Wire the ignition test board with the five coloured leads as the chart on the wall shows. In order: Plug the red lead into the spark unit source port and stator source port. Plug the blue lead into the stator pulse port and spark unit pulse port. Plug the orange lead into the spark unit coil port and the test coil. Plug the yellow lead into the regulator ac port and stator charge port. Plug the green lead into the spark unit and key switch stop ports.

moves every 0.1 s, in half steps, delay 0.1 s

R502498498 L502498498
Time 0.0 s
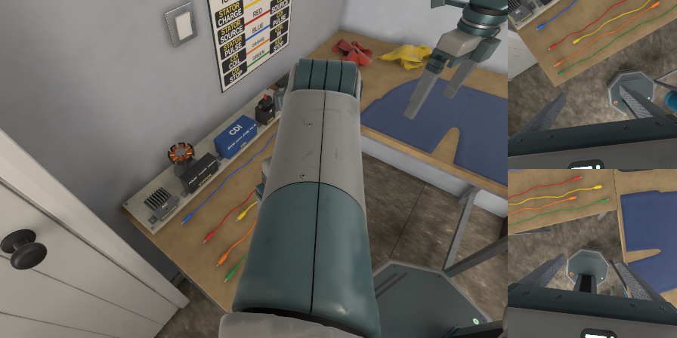C553 R599603372500600500586500551128e669548419 L516612307500600500586500552128e507543222

B503502504
B512508515
B524517530
R494502501 B536526544
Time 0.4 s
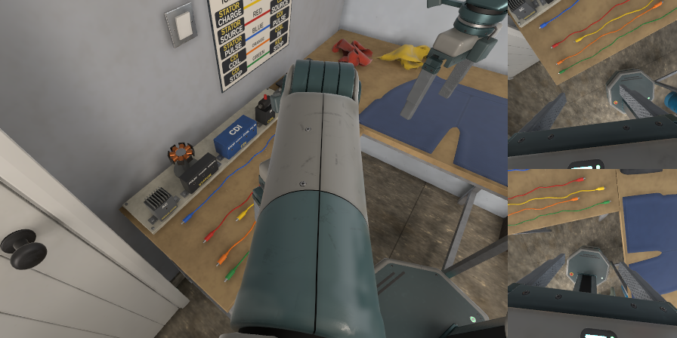C553 R595602371500600500584500554128e665548420 L513611304499600500584500554128e506543221

B544533554
B550537561
B551538564
B549537563
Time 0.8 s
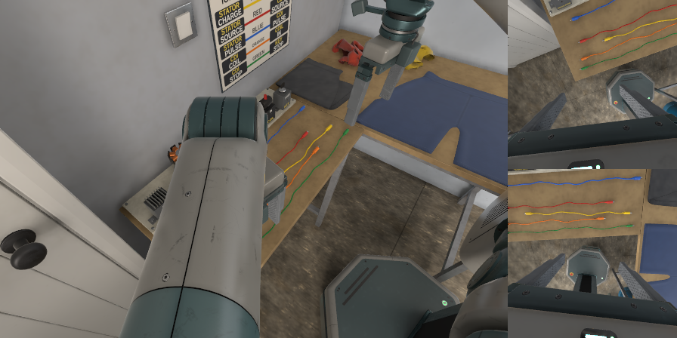C553 R558603369500600500575500566128e624548427 L488612290500600500575500566128e496543207

R509496497 B544533557
B536527547
B526519534
B514510518
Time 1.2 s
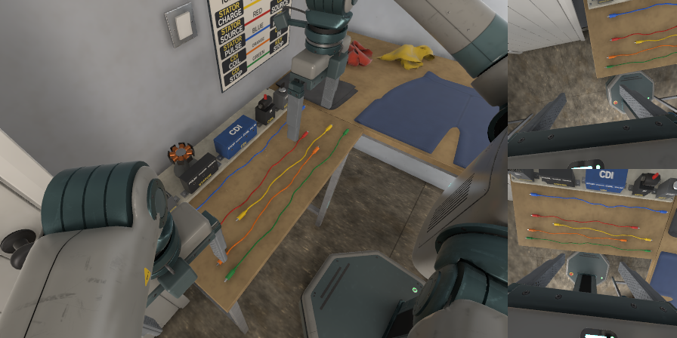C553 R525603360501600500564499577128e579547428 L468613271501600500564499577128e489544190

hold
hold
hold
L498500500
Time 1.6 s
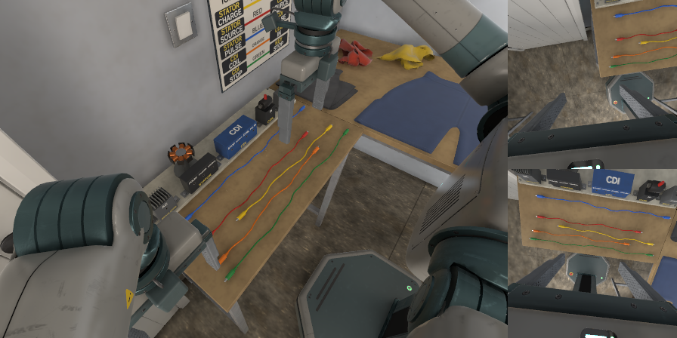C553 R523603359500600500563500578128e571547428 L468612269500600500562500578128e488543186

hold
hold
hold
hold
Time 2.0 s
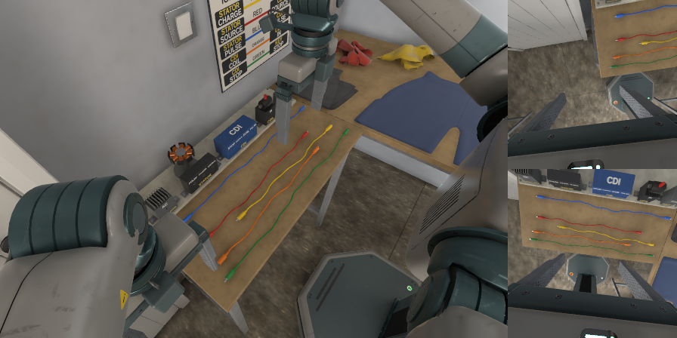C553 R522603359500600500563500578128e571548427 L466612269500600500562500578128e487543186

hold
L502500498
L501500496500498500500
L499502494502496500500
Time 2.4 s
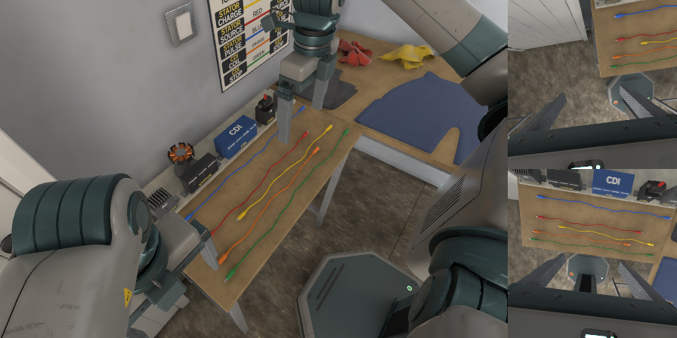C553 R522603359500600500563500578128e571548428 L467612269500600500562500578128e487543186

L500502490502492498500
L500504486502490498500e505518483
L499506482502486498500e505522483
L499510480504484499500e507528479
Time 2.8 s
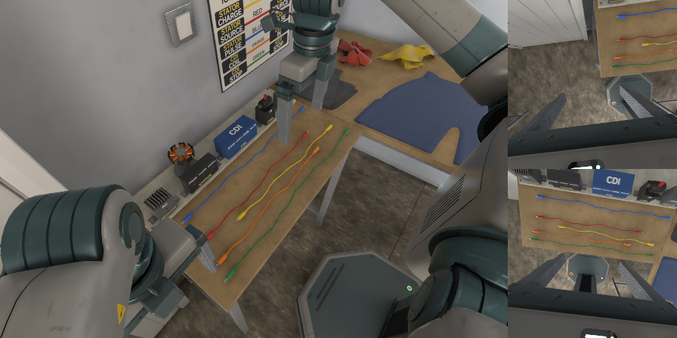C553 R522603359500600500563500578128e571548428 L466613267501600501558498581128e488547184

L499512480505482497500e506538475
L499518478505482495500e506544473
L499520478505480495500e504550474
L499524480507478495500e504556474
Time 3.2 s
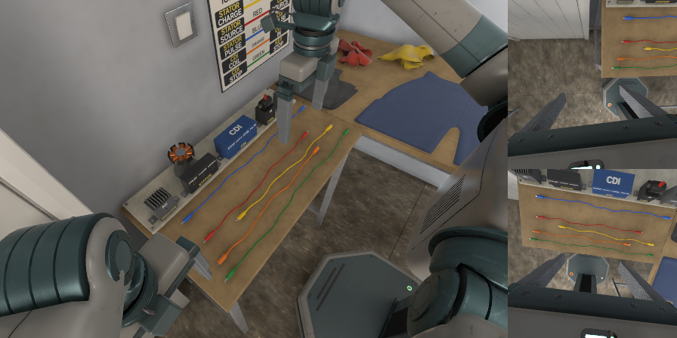C553 R522603359500600500563500578128e571548428 L466616263503600505550494587128e489554179

L501526484507478493500
L502530488507478493500
L503534492507478491500
R502500500 L504538499506478491500
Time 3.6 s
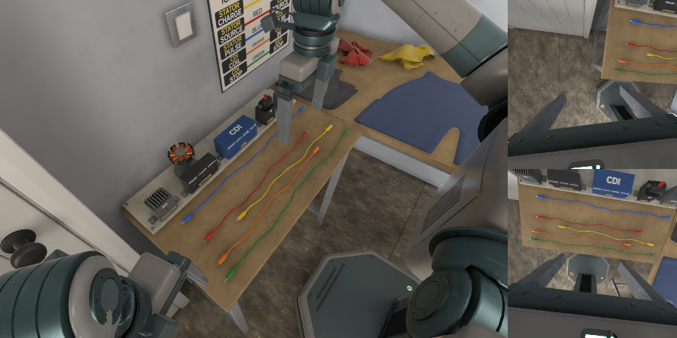C553 R522603359500600500563500578128e571548428 L465621261506599510538489592128e489566175

L507540505506480489500e486576500
L508540513506482489500e483574503
L511540522506484489500e478584513
L511540530506486491500e470590522
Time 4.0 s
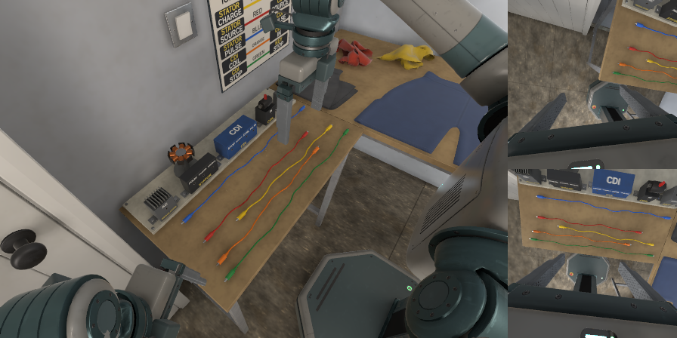C553 R522603359500600500563500578128e571548428 L466627262511598514528484594128e488575175

Re498502500 L512538540504488490500e462592533
L511536548504490490500e459592542
L511530556502492490500e453582551
L514528565501494492500e450576563
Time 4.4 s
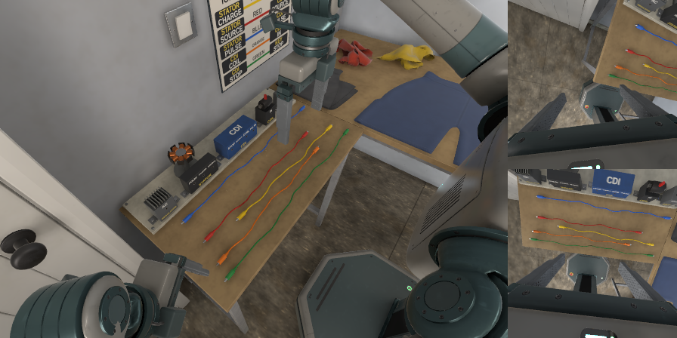C553 R522603359500600500563500578128e571548428 L467633268515597517521480596128e483587178

L514522567499496494500e449564569
L513516571496498497500e445554576
L513512571496500499500e447542581
L513506573494502501500e444532586
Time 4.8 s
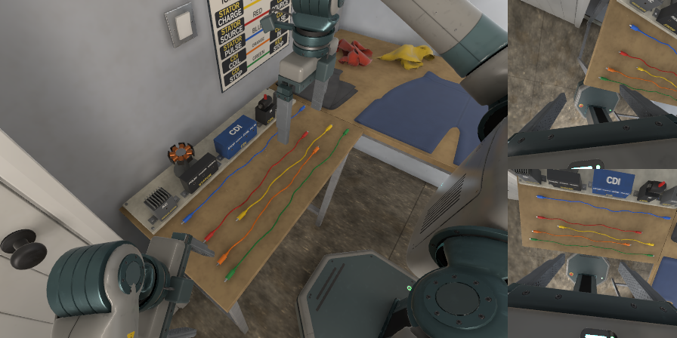C553 R522603359500600500563500578128e571548428 L468637279518597517518480596128e475599188

L513502571493502503500e448522587
L513496571493502505500e450512587
L512492567493502507500e454502586
L512488565493504507500e456492584
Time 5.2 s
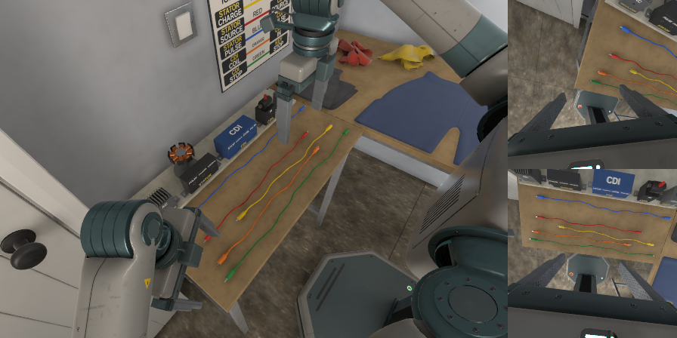C553 R522603359500600500563500578128e571548427 L470637290517598513519484597128e467603202

L509486558493504509500e461488581
L509484556492504511500e463482579
L508482550492502513500e468480574
L507482546492502513500e472478573
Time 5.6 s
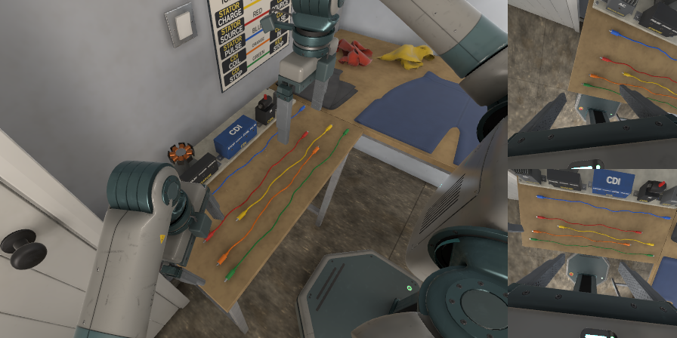C553 R522603359500600500563500578128e571548427 L471636300512599508522490597128e460601215

L506482539492502513500e476476563
L505482535492502511500e480476560
L505484529494502511500e484478550
L504484525494502509500e487480544
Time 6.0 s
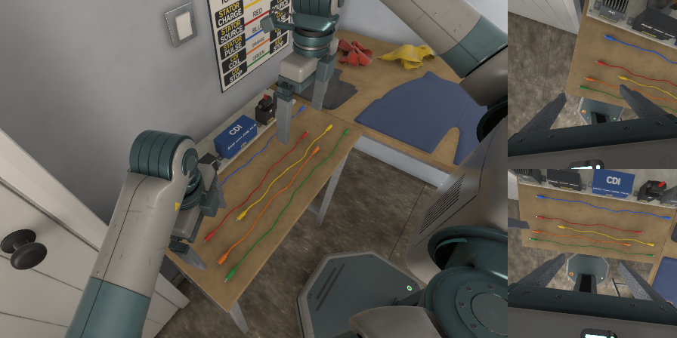C553 R522603359500600500563500578128e571548427 L471633306506600503523496597128e456597225

L505488519497500508500e491484533
L504488515497500506500e493484529
L502492511497500506500e495490521
Le496494512
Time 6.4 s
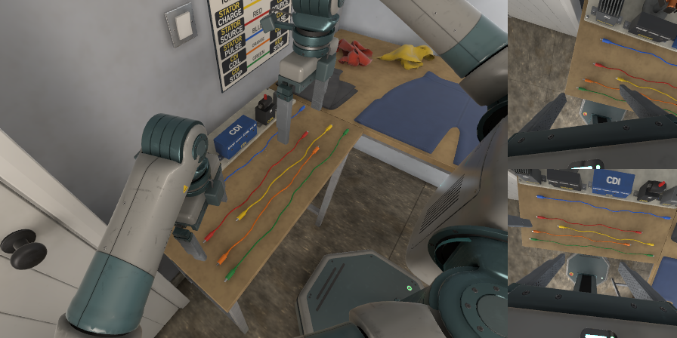C553 R522603359500600500563500578128e571548427 L472631309502600500524499597128e454594231

hold
hold
L504496501
hold
hold
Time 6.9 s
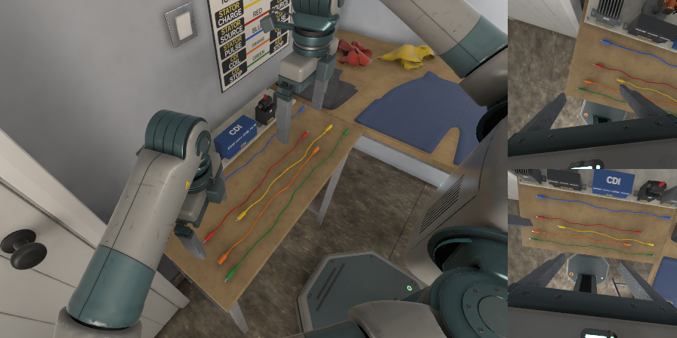C553 R522603359500600500563500578128e571548427 L472631310500600500524500597128e454593233

hold
hold
L504496501
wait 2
R510518524500516500460 L499510504500484500460e501488496
R520540550500536500460 L493526509500468500460e502474490
R530564580500556500460 L488538512500454500460e502470488
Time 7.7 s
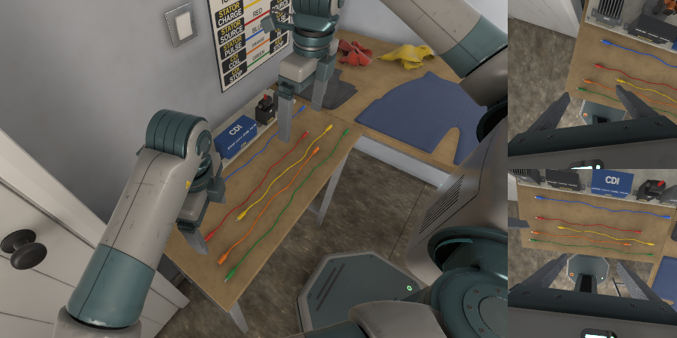C553 R523605361500600500568500574089e573549429 L471632310500600500518500598088e454591232

R535578597500566500460 L486542514500450500460
R538586605500572500460 L486544514500448500460
R538588605500574500476 L486542514502448500474
R538590607500576500500 L486544514502448500500
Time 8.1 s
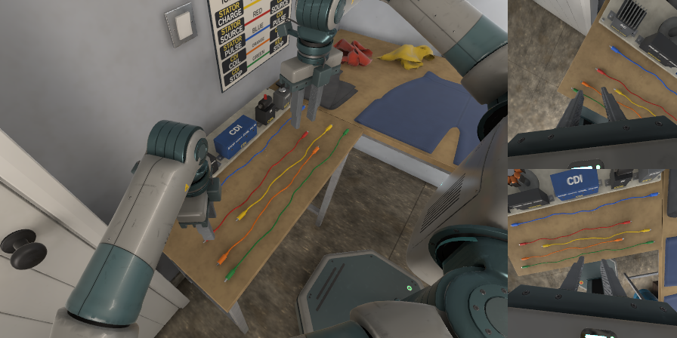C553 R527617375501600500588500548026e581554437 L469639312501600499493501600028e454589231

R538590607500576500500 L486544514502448502500
R540590608500576500500e591554549 L486544514500448502500
R538590607502576500500 L486544514500448502500
R538590607502576500500 L484544514500448500500
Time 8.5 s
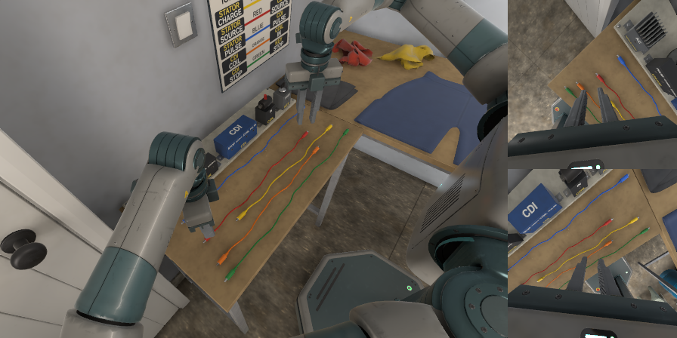C553 R533631392501600499600500508026e595564447 L466646315500600500465500594026e454593232

R536592605502576500500 L484544512500448500500
R536594603502576500500 L484544512500448500500
R535598597502576502500 L484544512500448502500
R531596584502570502500 L484544514502448502500
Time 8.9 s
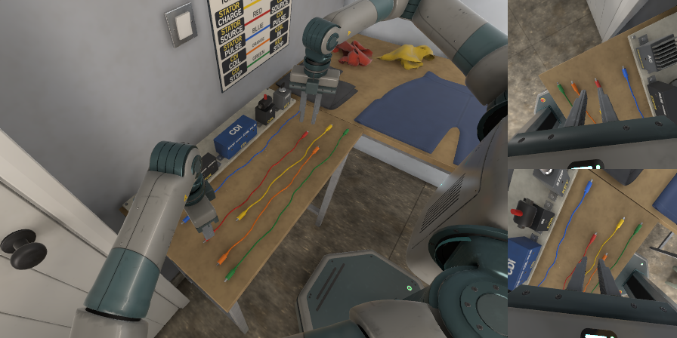C553 R538646409500600500594499466026e609572452 L463653317501600500439501580026e454597233

R526588569502560500500 L486542514502450502500
R517562545500540500500e527532506 L490530511502464500500
R508532524500522500500e510512502
L498504500500492500500e499500506
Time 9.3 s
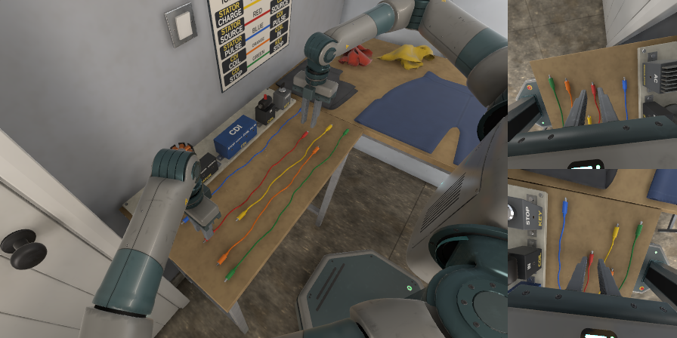C553 R541660420500600499579499439026e618581455 L461660319500600500422500562026e454601234

Le498494502
hold
hold
hold
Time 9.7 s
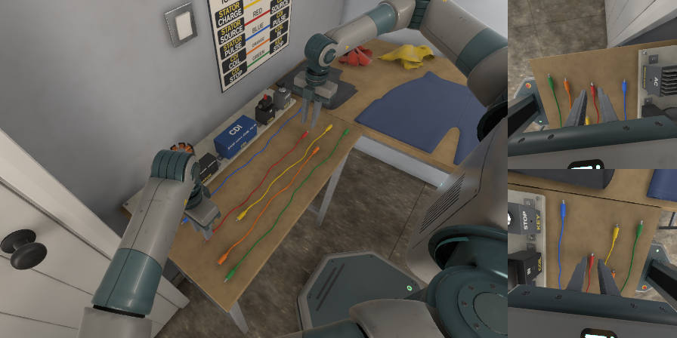C553 R542660420500600500578500437026e619580455 L461660319500600500420500560026e454600234

hold
hold
hold
R503498496
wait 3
R493526493 L505528505
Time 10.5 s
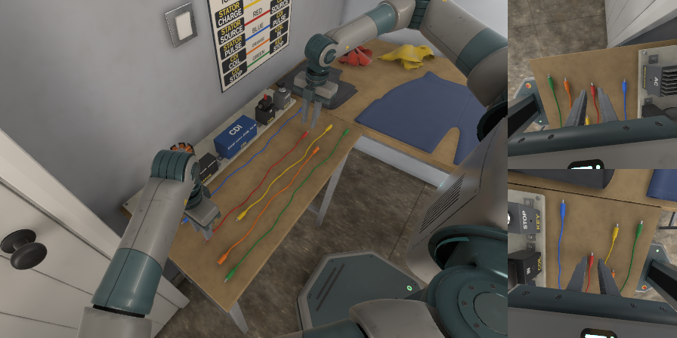C553 R542660420500600500578500437026e619580455 L461660319500600500420500560026e454600234

R488554488 L510556512
R488570486 L512572514
R491566491 L509566509
R497542495 L505544505
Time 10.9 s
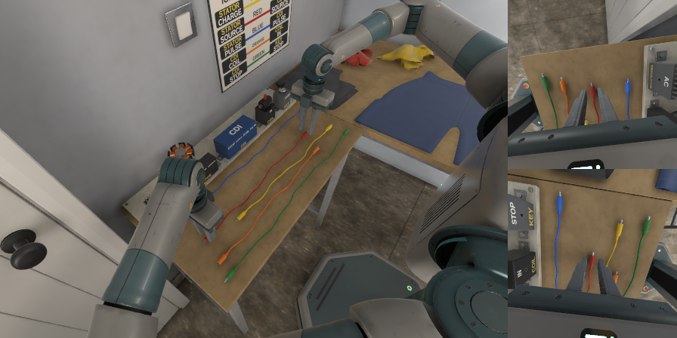C553 R540668419500600500578499437026e616584455 L462668320500600500420500560026e454603235

R501522496
hold
hold
hold
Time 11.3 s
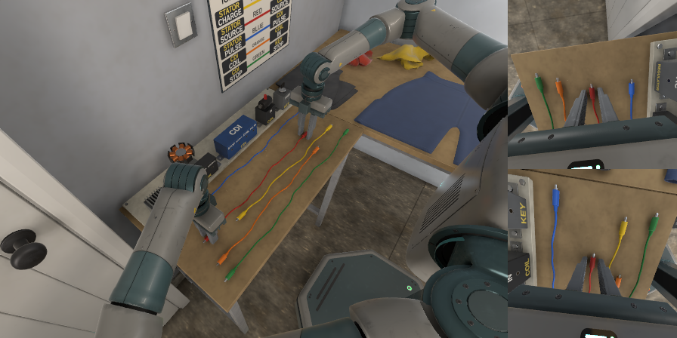C553 R540672418500600500578500437026e615587454 L462672321500600500420500560026e455606236

hold
R502498500502500500474 L502498498500500500474
hold
hold
hold
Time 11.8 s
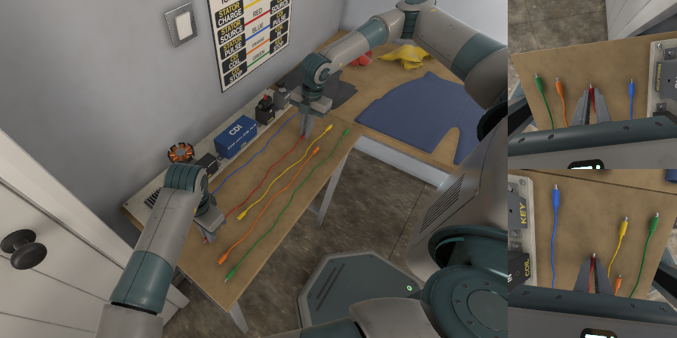C553 R540672418500600500578500437010e615587454 L462672321500600500420500560010e455606236

R500482498500496502500 L500482500502504500500
R500454498500488502500 L500456500504512501500
R493424495499472506500 L501428506506528501500
R483406489499454508500 L506414515508548501500
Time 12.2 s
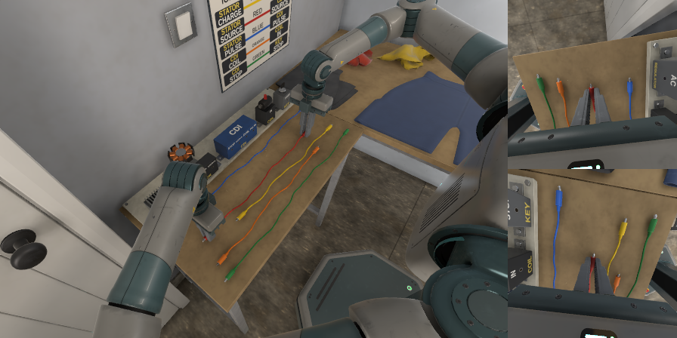C553 R539667418499600500581501442010e616585455 L462667321500600502424499565010e454604235

R465408478498438512500e486456496 L509414530510562502500
R444422467498430512500e465462492 L513424547512572502500
R426444458498426512500e445474489 L516440565514574502500
R413466450498426514500 L520460580514576502500
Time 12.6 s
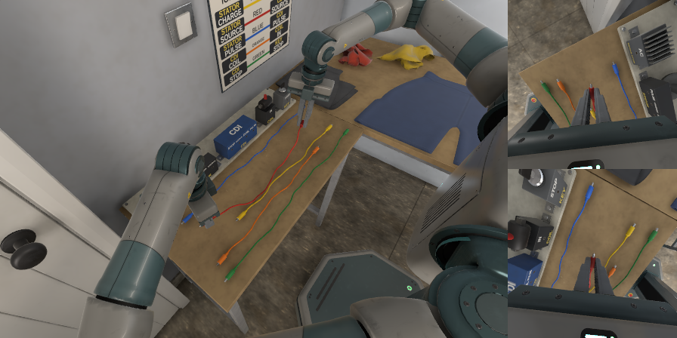C553 R534655415494600498595505469010e615579454 L463656326500600507447495585010e453599237

R407482445498424514500 L522476589514574502500
R406492443499424516500 L524488593514574502500
R406496445499424516500 L524492593516574503500
R404496442499426516500 L526496593516574503500
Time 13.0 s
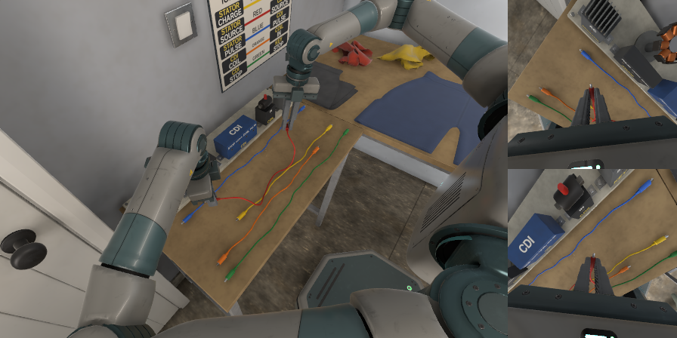C553 R519652406488599493599512510010e603579452 L466652340504599513486488598010e452598246

R404500442498426514500 L524498593516574503500
R404500444498426514500 L524502593514576502500
R405508450497426516500e420524465 L518510592514576502500
R405520459499426516500e425528464 L510520589514576502500
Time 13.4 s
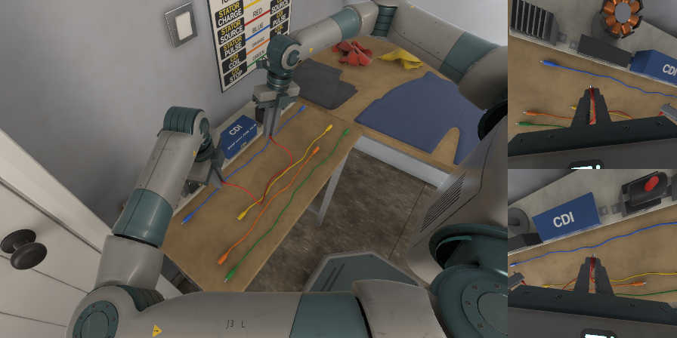C553 R503652397486598486585519548010e590581447 L469652355510598518527480594010e452600258

R413536474500436514500 L500534579514564502500
R426550494500452510500 L486548565512548502500
R448548508499472508500 L479548545508528501500
R472532510 L484532526
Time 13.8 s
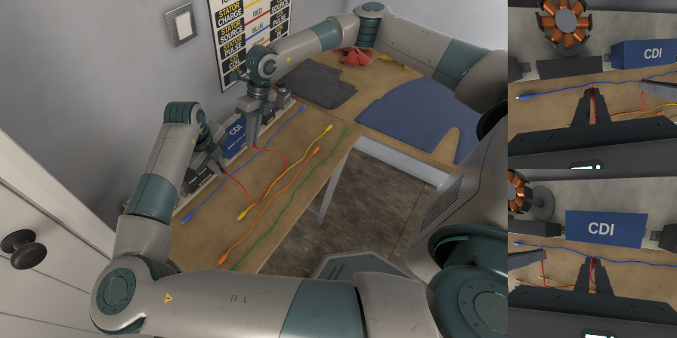C553 R490658394485597480563525573010e579586441 L469658367516597520557475578010e453604269

hold
R500502502
R502498500502500500500 L502498498500500502500
hold
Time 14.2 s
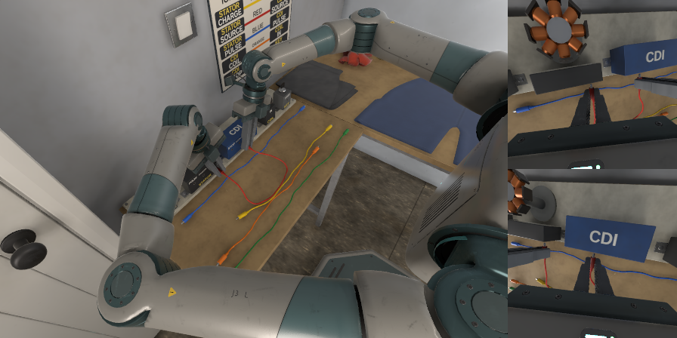C553 R487661395484597480560526576010e577590440 L467661369516597521560474576010e454606271

L500500500
R496500501 L498500502
R491500505 L493500505
R487500508 L489498508
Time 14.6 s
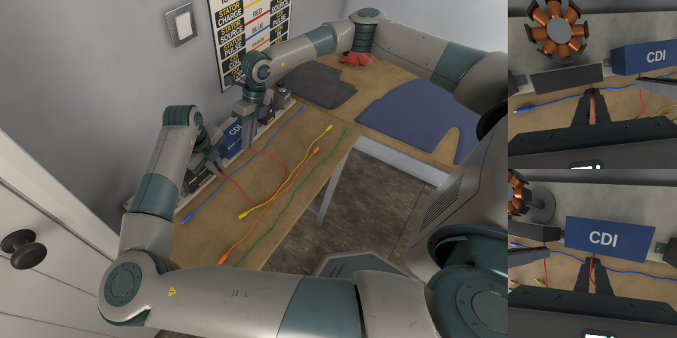C553 R487662395484597480560525576010e577589440 L467662370516597520560474576010e454606271

R484498510 L486498512
R484498512 L486498514
R484496514 L483496516
R481496515 L481496515
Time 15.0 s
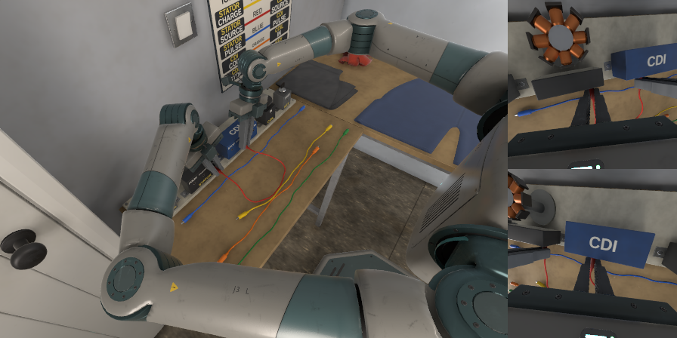C553 R485662396485597480560525576010e575590438 L465662371516597519560475576010e455606274

R479496517 L479496517
R479498517
R484498514
R493498507 L493496505
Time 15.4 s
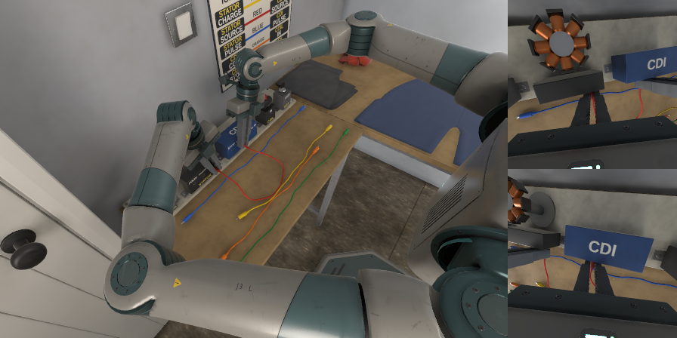C553 R483662397486597479560525576010e573590437 L464662372517597519560475576010e455606275

R498498502 L498496502
R500498500 L500496500
R502498498 L502496498
R502496498 L502496498
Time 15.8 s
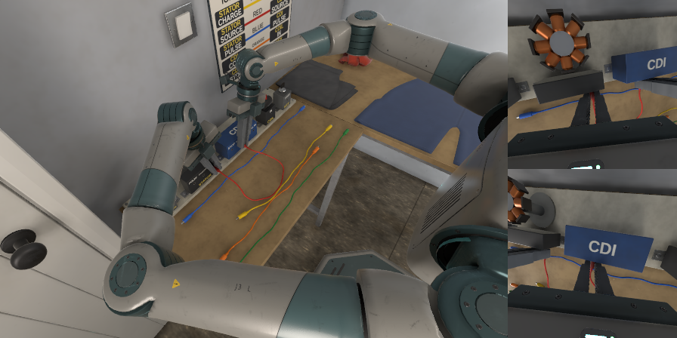C553 R483662397485597480560525576010e574590438 L464662372516597519560475576010e455606274

R502496498 L502496498
hold
L502496498
hold
hold
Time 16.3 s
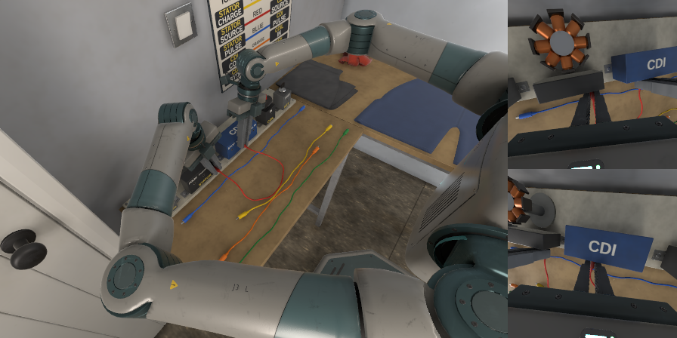C553 R483662397484597480560525576010e575590439 L464662372516597520560474576010e454606274

R502496498500500500516 L502496498500500500516
hold
hold
hold
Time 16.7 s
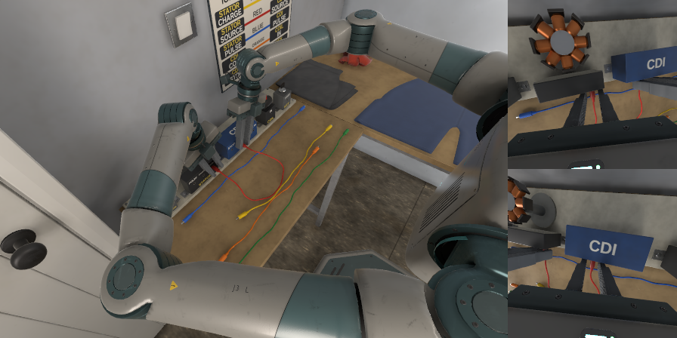C553 R484661397484597480560525576026e574590438 L464662372516597520560474576026e454606273

R510486502 L503484492
R522458503 L503460480
R544436517500514498500 L499440465498488500500
R567426539501534494500 L493436454494468501500
R583440564502556490500 L482446447490448500500
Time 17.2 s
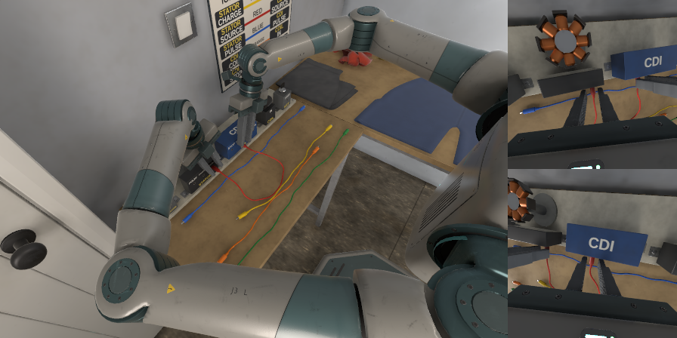C553 R486657398484597480561525575026e577587440 L464657370516597520559474577026e454603271

R592458585502566488500e588458542 L475460443488436498500
R596478596500572486500 L467472440488430498500
R597490602500572486500 L463482437488430498500
R597494602500574486500 L460488435486430498500
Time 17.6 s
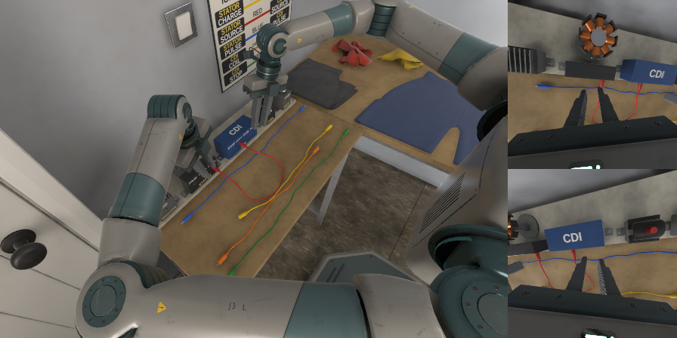C553 R499649410484598487583521551026e590580447 L460650361510598519532479592026e452599264

R597498604502572486500 L460492435486430498500
R597496604502572486500 L459496437486430498500e497486465
R597496604502572486500 L460500435486430498500e498486463
R597498604502572486500 L458506435488430498500
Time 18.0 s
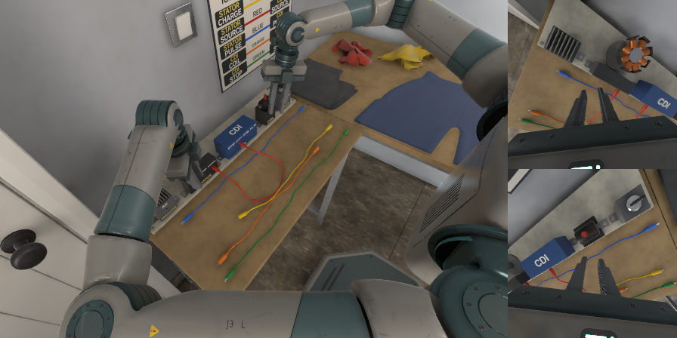C553 R514649426487599493598514514026e606578452 L454649351504599515494486599026e452597257

R597504602502572486500 L460514435488430500500
R595516600502572486500e571498509 L461522439488430500500
R594530596502574486500 L465532442486430500500
R586546586502570488500 L472542449486430498500
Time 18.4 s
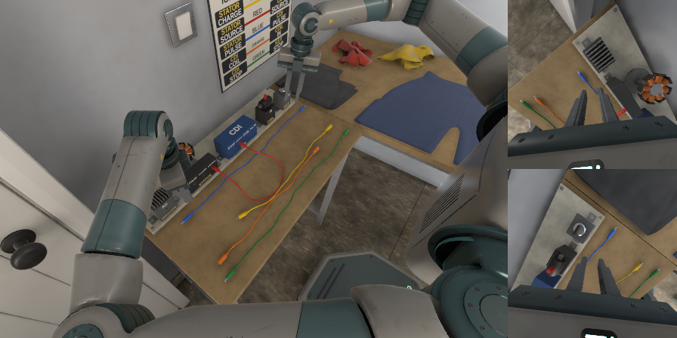C553 R529649443492600498597507475026e619578455 L447651341501600509457492590026e451596251

R574560572502564488500 L477552456486430498500
R555556551502550490500 L485548467488442498500
R534538530 L491532480494462501500
hold
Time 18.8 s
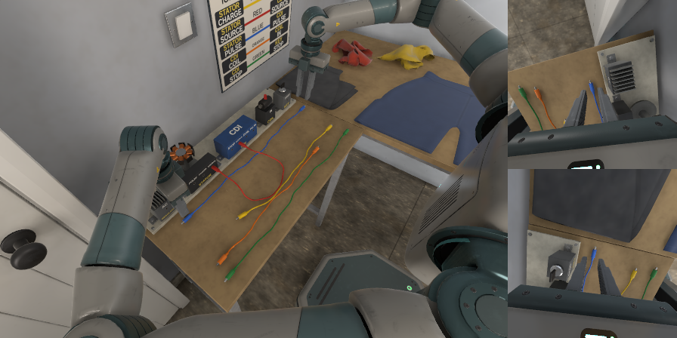C553 R541658456499600500581501442026e627580456 L443658334500600501427499568026e452599248

hold
hold
R502498498500500500500 L502498498500500500500
R500504498 L502504500
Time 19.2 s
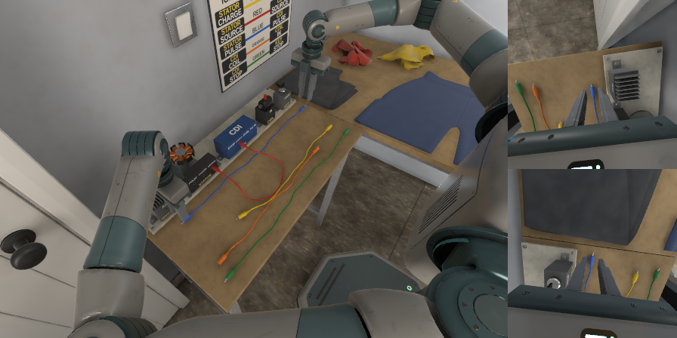C553 R543660458500600500578500437026e628581456 L442660333499600500421499562026e452600248

R495528491 L509528507
R488554484 L514556514
R488568484 L514568514
R492564489 L509566509
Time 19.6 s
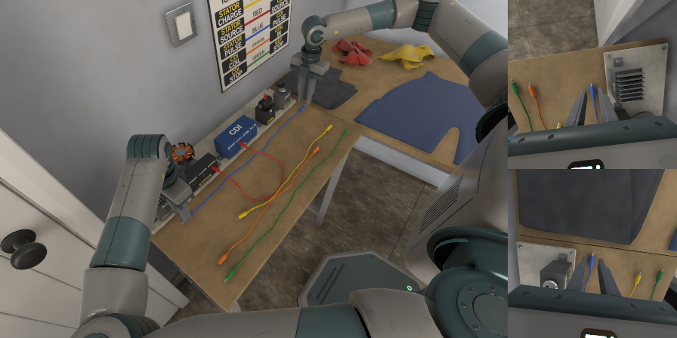C553 R542665456500600500578500437026e627583456 L444665334499600500421499562026e452602249

R497542493 L506542503500498500500
R501520496
hold
hold
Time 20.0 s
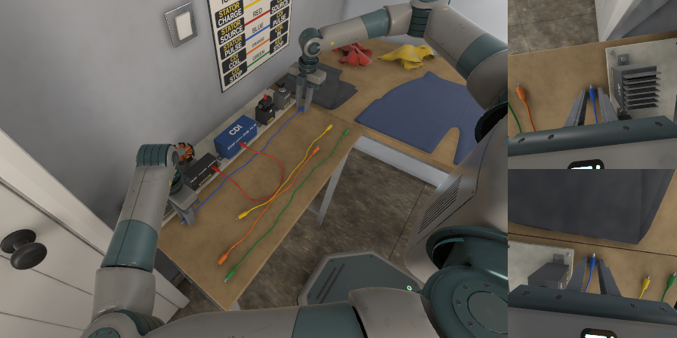C553 R541672455500600500578500437026e625587456 L444672335500600500421500561026e453606250

hold
R500498500500500500474 L500500500500500500474
hold
L502498498
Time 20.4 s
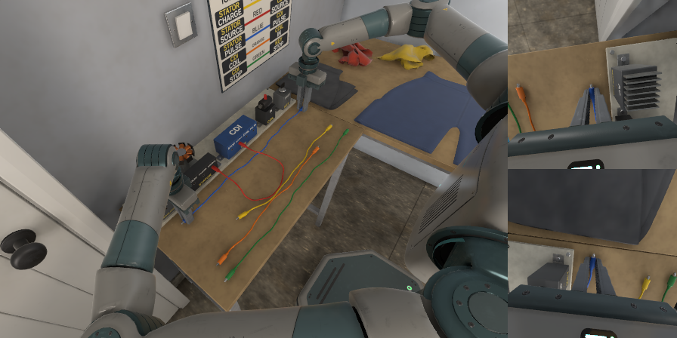C553 R541672456500600500578500437010e625587456 L444672335500600500421500561010e453606250

hold
R502494498500498500500 L502494498500502500500
R502468498500492500500 L502474498500510500500
R499436496500480500500 L502452498500520500500
R492406485500462500500 L502438500500538500500
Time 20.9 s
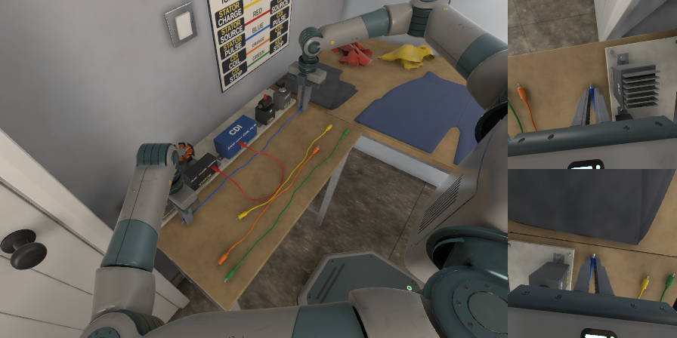C553 R541670456500600500579500439010e625587456 L444671335500600500422500563010e453606250

R481398469500444500500e478452497 L504436501500556500500
R464410448500432500500 L506440503500568500500
R449432427500428500500 L511442508500574500500
R437460413500426500500 L516448513500574500500
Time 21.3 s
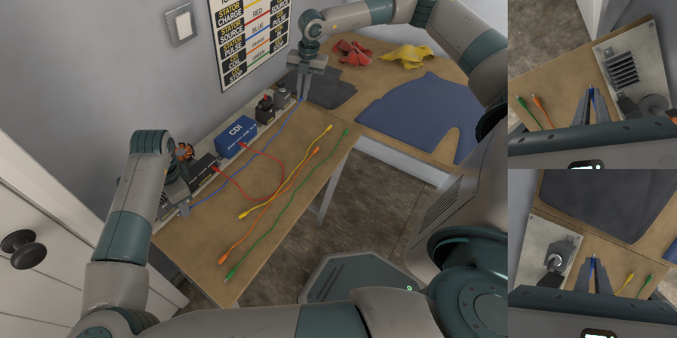C553 R538656451500600500594500465010e624580455 L445661335499600500444500583010e452601250

R430478404500426500500 L523452518498574500500
R429492400500424500500 L530460525498574500500
R427496399500424500500 L536468530500574500500
R427498399500424500500e403496474 L539482533500574498500
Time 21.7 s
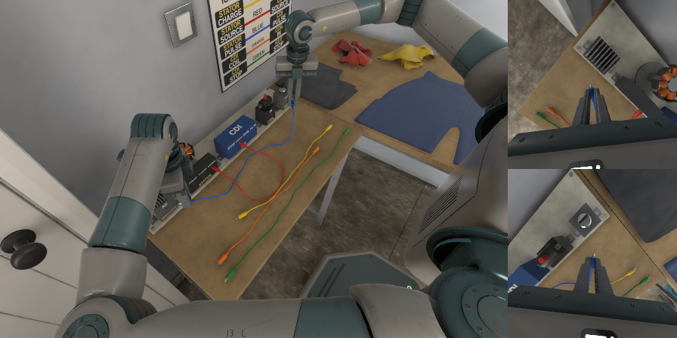C553 R527652436500600500600500506010e612578453 L448654339500600500482500598010e451597253

R427498399500426500500 L541490535500576498500
R427498399500426500500 L539500537500576500500
R427502401498426502500 L536508540500576500500
R423514411498424502500 L528518541500574500500
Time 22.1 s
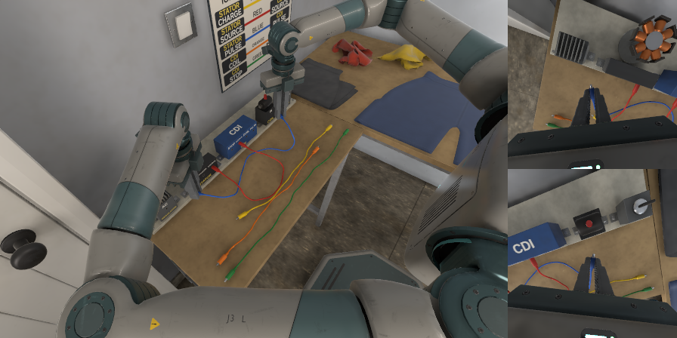C553 R515652420500600501589499545010e597577449 L454653344500600500524500597010e451596259

R421528425500428502500 L516528541500570500500
R426546456500444500500 L500540540502556500500
R438556484500462500500 L486548536502538500500
R461544502 L484538524502520500500
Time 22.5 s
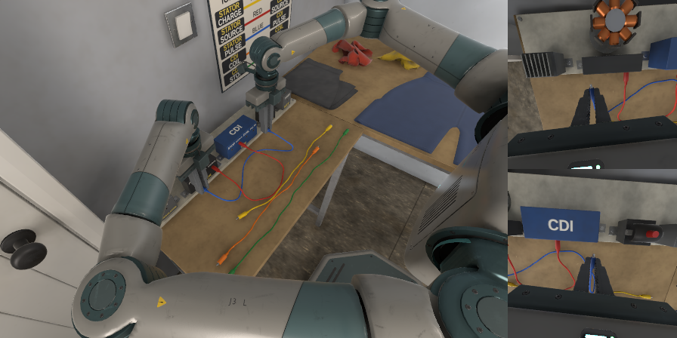C553 R503657409501600500566500575010e582580443 L456657351500600500557500582010e452598266

L492522513
L499506504
R502500500502500502500
hold
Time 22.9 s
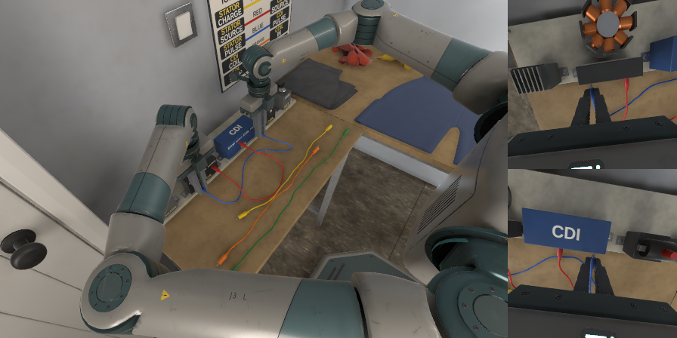C553 R499661410500600500562500578010e578584440 L454662353500600500562500578010e453600268

hold
hold
hold
R498498502 L499498504
R493498505 L495498507
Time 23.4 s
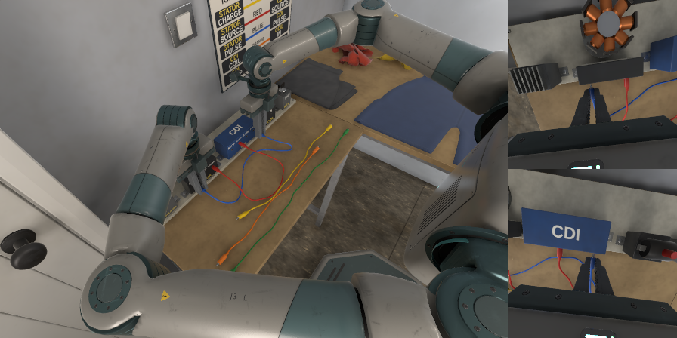C553 R499662410500600500562500578010e578584441 L454662353500600500562500579010e453600268

R487498508 L488498512
R484498512 L486498514
R484498512 L484498514500500502500
R484496514 L484496514
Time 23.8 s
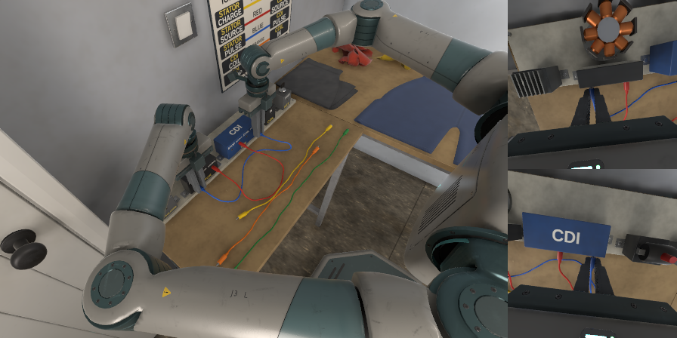C553 R497662411500600500562500578010e577584440 L453662355501600500562500579010e453600270

R482496513 L483496516
R479496517 L481496517
R479496515 L481498517
L486498514
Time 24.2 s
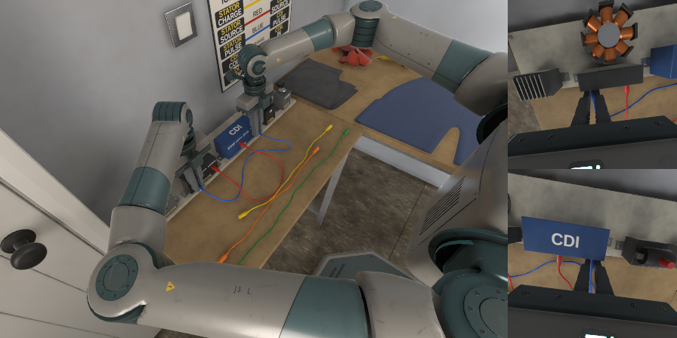C553 R496662412502600499562500578010e575585439 L451662356501600499562500579010e453600272

R493496505 L495498507
R498496500 L499498504
R500496498 L502498500
R503496496 L504496499
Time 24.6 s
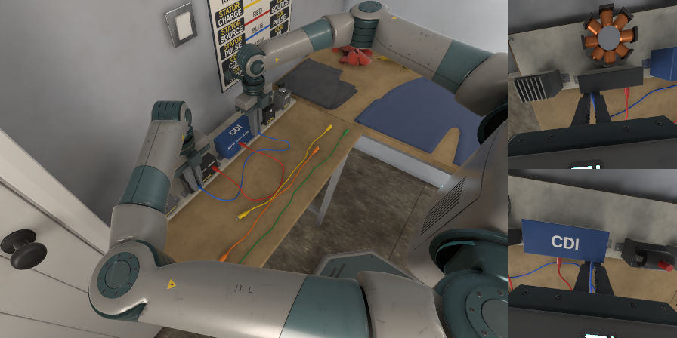C553 R495662412501600500562499578010e575585439 L451662356500600499562501579010e453600272

R503496496 L504496499
R503496496
hold
hold
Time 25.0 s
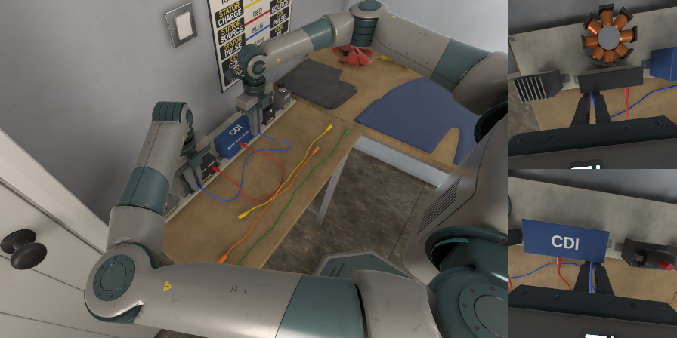C553 R495662412500600500562500578010e576584439 L451662356500600500562500579010e453600271

R503496496500500500516 L504496501500502500516
hold
hold
L502498498500500500500
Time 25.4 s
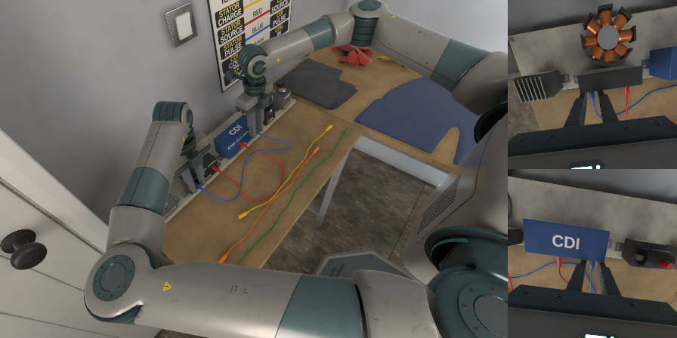C553 R495662412500600500562500578026e576584439 L451661356500600500562500578026e453600271

R504494499 L503496496
R511472494 L508472489500498500500
R522446487500504502500 L517446480500494500500
R539432484500522502500 L526430464500476500500
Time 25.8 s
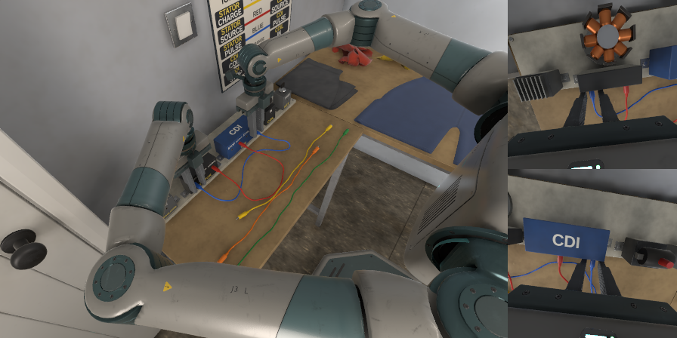C553 R496661412500600500562500578026e576584439 L452661356500600500562500578026e453599271

R558434481500542500500 L531432446500456500500
R572450481500560500500 L532448428500440500500
R580466480500568500500 L533466420500432500500
R588480482500570500500 L530482412500428500500
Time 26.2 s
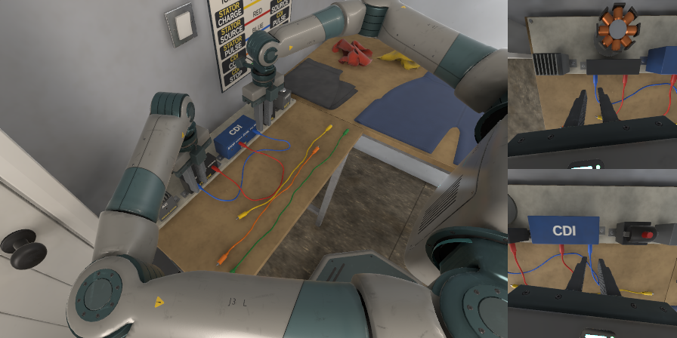C553 R503651409499600500575500566026e582578442 L456651349500600500547500588026e452595264

R590488482498570500500 L531490410500428498500
R592494484498570498500e559486524 L531496408500428498500
R592498484498570498500e563488524 L531498408498428498500
R592500484498572498500 L531500408498428498500
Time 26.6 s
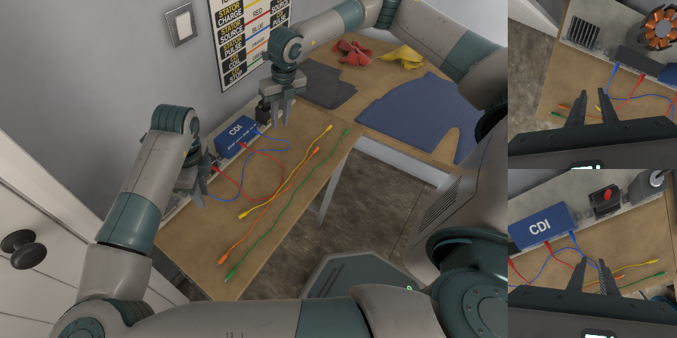C553 R517649407499600501594501533026e592576447 L460649335499600501509499600026e451595251

R592502482498572500500 L531500408498428500500
R592506482498572500500 L531504410498428500500
R592514484500570500500 L531512410500428500500
R587526486500570498500 L528524413500428498500
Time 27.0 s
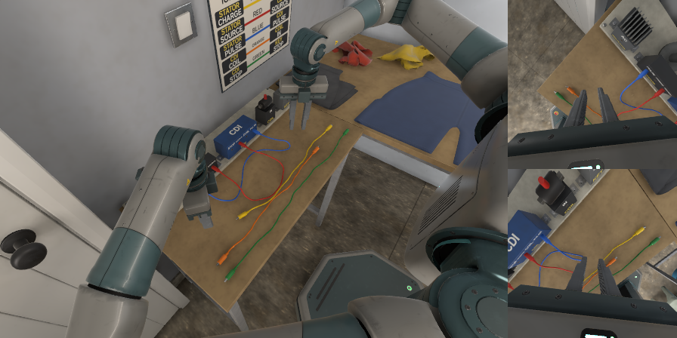C553 R531649404499600500600501494026e602574451 L465649320499600500470500595026e453595237

R579538484500570498500 L527538419500428498500
R569552485498570498500 L523552431498428498500
R556558489498566500500e535532510 L521560443498434500500e519520446
R538546492498548500500 L516546462498452500500e512512461
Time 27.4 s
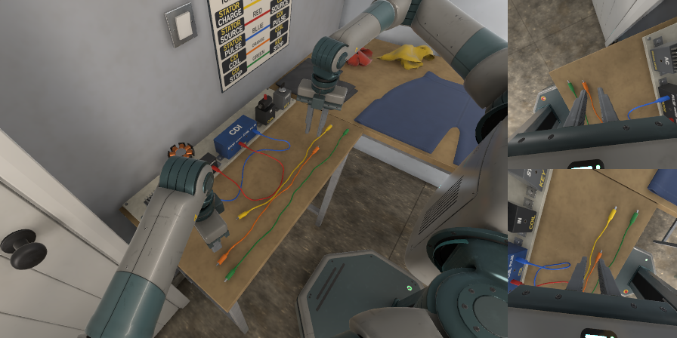C553 R544654402500600501590501456026e611577453 L469654307500600500435499576026e456597224

R521526495 L509526479
R509508497 L505508493500490500500
hold
hold
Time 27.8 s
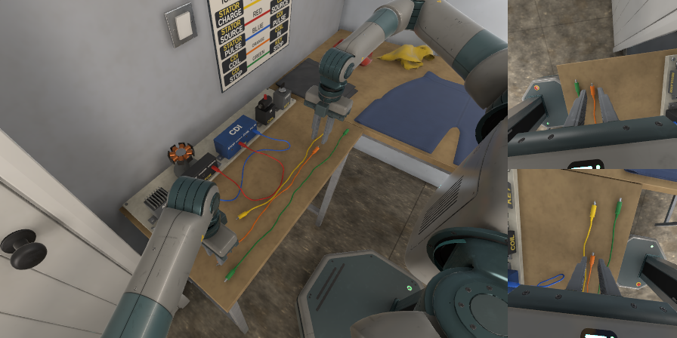C553 R548660401500600500579500439026e614580454 L471660303500600500420500561026e458599219

hold
R511514510500502500500 L507518505
R517532519 L511536510e500516514
R519550519500504500500 L514552512e499522516
R512558512500504500500 L512554512e500522512
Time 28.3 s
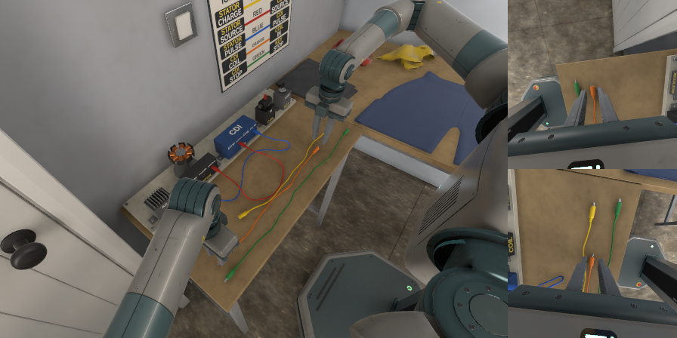C553 R550663402500600500578500438026e616582455 L472664304500600500420500560026e458601221

R507554505 L509550507
R502542500 L503538505
R499524496 L502522500
R497512493 L502510498
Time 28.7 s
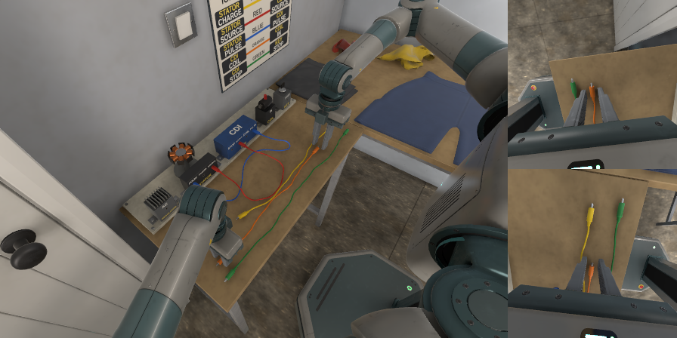C553 R551671404501600500577499437026e616586455 L473671305500600500420500560026e458603222

R492504487
R485504477
R480504471
R479504468
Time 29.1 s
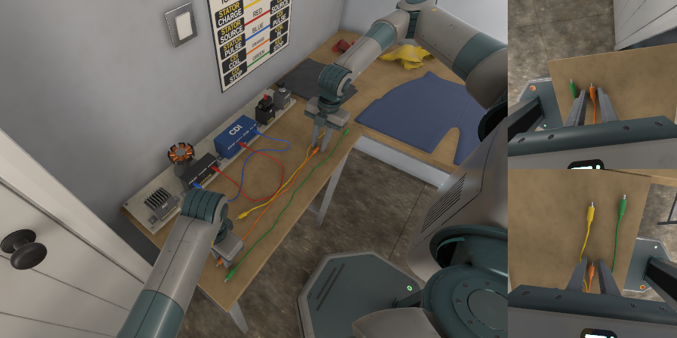C553 R550672403500600501577500436026e614587454 L473672305500600500420500561026e458604222

R484504475
hold
hold
hold
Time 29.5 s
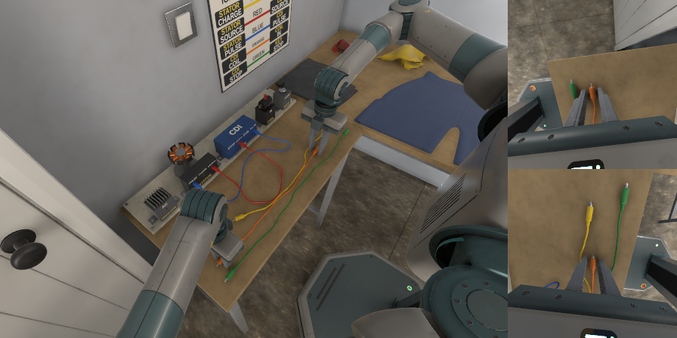C553 R547672399500600501577501436026e610587453 L473672305500600500420500561026e458604222

hold
hold
R501504494498500500474 L500498500500500500474
hold
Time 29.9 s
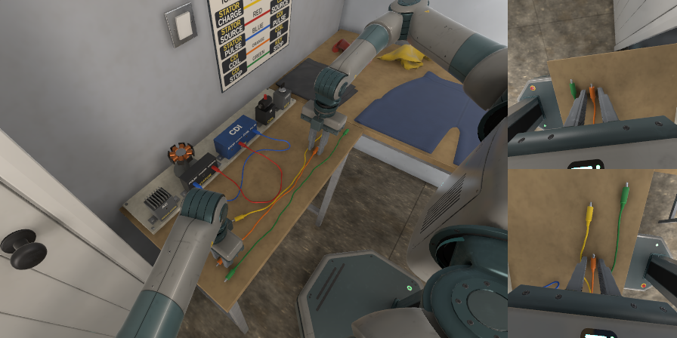C553 R547672399500600501577501436026e609587453 L473672305500600500420500561026e458604221

hold
hold
R503486492500496500500 L508484499500504500500
R507460481500492500500 L519456497500508500500
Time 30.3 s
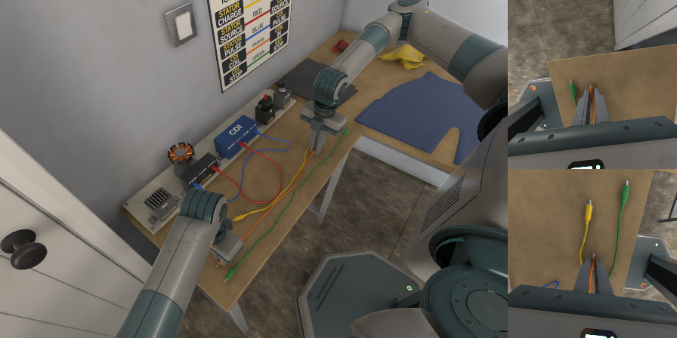C553 R547672399500600500577500436010e609588453 L473672305500600500420500561010e458604221

R511432469500476500500e488456496 L533430497500524500500
R513416459500456500500e483442495 L543416497500544500500
R512408461500438500500 L541410498500562500500
R509404471500428500500 L530406501500572500500
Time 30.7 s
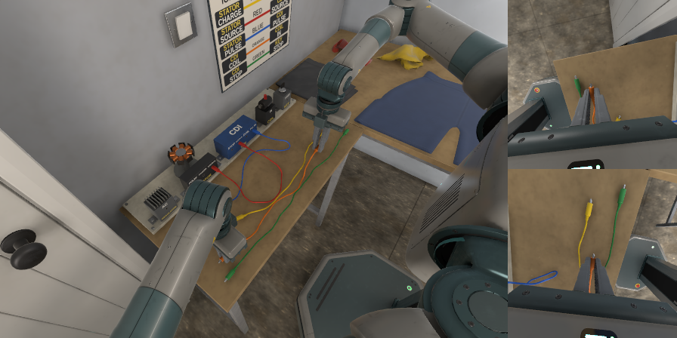C553 R548663394500600501586501448010e607580453 L477662305499600500430499572010e457599223

R502406488498428500500 L520406517500570498500
R493412507497436504500 L517406545504562499500
R479430527497442506500 L521424582506554499500
R464456547496448510500 L528454620508550499500e474484624
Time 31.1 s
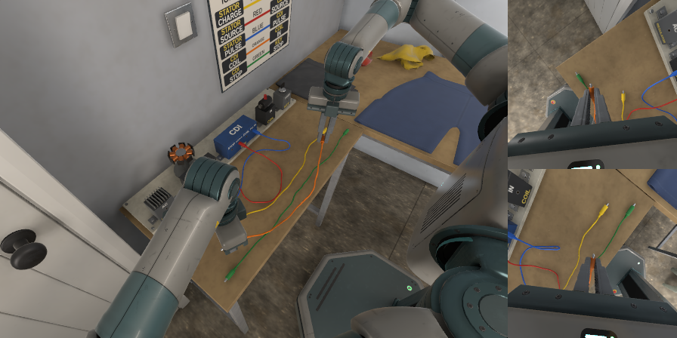C553 R548648392499600500599501484010e609572452 L480648308500600502461499592010e454593230

R454480560496448510500 L532482645508550499500
R447496568496448510500e523510506 L534500657510550500500
R444504570498448510500 L535506661512550500500
R446508570498450512500 L537510660512550500500
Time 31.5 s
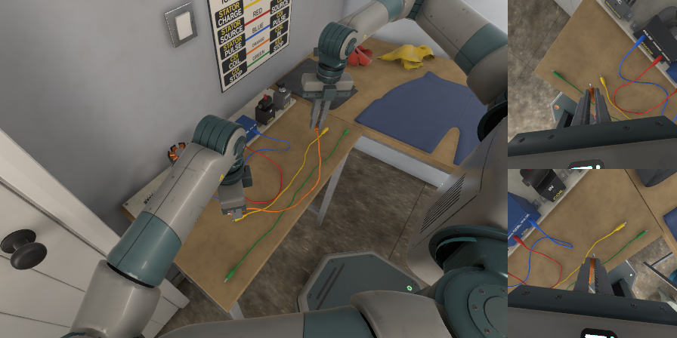C553 R541644400495600497599505509010e612573453 L484644327502600505485496599010e451593247

R447510568498450512500 L537512660512550500500
R446512570498450512500 L535512660512550500500
R444514570498448512500 L535512661512548500500
R445516568498448512500 L535512661512548498500
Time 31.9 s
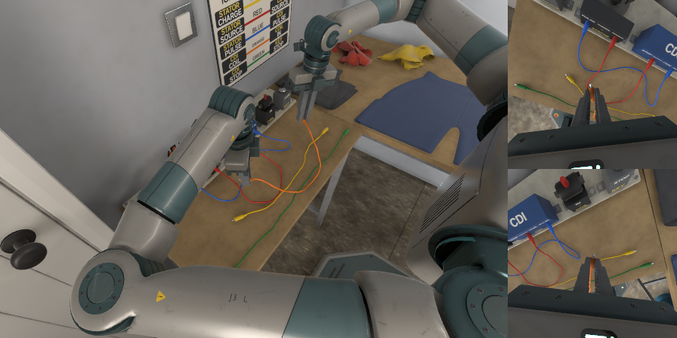C553 R531646413491599492591512539010e614577454 L490646356505599510516490598010e454596277

R445522564498448512500 L533512661512548498500
R448530561498448510500 L533514659514550500500
R449540555498450510500 L524526654514548500500
R454548547498454510500 L514544642514548500500
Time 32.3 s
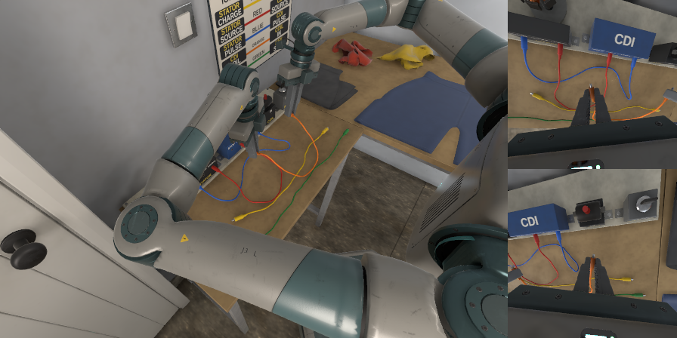C553 R522650423488598487575517563010e612582454 L495648382509599513541484590010e460598297

R460552538499464508500e472532496 L496562617512540500500
R467552527499478506500 L483574584508528499500
R477542517 L476566549506516501500
R487526508 L480542523
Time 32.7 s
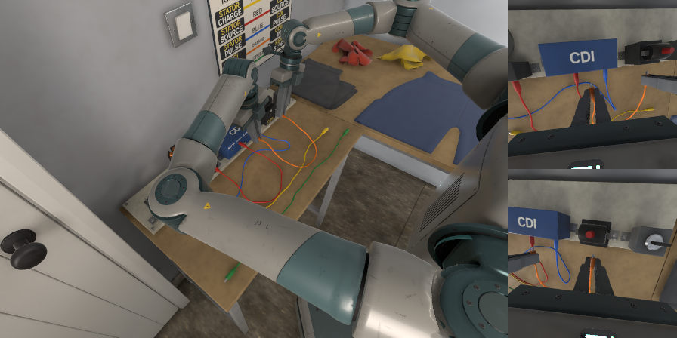C553 R516658429487598483562521576010e609586453 L496656400513598515558480579010e466602307

hold
hold
hold
hold
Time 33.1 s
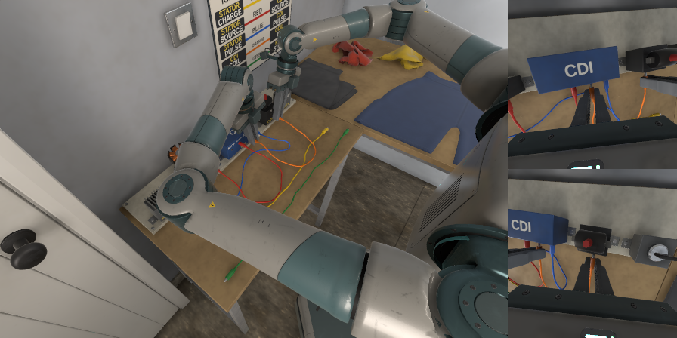C553 R515661431487598483561521576010e608588453 L493662403513598516561479576010e467604309

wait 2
R501496496 L499498496
hold
R499496496 L499498496
hold
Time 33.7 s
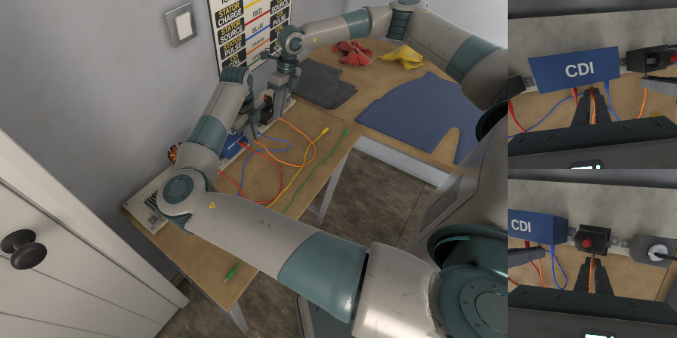C553 R515661431487598483561521576010e608588453 L493662403513598516561479577010e467604308

hold
hold
R498498500 L498498500
R493498503 L493498503
R489498506 L489498506
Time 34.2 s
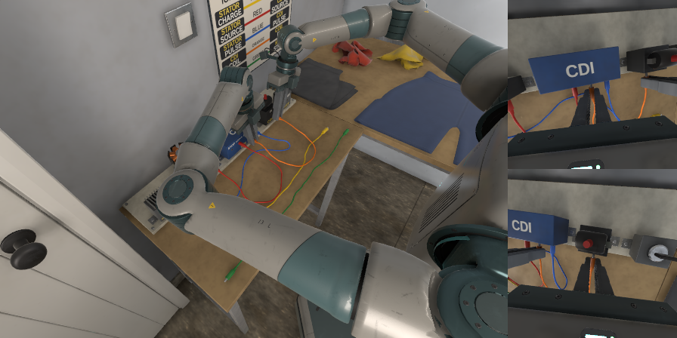C553 R514661431487598483561521576010e608588453 L493662403513598516561479577010e467604308

R484498510 L486498510
R482498509 L484498512
R482496511502500500500 L482498511
R480496513 L480498513
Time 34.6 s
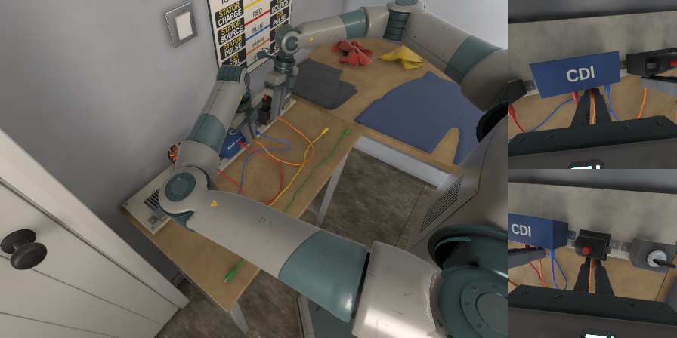C553 R513662432488598483561521576010e606588452 L491662404514598516561479577010e468604310

R477496515 L477498515
R479496515 L479498515
hold
R491496505 L491498505
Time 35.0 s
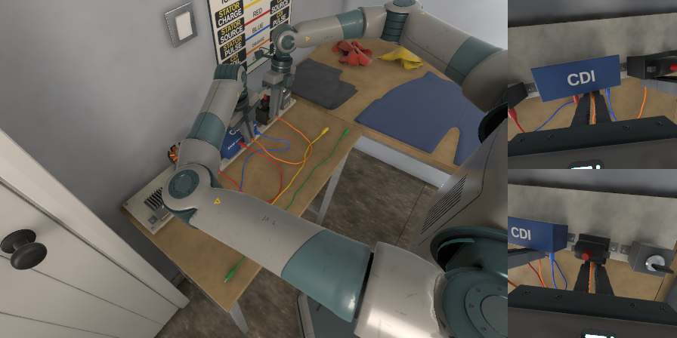C553 R511662433489598483561521577010e603588451 L490662405514598515561479577010e469604311

R496496499 L496498501
R500496498 L498498498
R503496496 L501498496
L501498496
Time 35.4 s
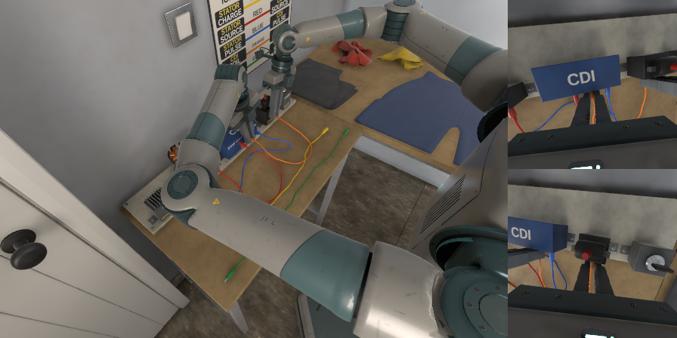C553 R511662433488598483561521577010e604588452 L490662405514598516561479577010e468604311

R501496496
hold
hold
R501496496500500502515 L500498498502498500516
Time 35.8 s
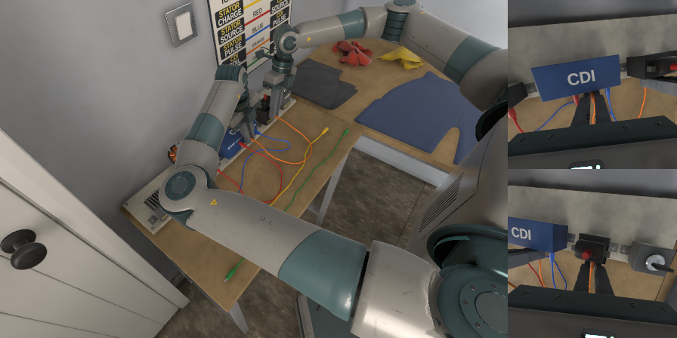C553 R511662433487598484561521577010e605588452 L490662405513598516561479577010e468604310

hold
L501498496500500500500
hold
R509484497 L501486492
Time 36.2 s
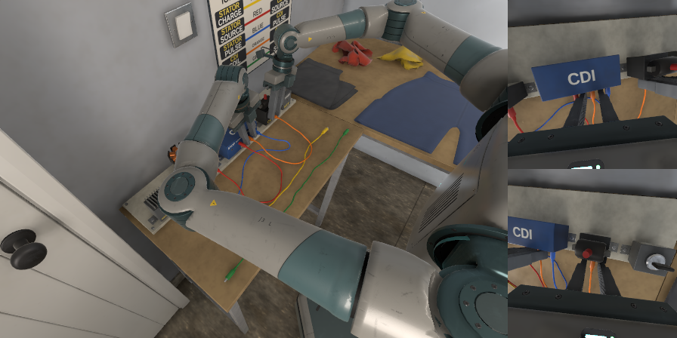C553 R511661433487598483561521577025e605588452 L490662405513598517561479577026e467604310

R521458495 L504464485
R535438493500514498500 L504444464500492500500
R550434490501536494500 L503432440496476499500
R561446487502556490500 L499436415494460501500
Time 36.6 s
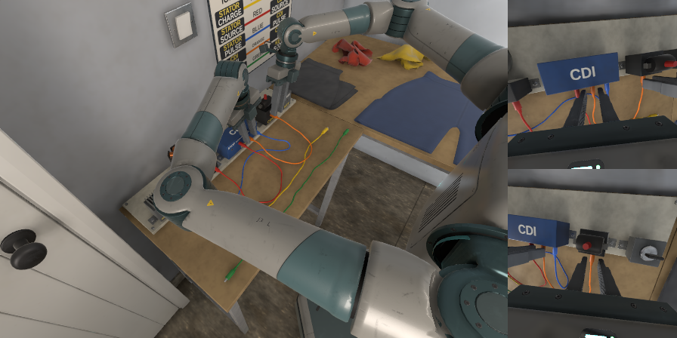C553 R515656433486598484563521575025e608586453 L491657402513598517559479578026e466602308

R569458487502568490500e549464508 L492452397490448500500
R575474486500572490500 L488470387490442500500
R577482484500572490500 L483484380488440500500
R582492483500572488500 L483492378488440500500
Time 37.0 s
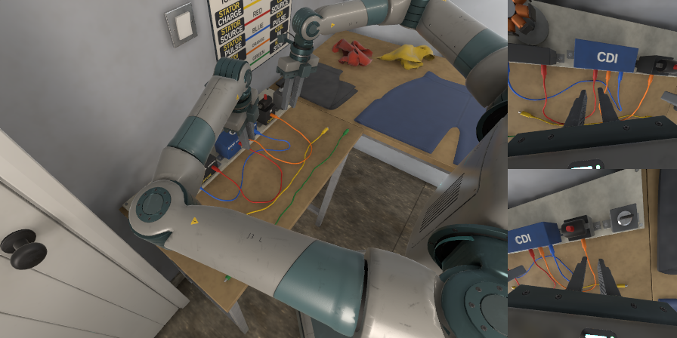C553 R526649431486599490586517547025e617580455 L489649387508599515536483592026e461598298

R582494483500572488500 L481496376488440498500
R582498481500572488500 L481498376488440498500
R582500483500574490500 L481500376488438498500
R582504481500574488500 L483502376488438500500
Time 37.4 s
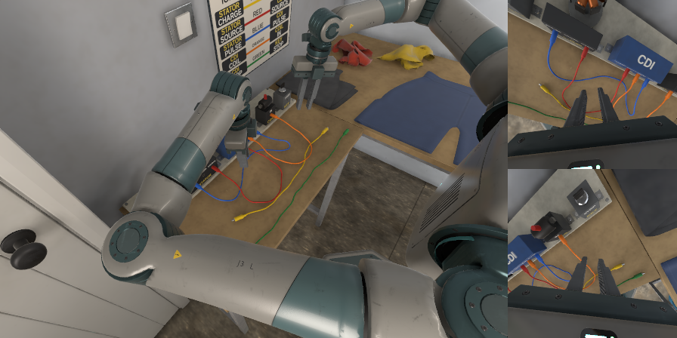C553 R538649429489599495599511510025e626578455 L487649367503599511504488599026e455597283

R580512482500574488500e542494501 L485508376488438500500
R578522482500572488500 L485522380488440500500
R573532485500572490500 L486538386488442498500
R567544484500572490500 L487552401488444498500
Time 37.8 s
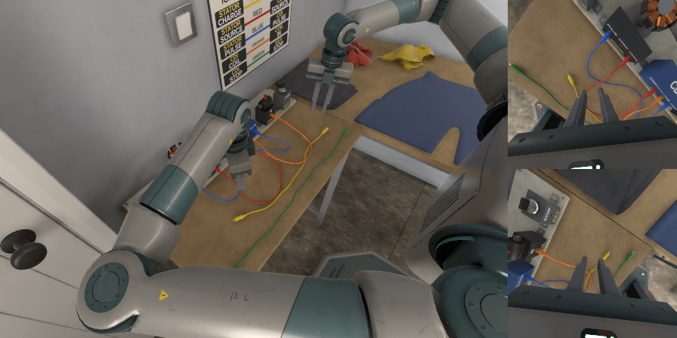C553 R551651426494600499595506470025e634578456 L484651348500600506470494595026e452597268

R556554489502574488500 L492558420488450500500
R542552490502562490500 L495550442490462500500
R525534494 L499532467494476501500
hold
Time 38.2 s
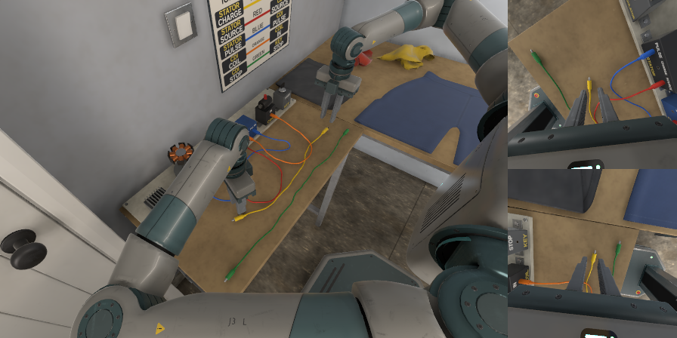C553 R560659425499600501577501437025e638581456 L483659336500600501446499584026e452602258

hold
R502498498500502500500
L500500498
hold
hold
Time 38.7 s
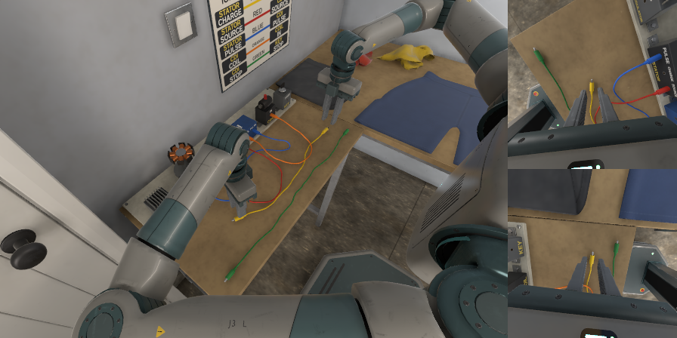C553 R560660424500600500574501433025e639582456 L483660335499600500444500583026e452603257

hold
L502498498
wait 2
R495528491500502500500 L502528498500516498500
R488556486 L505554497500530498500
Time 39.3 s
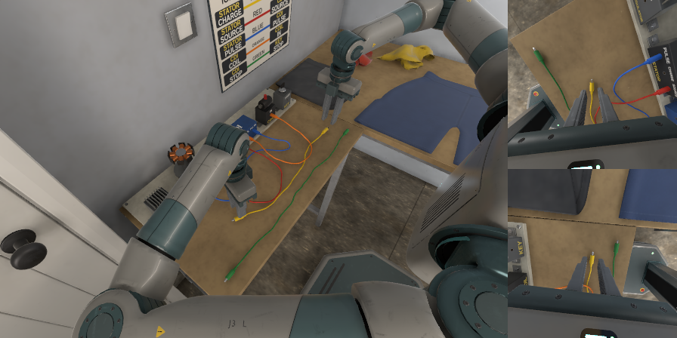C553 R560660424500600500574501433025e639582456 L483661335499600500444500583026e452603257

R488572486500504500500e470528499 L505570497500530500500
R491566491e476528500 L503564496500522500500e506526499
R497542493500502500500 L502542498e503516496
Le502508500
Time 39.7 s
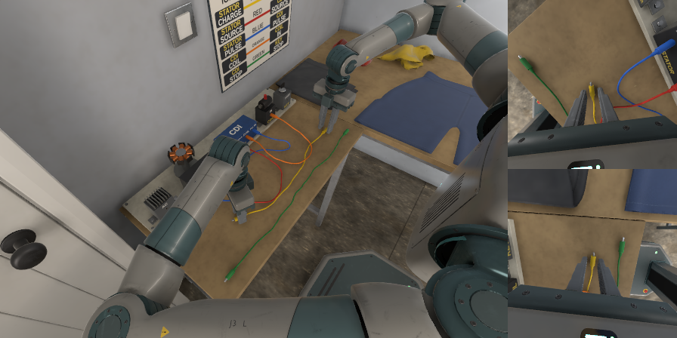C553 R558671423500600500573500432025e635586456 L483671335500600500457500590026e453607256

hold
hold
hold
R500498500500500500474 L500498498502500500474
hold
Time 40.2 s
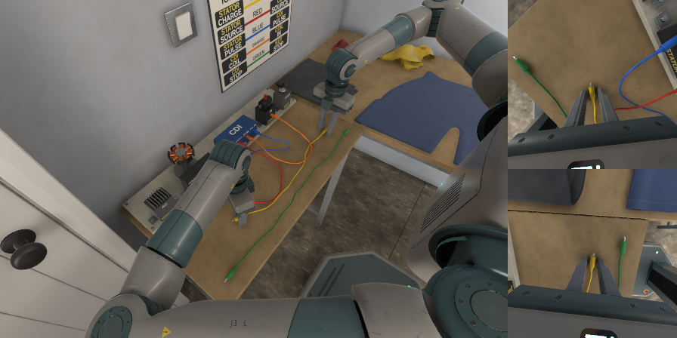C553 R559672422500600500573500432025e635587456 L483672335500600500458500591026e453608256

hold
hold
R507488493 L507488495
R515470484 L516472488
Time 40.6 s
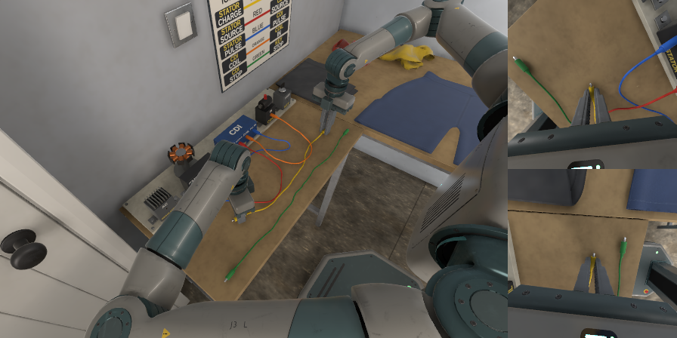C553 R559672423500600500573500432010e635587456 L483672335500600500458500591010e453608255

R527452470500490500500 L534456477500506500500
R539446456500472500500 L557450462500518500500
R547442445500456500500 L576446453498530500500
R548440443500446500500 L583442448498538500500
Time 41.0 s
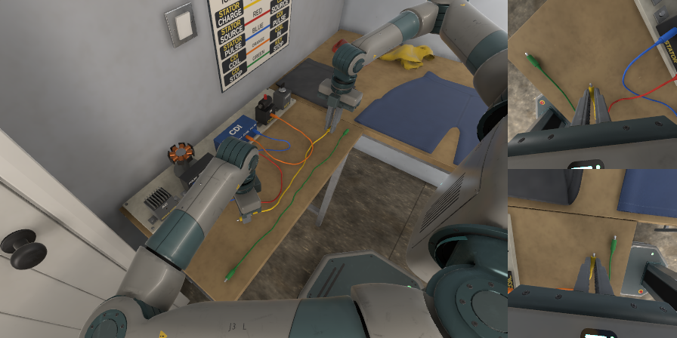C553 R563666418500600500578500437010e637585456 L489666331500600501462499593010e453606254

R540430452500442500500 L574430455498540500500
R529420468498440498500e512458498 L554418466498540500500
R502412474498442500500e490448496 L527410480500538498500
R468408473498450502500 L501414492502534498500
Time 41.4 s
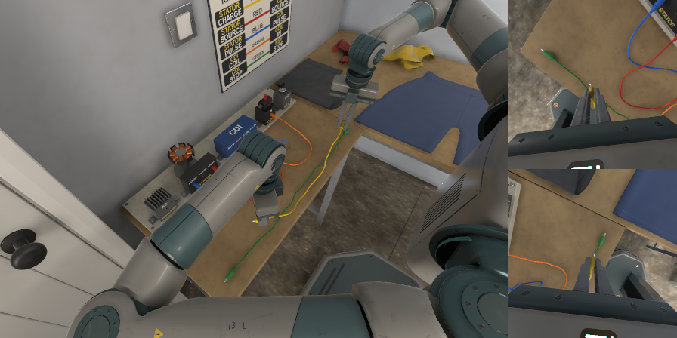C553 R569655411499600500594501465010e641580456 L500655325499600501483499598010e452601256

R430424458499456504500 L474430498505530497500
R398452443499458504500 L445452501507528497500
R373480433499458506500 L425476502507528497500
R364498426497458508500e343492481 L412492504508530499500
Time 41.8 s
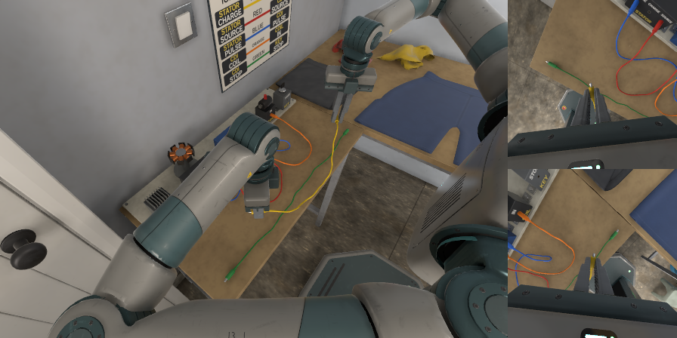C553 R555644404498600499600502493010e625572455 L494644325502600503502497600010e451594251

R358504425496458510500 L408502504508530499500
R360508425496458510500 L408506504508530499500
R360508425496458510500 L410508504508530499500
R360508425498458510500 L412510506508530499500
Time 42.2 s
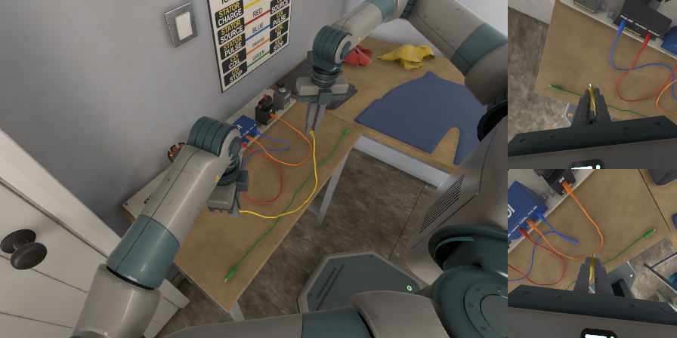C553 R533645392495600496599506516010e600572450 L479645326504600507519493598010e452595242

R360508425498460510500e365514446 L410510506508530499500e504502464
R358508427498460510500e372516441 L410508506508530499500
R360508427496460510500e378516436 L410508504508530499500
R360508427496458510500 L410508504508530501500
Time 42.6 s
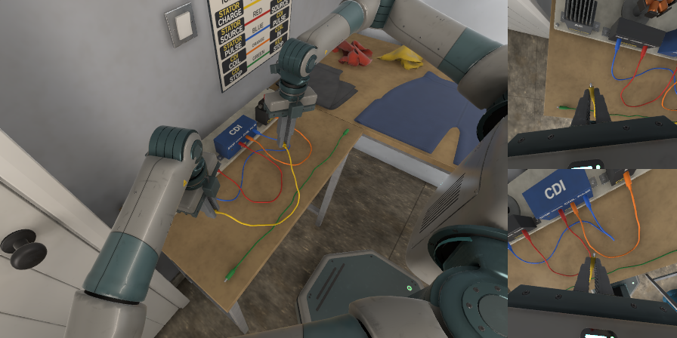C553 R513646381492600494593509535010e584573443 L466647326507599510533489594010e453595237

R360508427498458510500 L412512506508528501500
R360510427498458510500 L414518509508528501500
R359510429498458510500 L417526511508528499500
R359512431496460510500 L425534514508528499500
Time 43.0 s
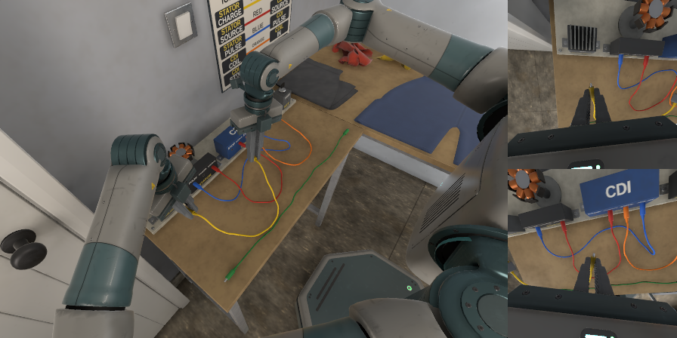C553 R491648369491599490582513556010e565576431 L452649327509599513547485587010e453596235

R364524440496460510500 L436540518508526499500
R373544456498460510500 L450546518506522501500
R394562477498466510500 L462548520504516501500
R421572502501478508500 L473546518
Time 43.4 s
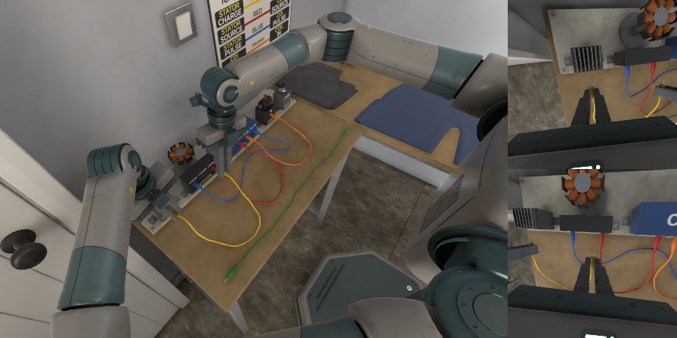C553 R469652359490599486567517572010e550582416 L441656330512598515559481579010e453599237

R449562514501488506500 L484534514
R475540514 L493520509
hold
R499504504500500502500
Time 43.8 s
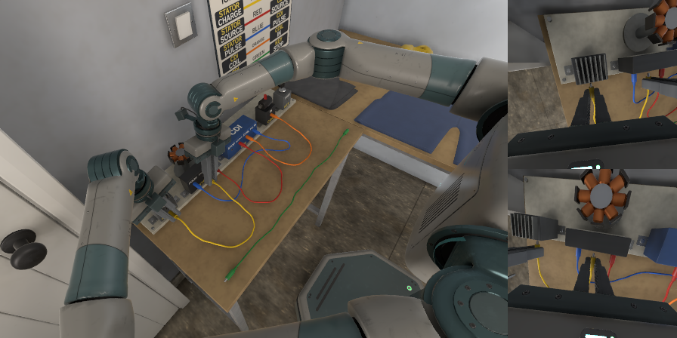C553 R460661360489598485561519577010e544589409 L438662332513598515561480577010e453602240

R502500502
hold
hold
hold
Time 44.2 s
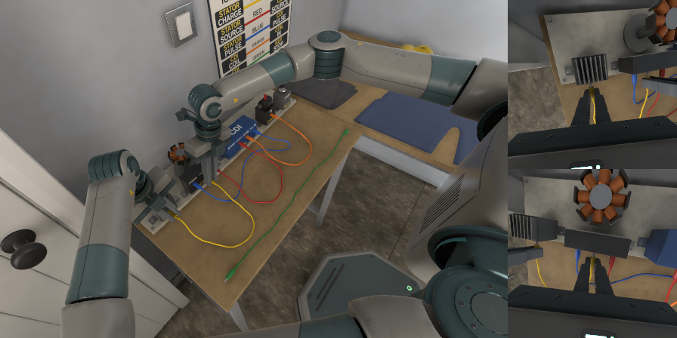C553 R460662360488598485561519577010e544590409 L438662332512598515561480577010e453602240

R506498503 L504496501
L506496503
R506498503
hold
hold
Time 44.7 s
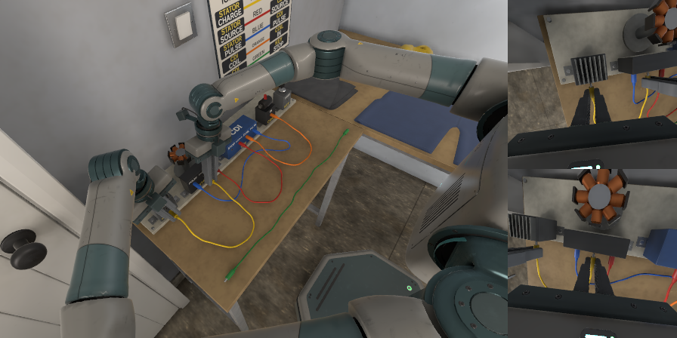C553 R460662361488598485561519577010e545590409 L438662332512598515561480577010e453602240

hold
R499496504 L500496502
R495496507 L495496503
R490496511 L491496507
R486496512 L488496510
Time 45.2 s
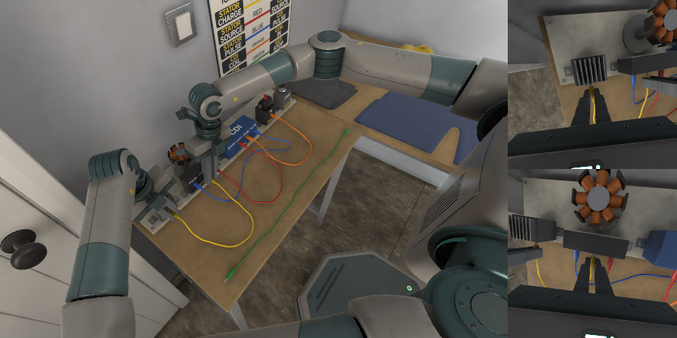C553 R460662362488598485561519577010e545590409 L438662333512598515561480577010e453602241

R486498514 L486498514
R483496516 L486496514
R483496518 L483496518
R481496517 L481496517
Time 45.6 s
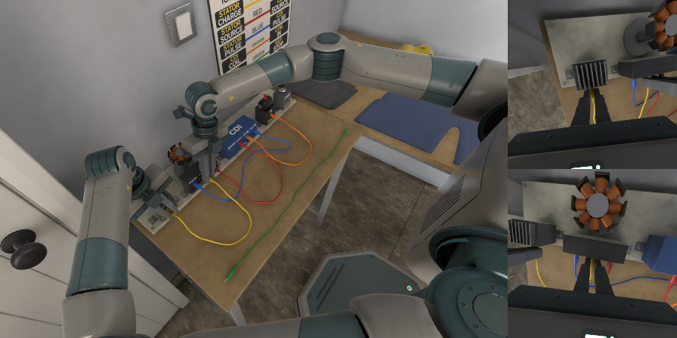C553 R458662363490598484561519577010e543590407 L436662334513598514561481577010e453602244

R481496517 L481496517
R484496514 L486496514
R495496507 L495496505
R500496502 L500496502
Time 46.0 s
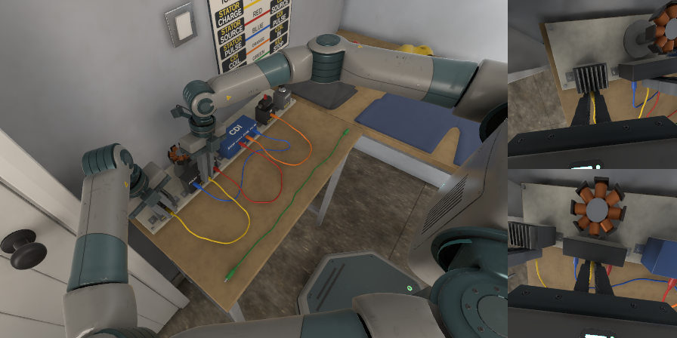C553 R457662364490598484561519577010e543591406 L435662335514598514561481577010e453602245

R502496500 L504496499
R504496499 L506496499
R504496499 L506496499
L506496499502500502500
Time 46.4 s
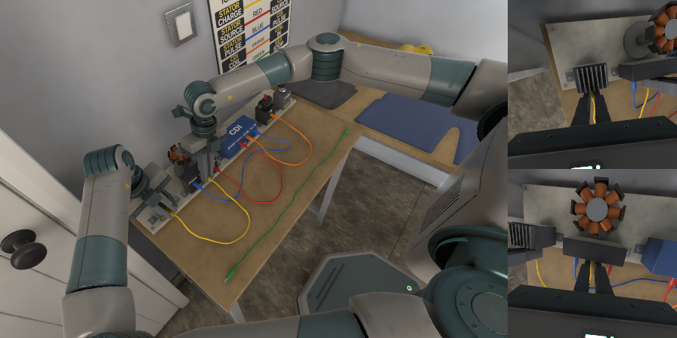C553 R457662364489598485561519577010e543590408 L435662335512598515561481577010e453602244

hold
hold
hold
hold
hold
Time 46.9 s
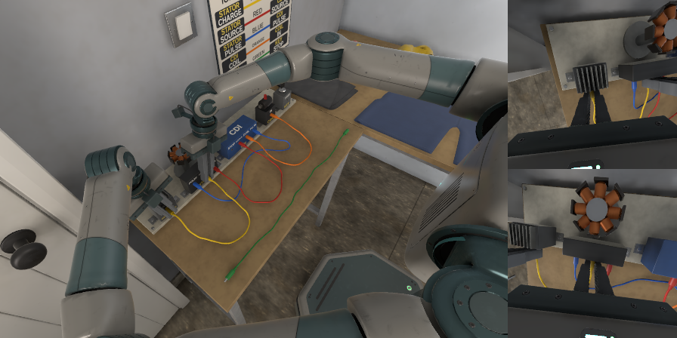C553 R457662364488598485561519577010e544590408 L435662335511598515561481577010e453602243

R504496499500500502516 L506496499500500500516
hold
hold
hold
R510484502 L503488496
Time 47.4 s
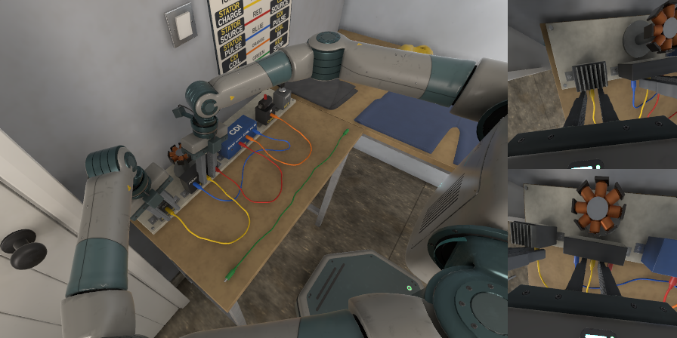C553 R458662363488598485561520577026e544590408 L436662334511598516561481577026e453602243

R522456501500502500500 L506470491
R549432510500510498500 L511450480498494500500
R585424524501526496500 L521440469498484500500
R615438543501540494500e573448587 L531444460496470499500
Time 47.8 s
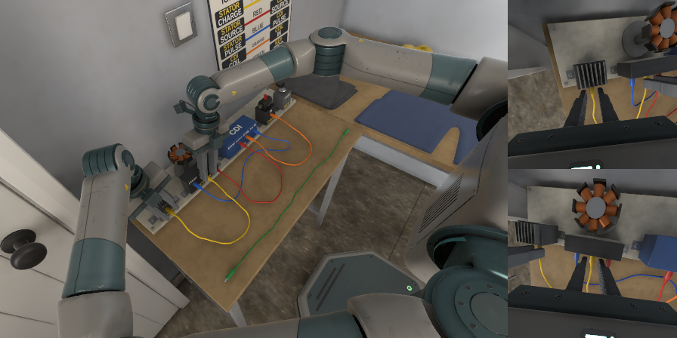C553 R461655364488598485563519576026e548585414 L436657333511598515560481578026e453600240

R635460558501548492500 L537452455494458499500
R643480567499552492500 L544464454492452499500e505480458
R649492572500554490500 L548474451492448499500
R648496574500554490500 L553484450492446499500
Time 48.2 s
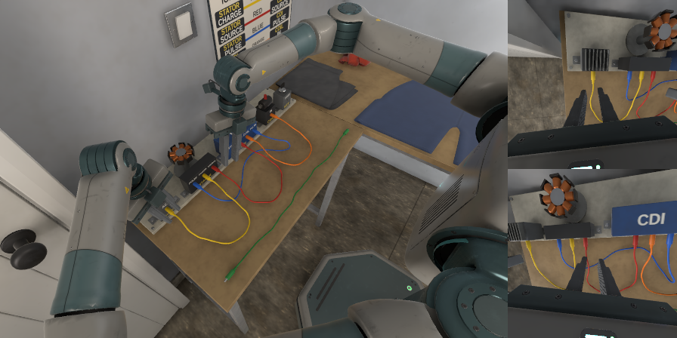C553 R478649372487599489578517560026e559579426 L441651327509598515544483588026e454598235

R650498574500554490500 L555490450492446497500
R650498574499552492500 L555494450492446497500
R650500574499554492500 L555496450492448497500
R651500572500554490500 L556498450492448499500
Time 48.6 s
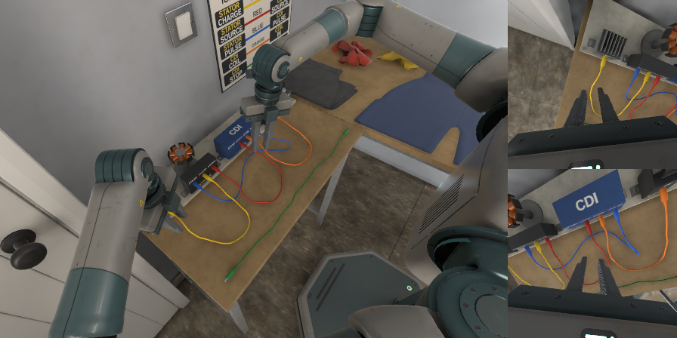C553 R501649383488599493593514535026e577577440 L449649319505599513516486598026e455595227

R651500572500554490500e629492555 L556498450492448499500
R649500572500554490500e636492550 L556498450492446499500
R649498572500554490500e639494542 L555498450492446497500
R651500572500554490500e646496535 L556502450492446497500
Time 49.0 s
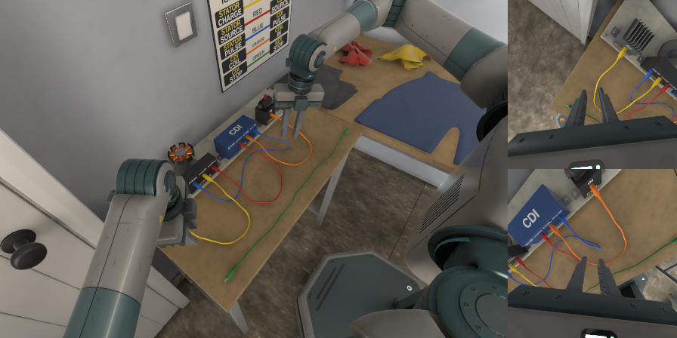C553 R524649395490599496599510506026e598575450 L457649311502599510487490599026e457594220

R651500572500552490500 L555504450492446499500
R651504572502552490500 L555510450492446499500
R649510572502554490500 L555516450492446499500
R645524570501554492500 L552526454492446499500
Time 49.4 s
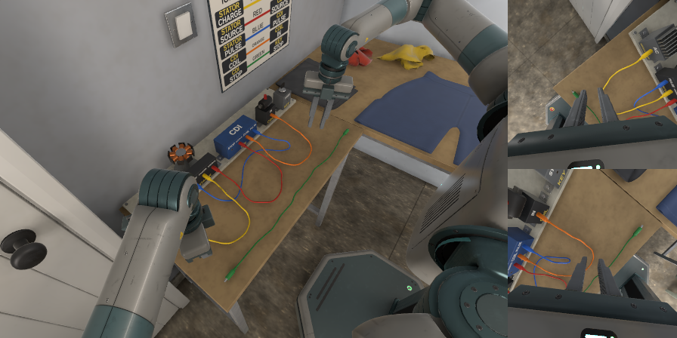C553 R550649408494600498596505474026e629576455 L467650302500600506455494589026e460594214

R639540567499554492500 L548536455492448497500
R626552559499548492500e634528487 L541542460492448499500
R610558550501544492500 L536548465494448499500
R581548535501532494500 L526544474494458499500
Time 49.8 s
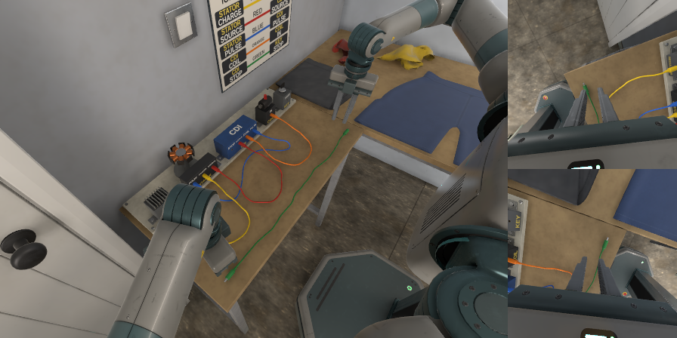C553 R569654418497600499587502450026e648580455 L474655296500600503434498575026e461596211

R549530520501520496500
L507512491498488500500
L503502496
R502500500
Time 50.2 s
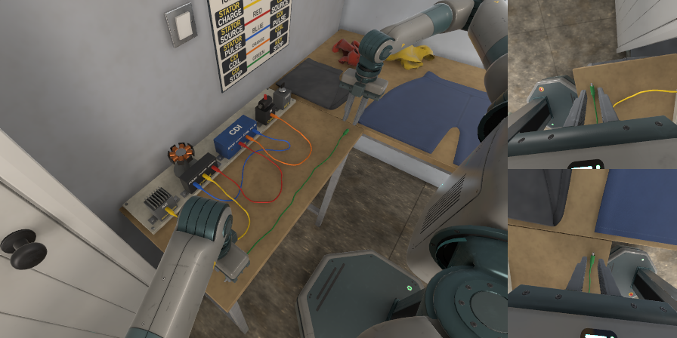C553 R579660423499600500579500438026e658582453 L477660293500600500421500561026e462598210

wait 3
R500500498 L500500498
R499500496
hold
hold
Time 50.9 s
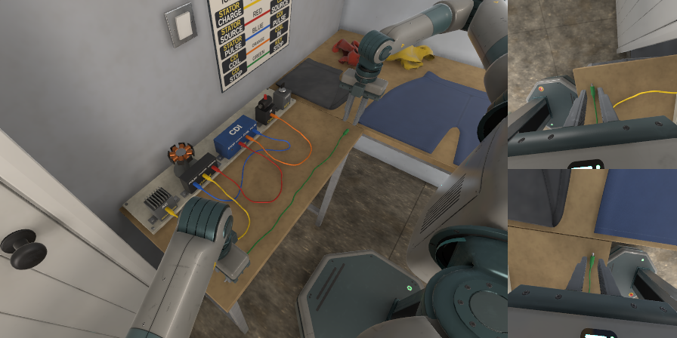C553 R579661423500600500579500438026e658582453 L477660293499600500421500561026e462598209

hold
hold
R497526493 L507528507
R492554487 L512554514
R490570486 L514570514500500498500
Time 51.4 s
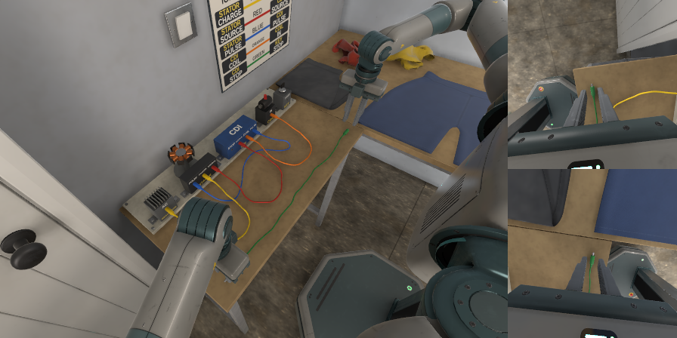C553 R579661422500600500579500438026e658583453 L477661293499600500421499561026e462598209

R493564491 L511564510
R497542495502500500500 L505542505e501516508
Le500502502
hold
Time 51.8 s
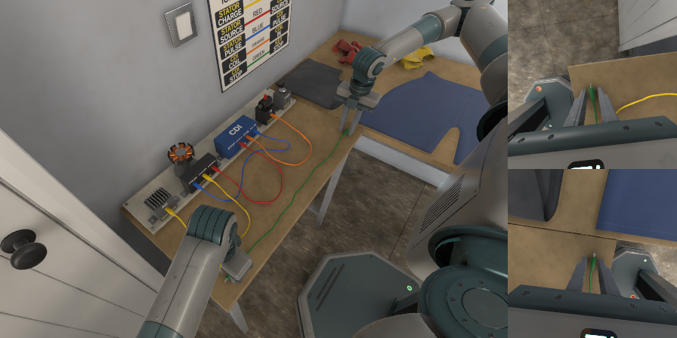C553 R578672421500600500579500438026e654587454 L478672295501600500421501561026e462603212

L502500498
hold
R502498498
hold
hold
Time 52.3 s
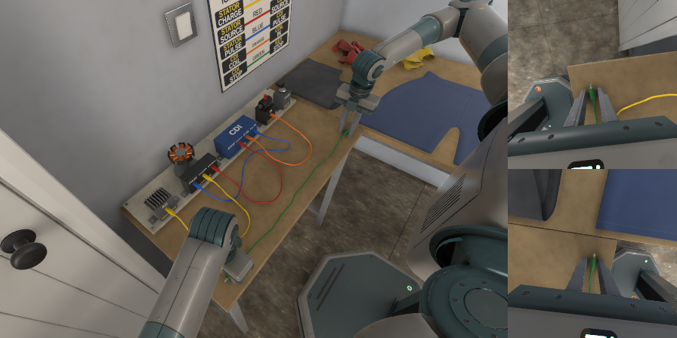C553 R578672421500600500579500438026e654587454 L478672295500600500421500561026e462603212

hold
R502498498
hold
hold
R502498498500500500474 L500498500500500500474
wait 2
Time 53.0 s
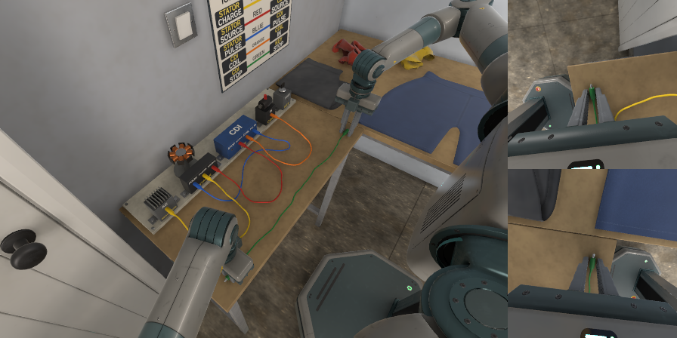C553 R578672420500600500579500438011e654587454 L478672295500600500421500561011e462603212

hold
R501482496500498500500 L506482499500502502500
R500454488500492500500 L512456502500508502500
R497428479500478500500 L519428507500522500500
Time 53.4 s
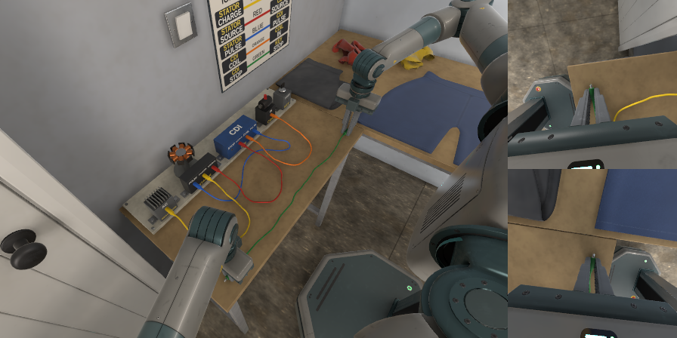C553 R578671420500600500579500439010e654587454 L479671295500600500421500561010e462603212

R494414473500458500500 L525414510500544500500
R494410475500440500500 L523410510500562500500
R497408481500428500500e490458500 L517408507500572500500
R493410495500428500500e492454499 L511408518500570500500
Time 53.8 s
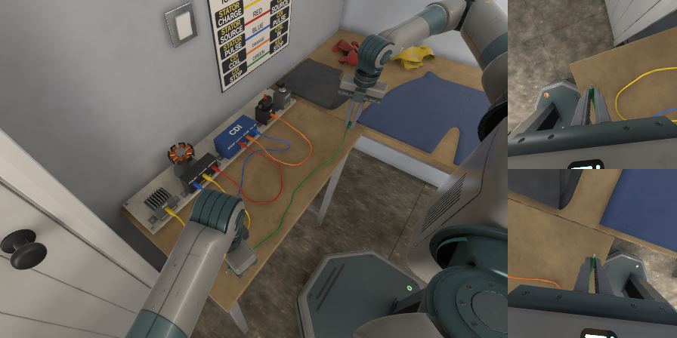C553 R577658417500600501591501458010e653583454 L482659297499600500437499578010e460598214

R485414508500436500500 L508410540498562500500
R468432523500444498500 L508428574498556500500
R449456541500448498500 L507454610498552500500
R435480554500448498500 L509482635500550500500e467498655
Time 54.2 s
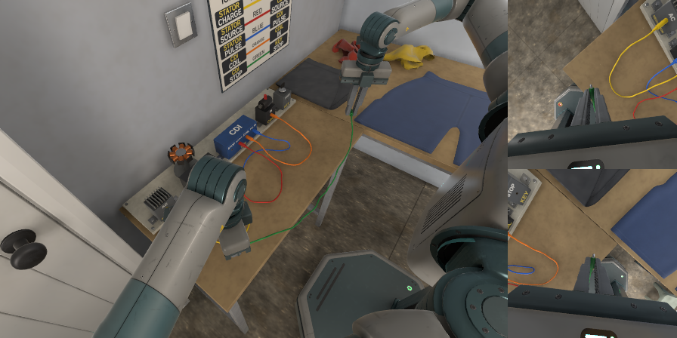C553 R573645419500600500600500496010e650575454 L483645306500600500471500596010e455593228

R427496561500448500500 L509500647500550500500
R426506561500448500500 L511508650502550500500
R426510561500448502500 L511508650502550500500
R424512561502448502500e439504504 L511510650504550501500e503494646
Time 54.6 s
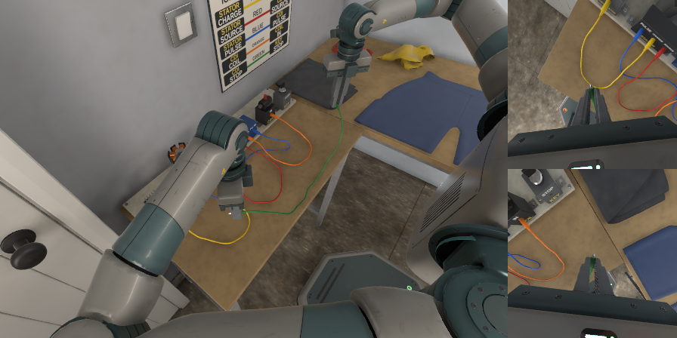C553 R562645428501600500598499521010e643575455 L484645327500600499495501600010e451593248

R422512560502450502500e437502502 L510510651504550501500e512478644
R424514561502450502500e435502502 L508512651504550501500e517478638
R424516561502448500500 L508512651504550501500
R426522559502448502500 L507514649502550500500
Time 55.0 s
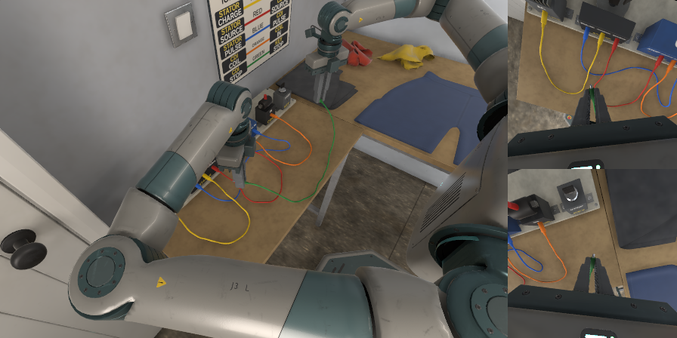C553 R550647437501600499588500547010e634576456 L485647351501600499523501597010e452591271

R428530557502448502500 L506516651504550503500
R433540552502452502500 L500528642504550503500
R442550546502456500500 L490546630504548503500
R454554535502464500500 L479562604504540501500
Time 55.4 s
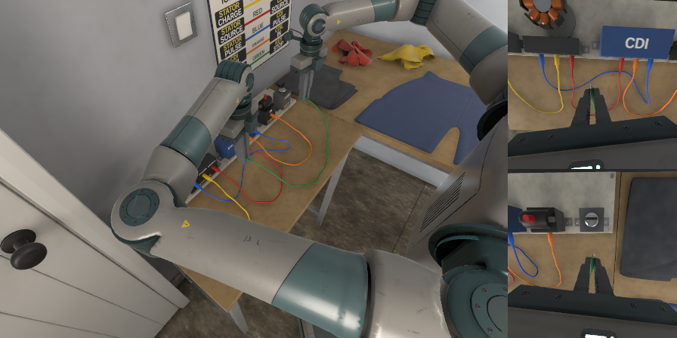C553 R537654448500600499569500572010e622579455 L486651377501600499552501586010e460592297

R465554527 L470572572504528501500
R475542516 L473564542
L481542519502506502500
R494508501
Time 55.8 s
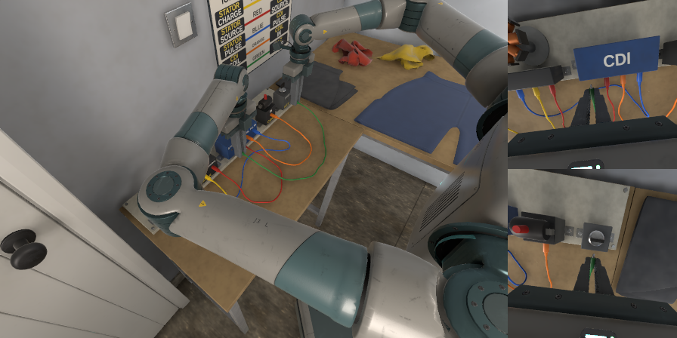C553 R532661452501600500562500578010e617583455 L482661387501600500562500578010e463597304

L496504499
hold
R500498498
hold
hold
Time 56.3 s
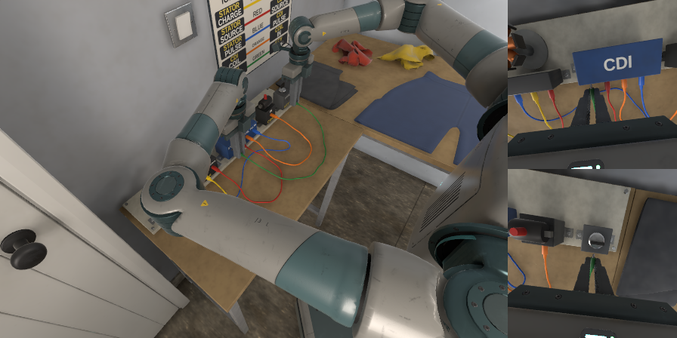C553 R532662452500600500562500578010e617583455 L481662388500600500562500578010e464597304

L501498496
R499496496 L499498494
hold
hold
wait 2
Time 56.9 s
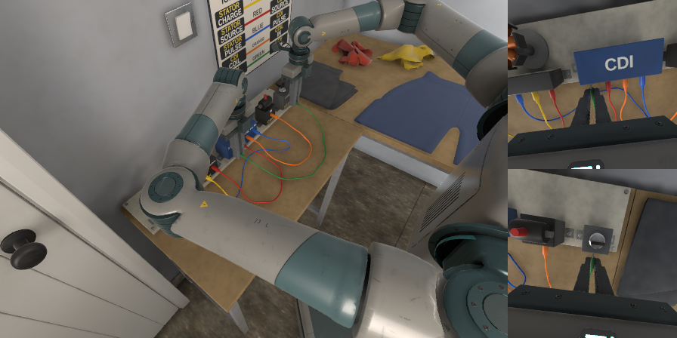C553 R532662452500600500562500578010e616583455 L481662387500600500562500578010e463597304

R496498501 L498498502
R491498505 L493498505502500500500
R487500508 L488498510
R484498510 L484498512
R484498512 L484498512
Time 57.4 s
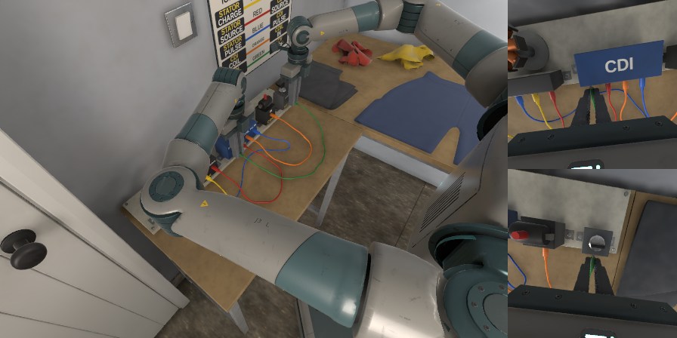C553 R531662452500600500562500579010e615583454 L480662388500600500562500578010e464597304

R482498511502500502500 L482496511
R480498513 L480496513
R479498515 L477498517
R479498515
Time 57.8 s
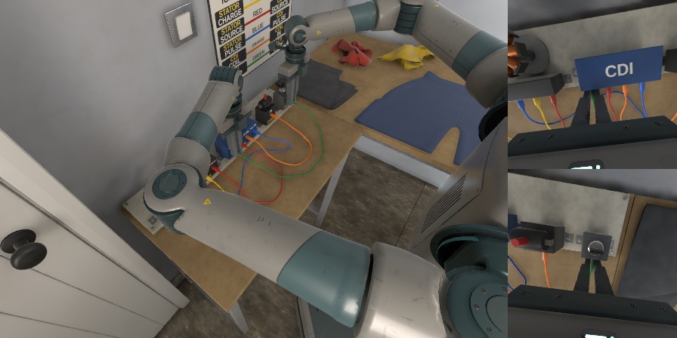C553 R529662454501600499562500578010e613584454 L479662389501600499562500578010e464597306

R484498512 L484498512
R493498505 L491498505
R498498500 L496498501
R500498498 L500498498
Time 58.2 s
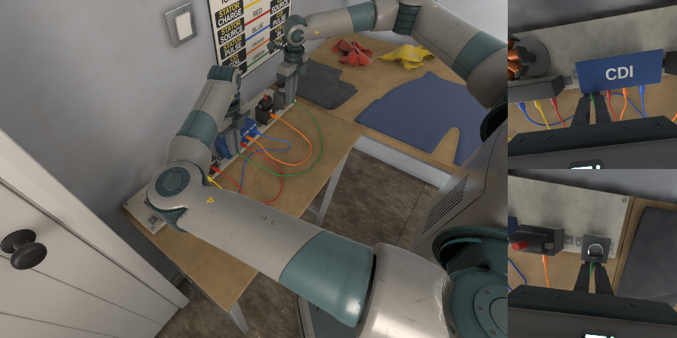C553 R528662454501600499562500578010e612584454 L478662390501600499562500578010e465597307

R503498496 L503498496
hold
hold
R501498496
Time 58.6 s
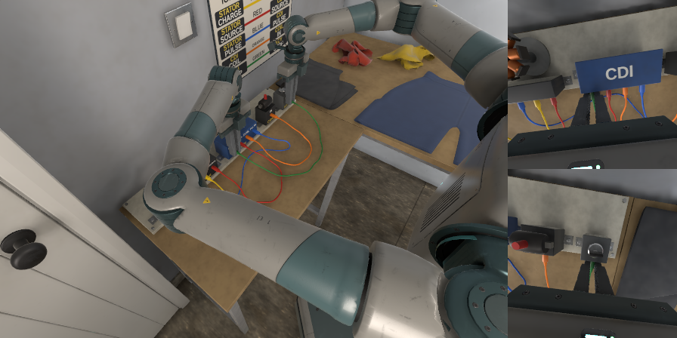C553 R528662454500600500562500578010e613584454 L478662390500600500562500578010e464597306

hold
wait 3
R503498494 L503496496
hold
hold
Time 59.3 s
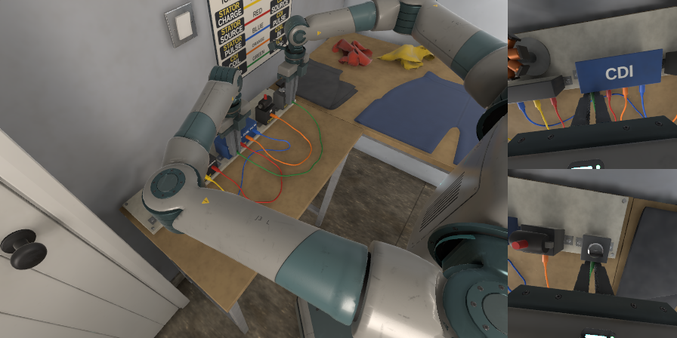C553 R528662454499600501562500578010e614584454 L478662390500600500562500578010e464597305

hold
R503498494498500498516 L505496497500500500516
Re492494497
hold
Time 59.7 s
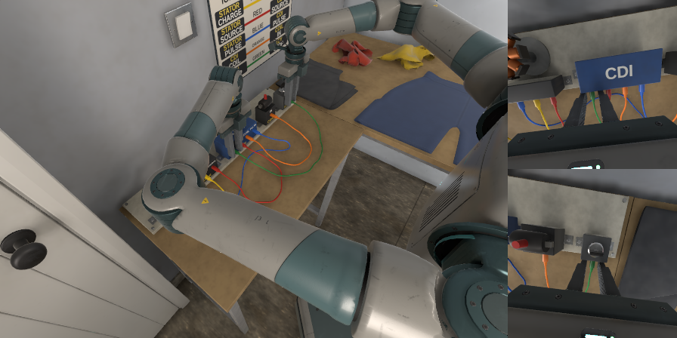C553 R529662454500600500562500578026e614584454 L478662390500600500562500578026e464597305

R500498498500500500500
R503484494 L503486494
R512458490 L510460487
R525428480 L522430475
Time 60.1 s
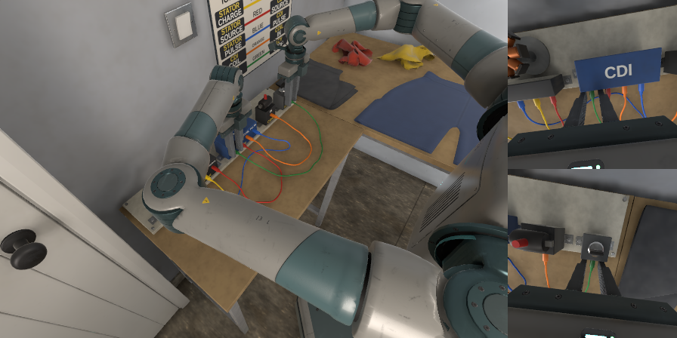C553 R529661454500600500562500578026e614583454 L479661390500600500562500578026e464597306

R545406471 L537406459
R563398459 L549398445
R578402454e568452503 L557402432
R582414454 L560414429
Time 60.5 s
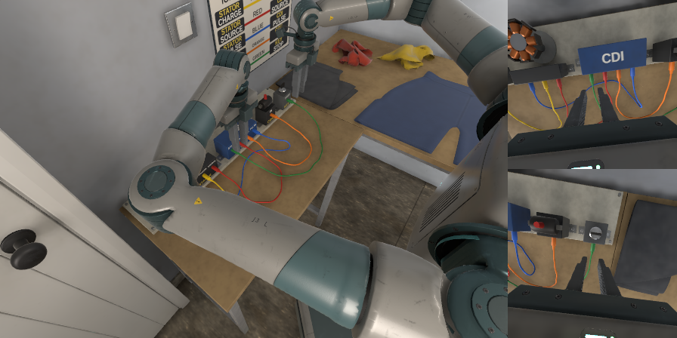C553 R536648449499600501562500578026e620578455 L484647384499600501562500578026e462590303

R580428456e545476499 L556428430e485460469
R562448465e549480500 L546448442e492460476
R538468478 L526468464e494470485
L513486482
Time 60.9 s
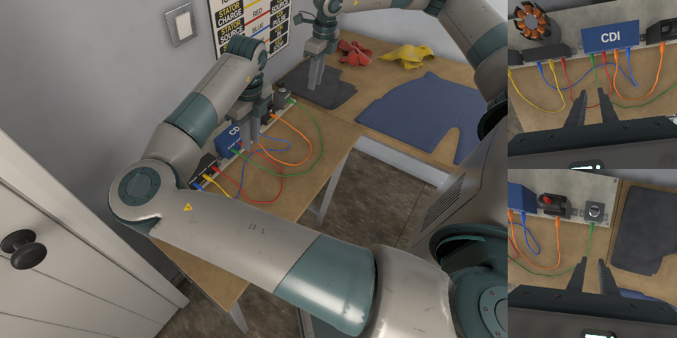C553 R547637443499600501562500578026e631572455 L493636374499600501562500578026e459583297

hold
hold
hold
hold
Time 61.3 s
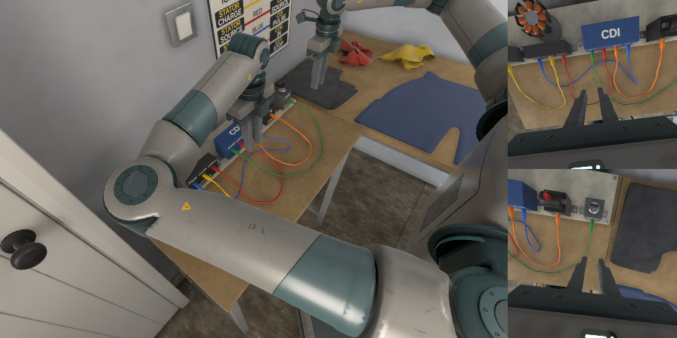C553 R549636443500600500562500578026e633571455 L494636373500600500562500578026e459581296

hold
hold
hold
hold
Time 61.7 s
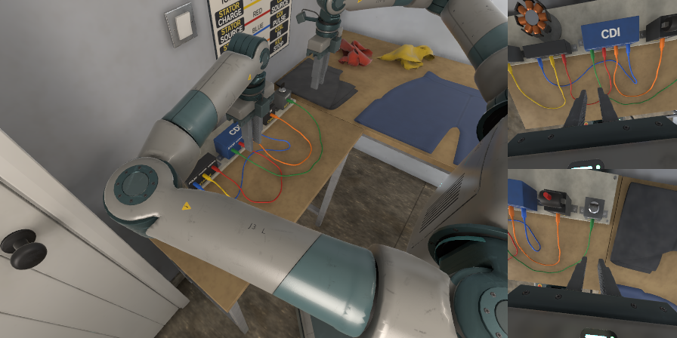C553 R549636443500600500562500578026e633571455 L494636373500600500562500578026e459581296

hold
hold
hold
hold
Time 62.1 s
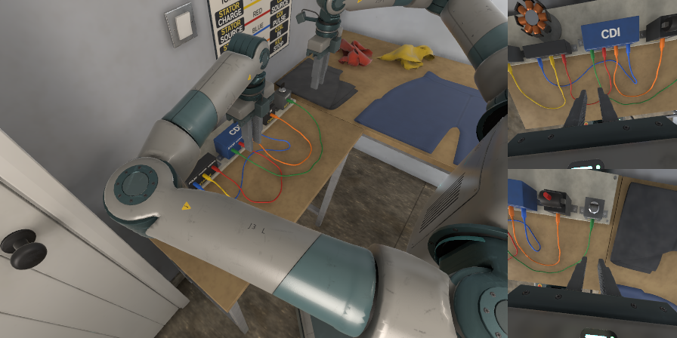C553 R549636443500600500562500578026e633571455 L494636373500600500562500578026e459581296

done
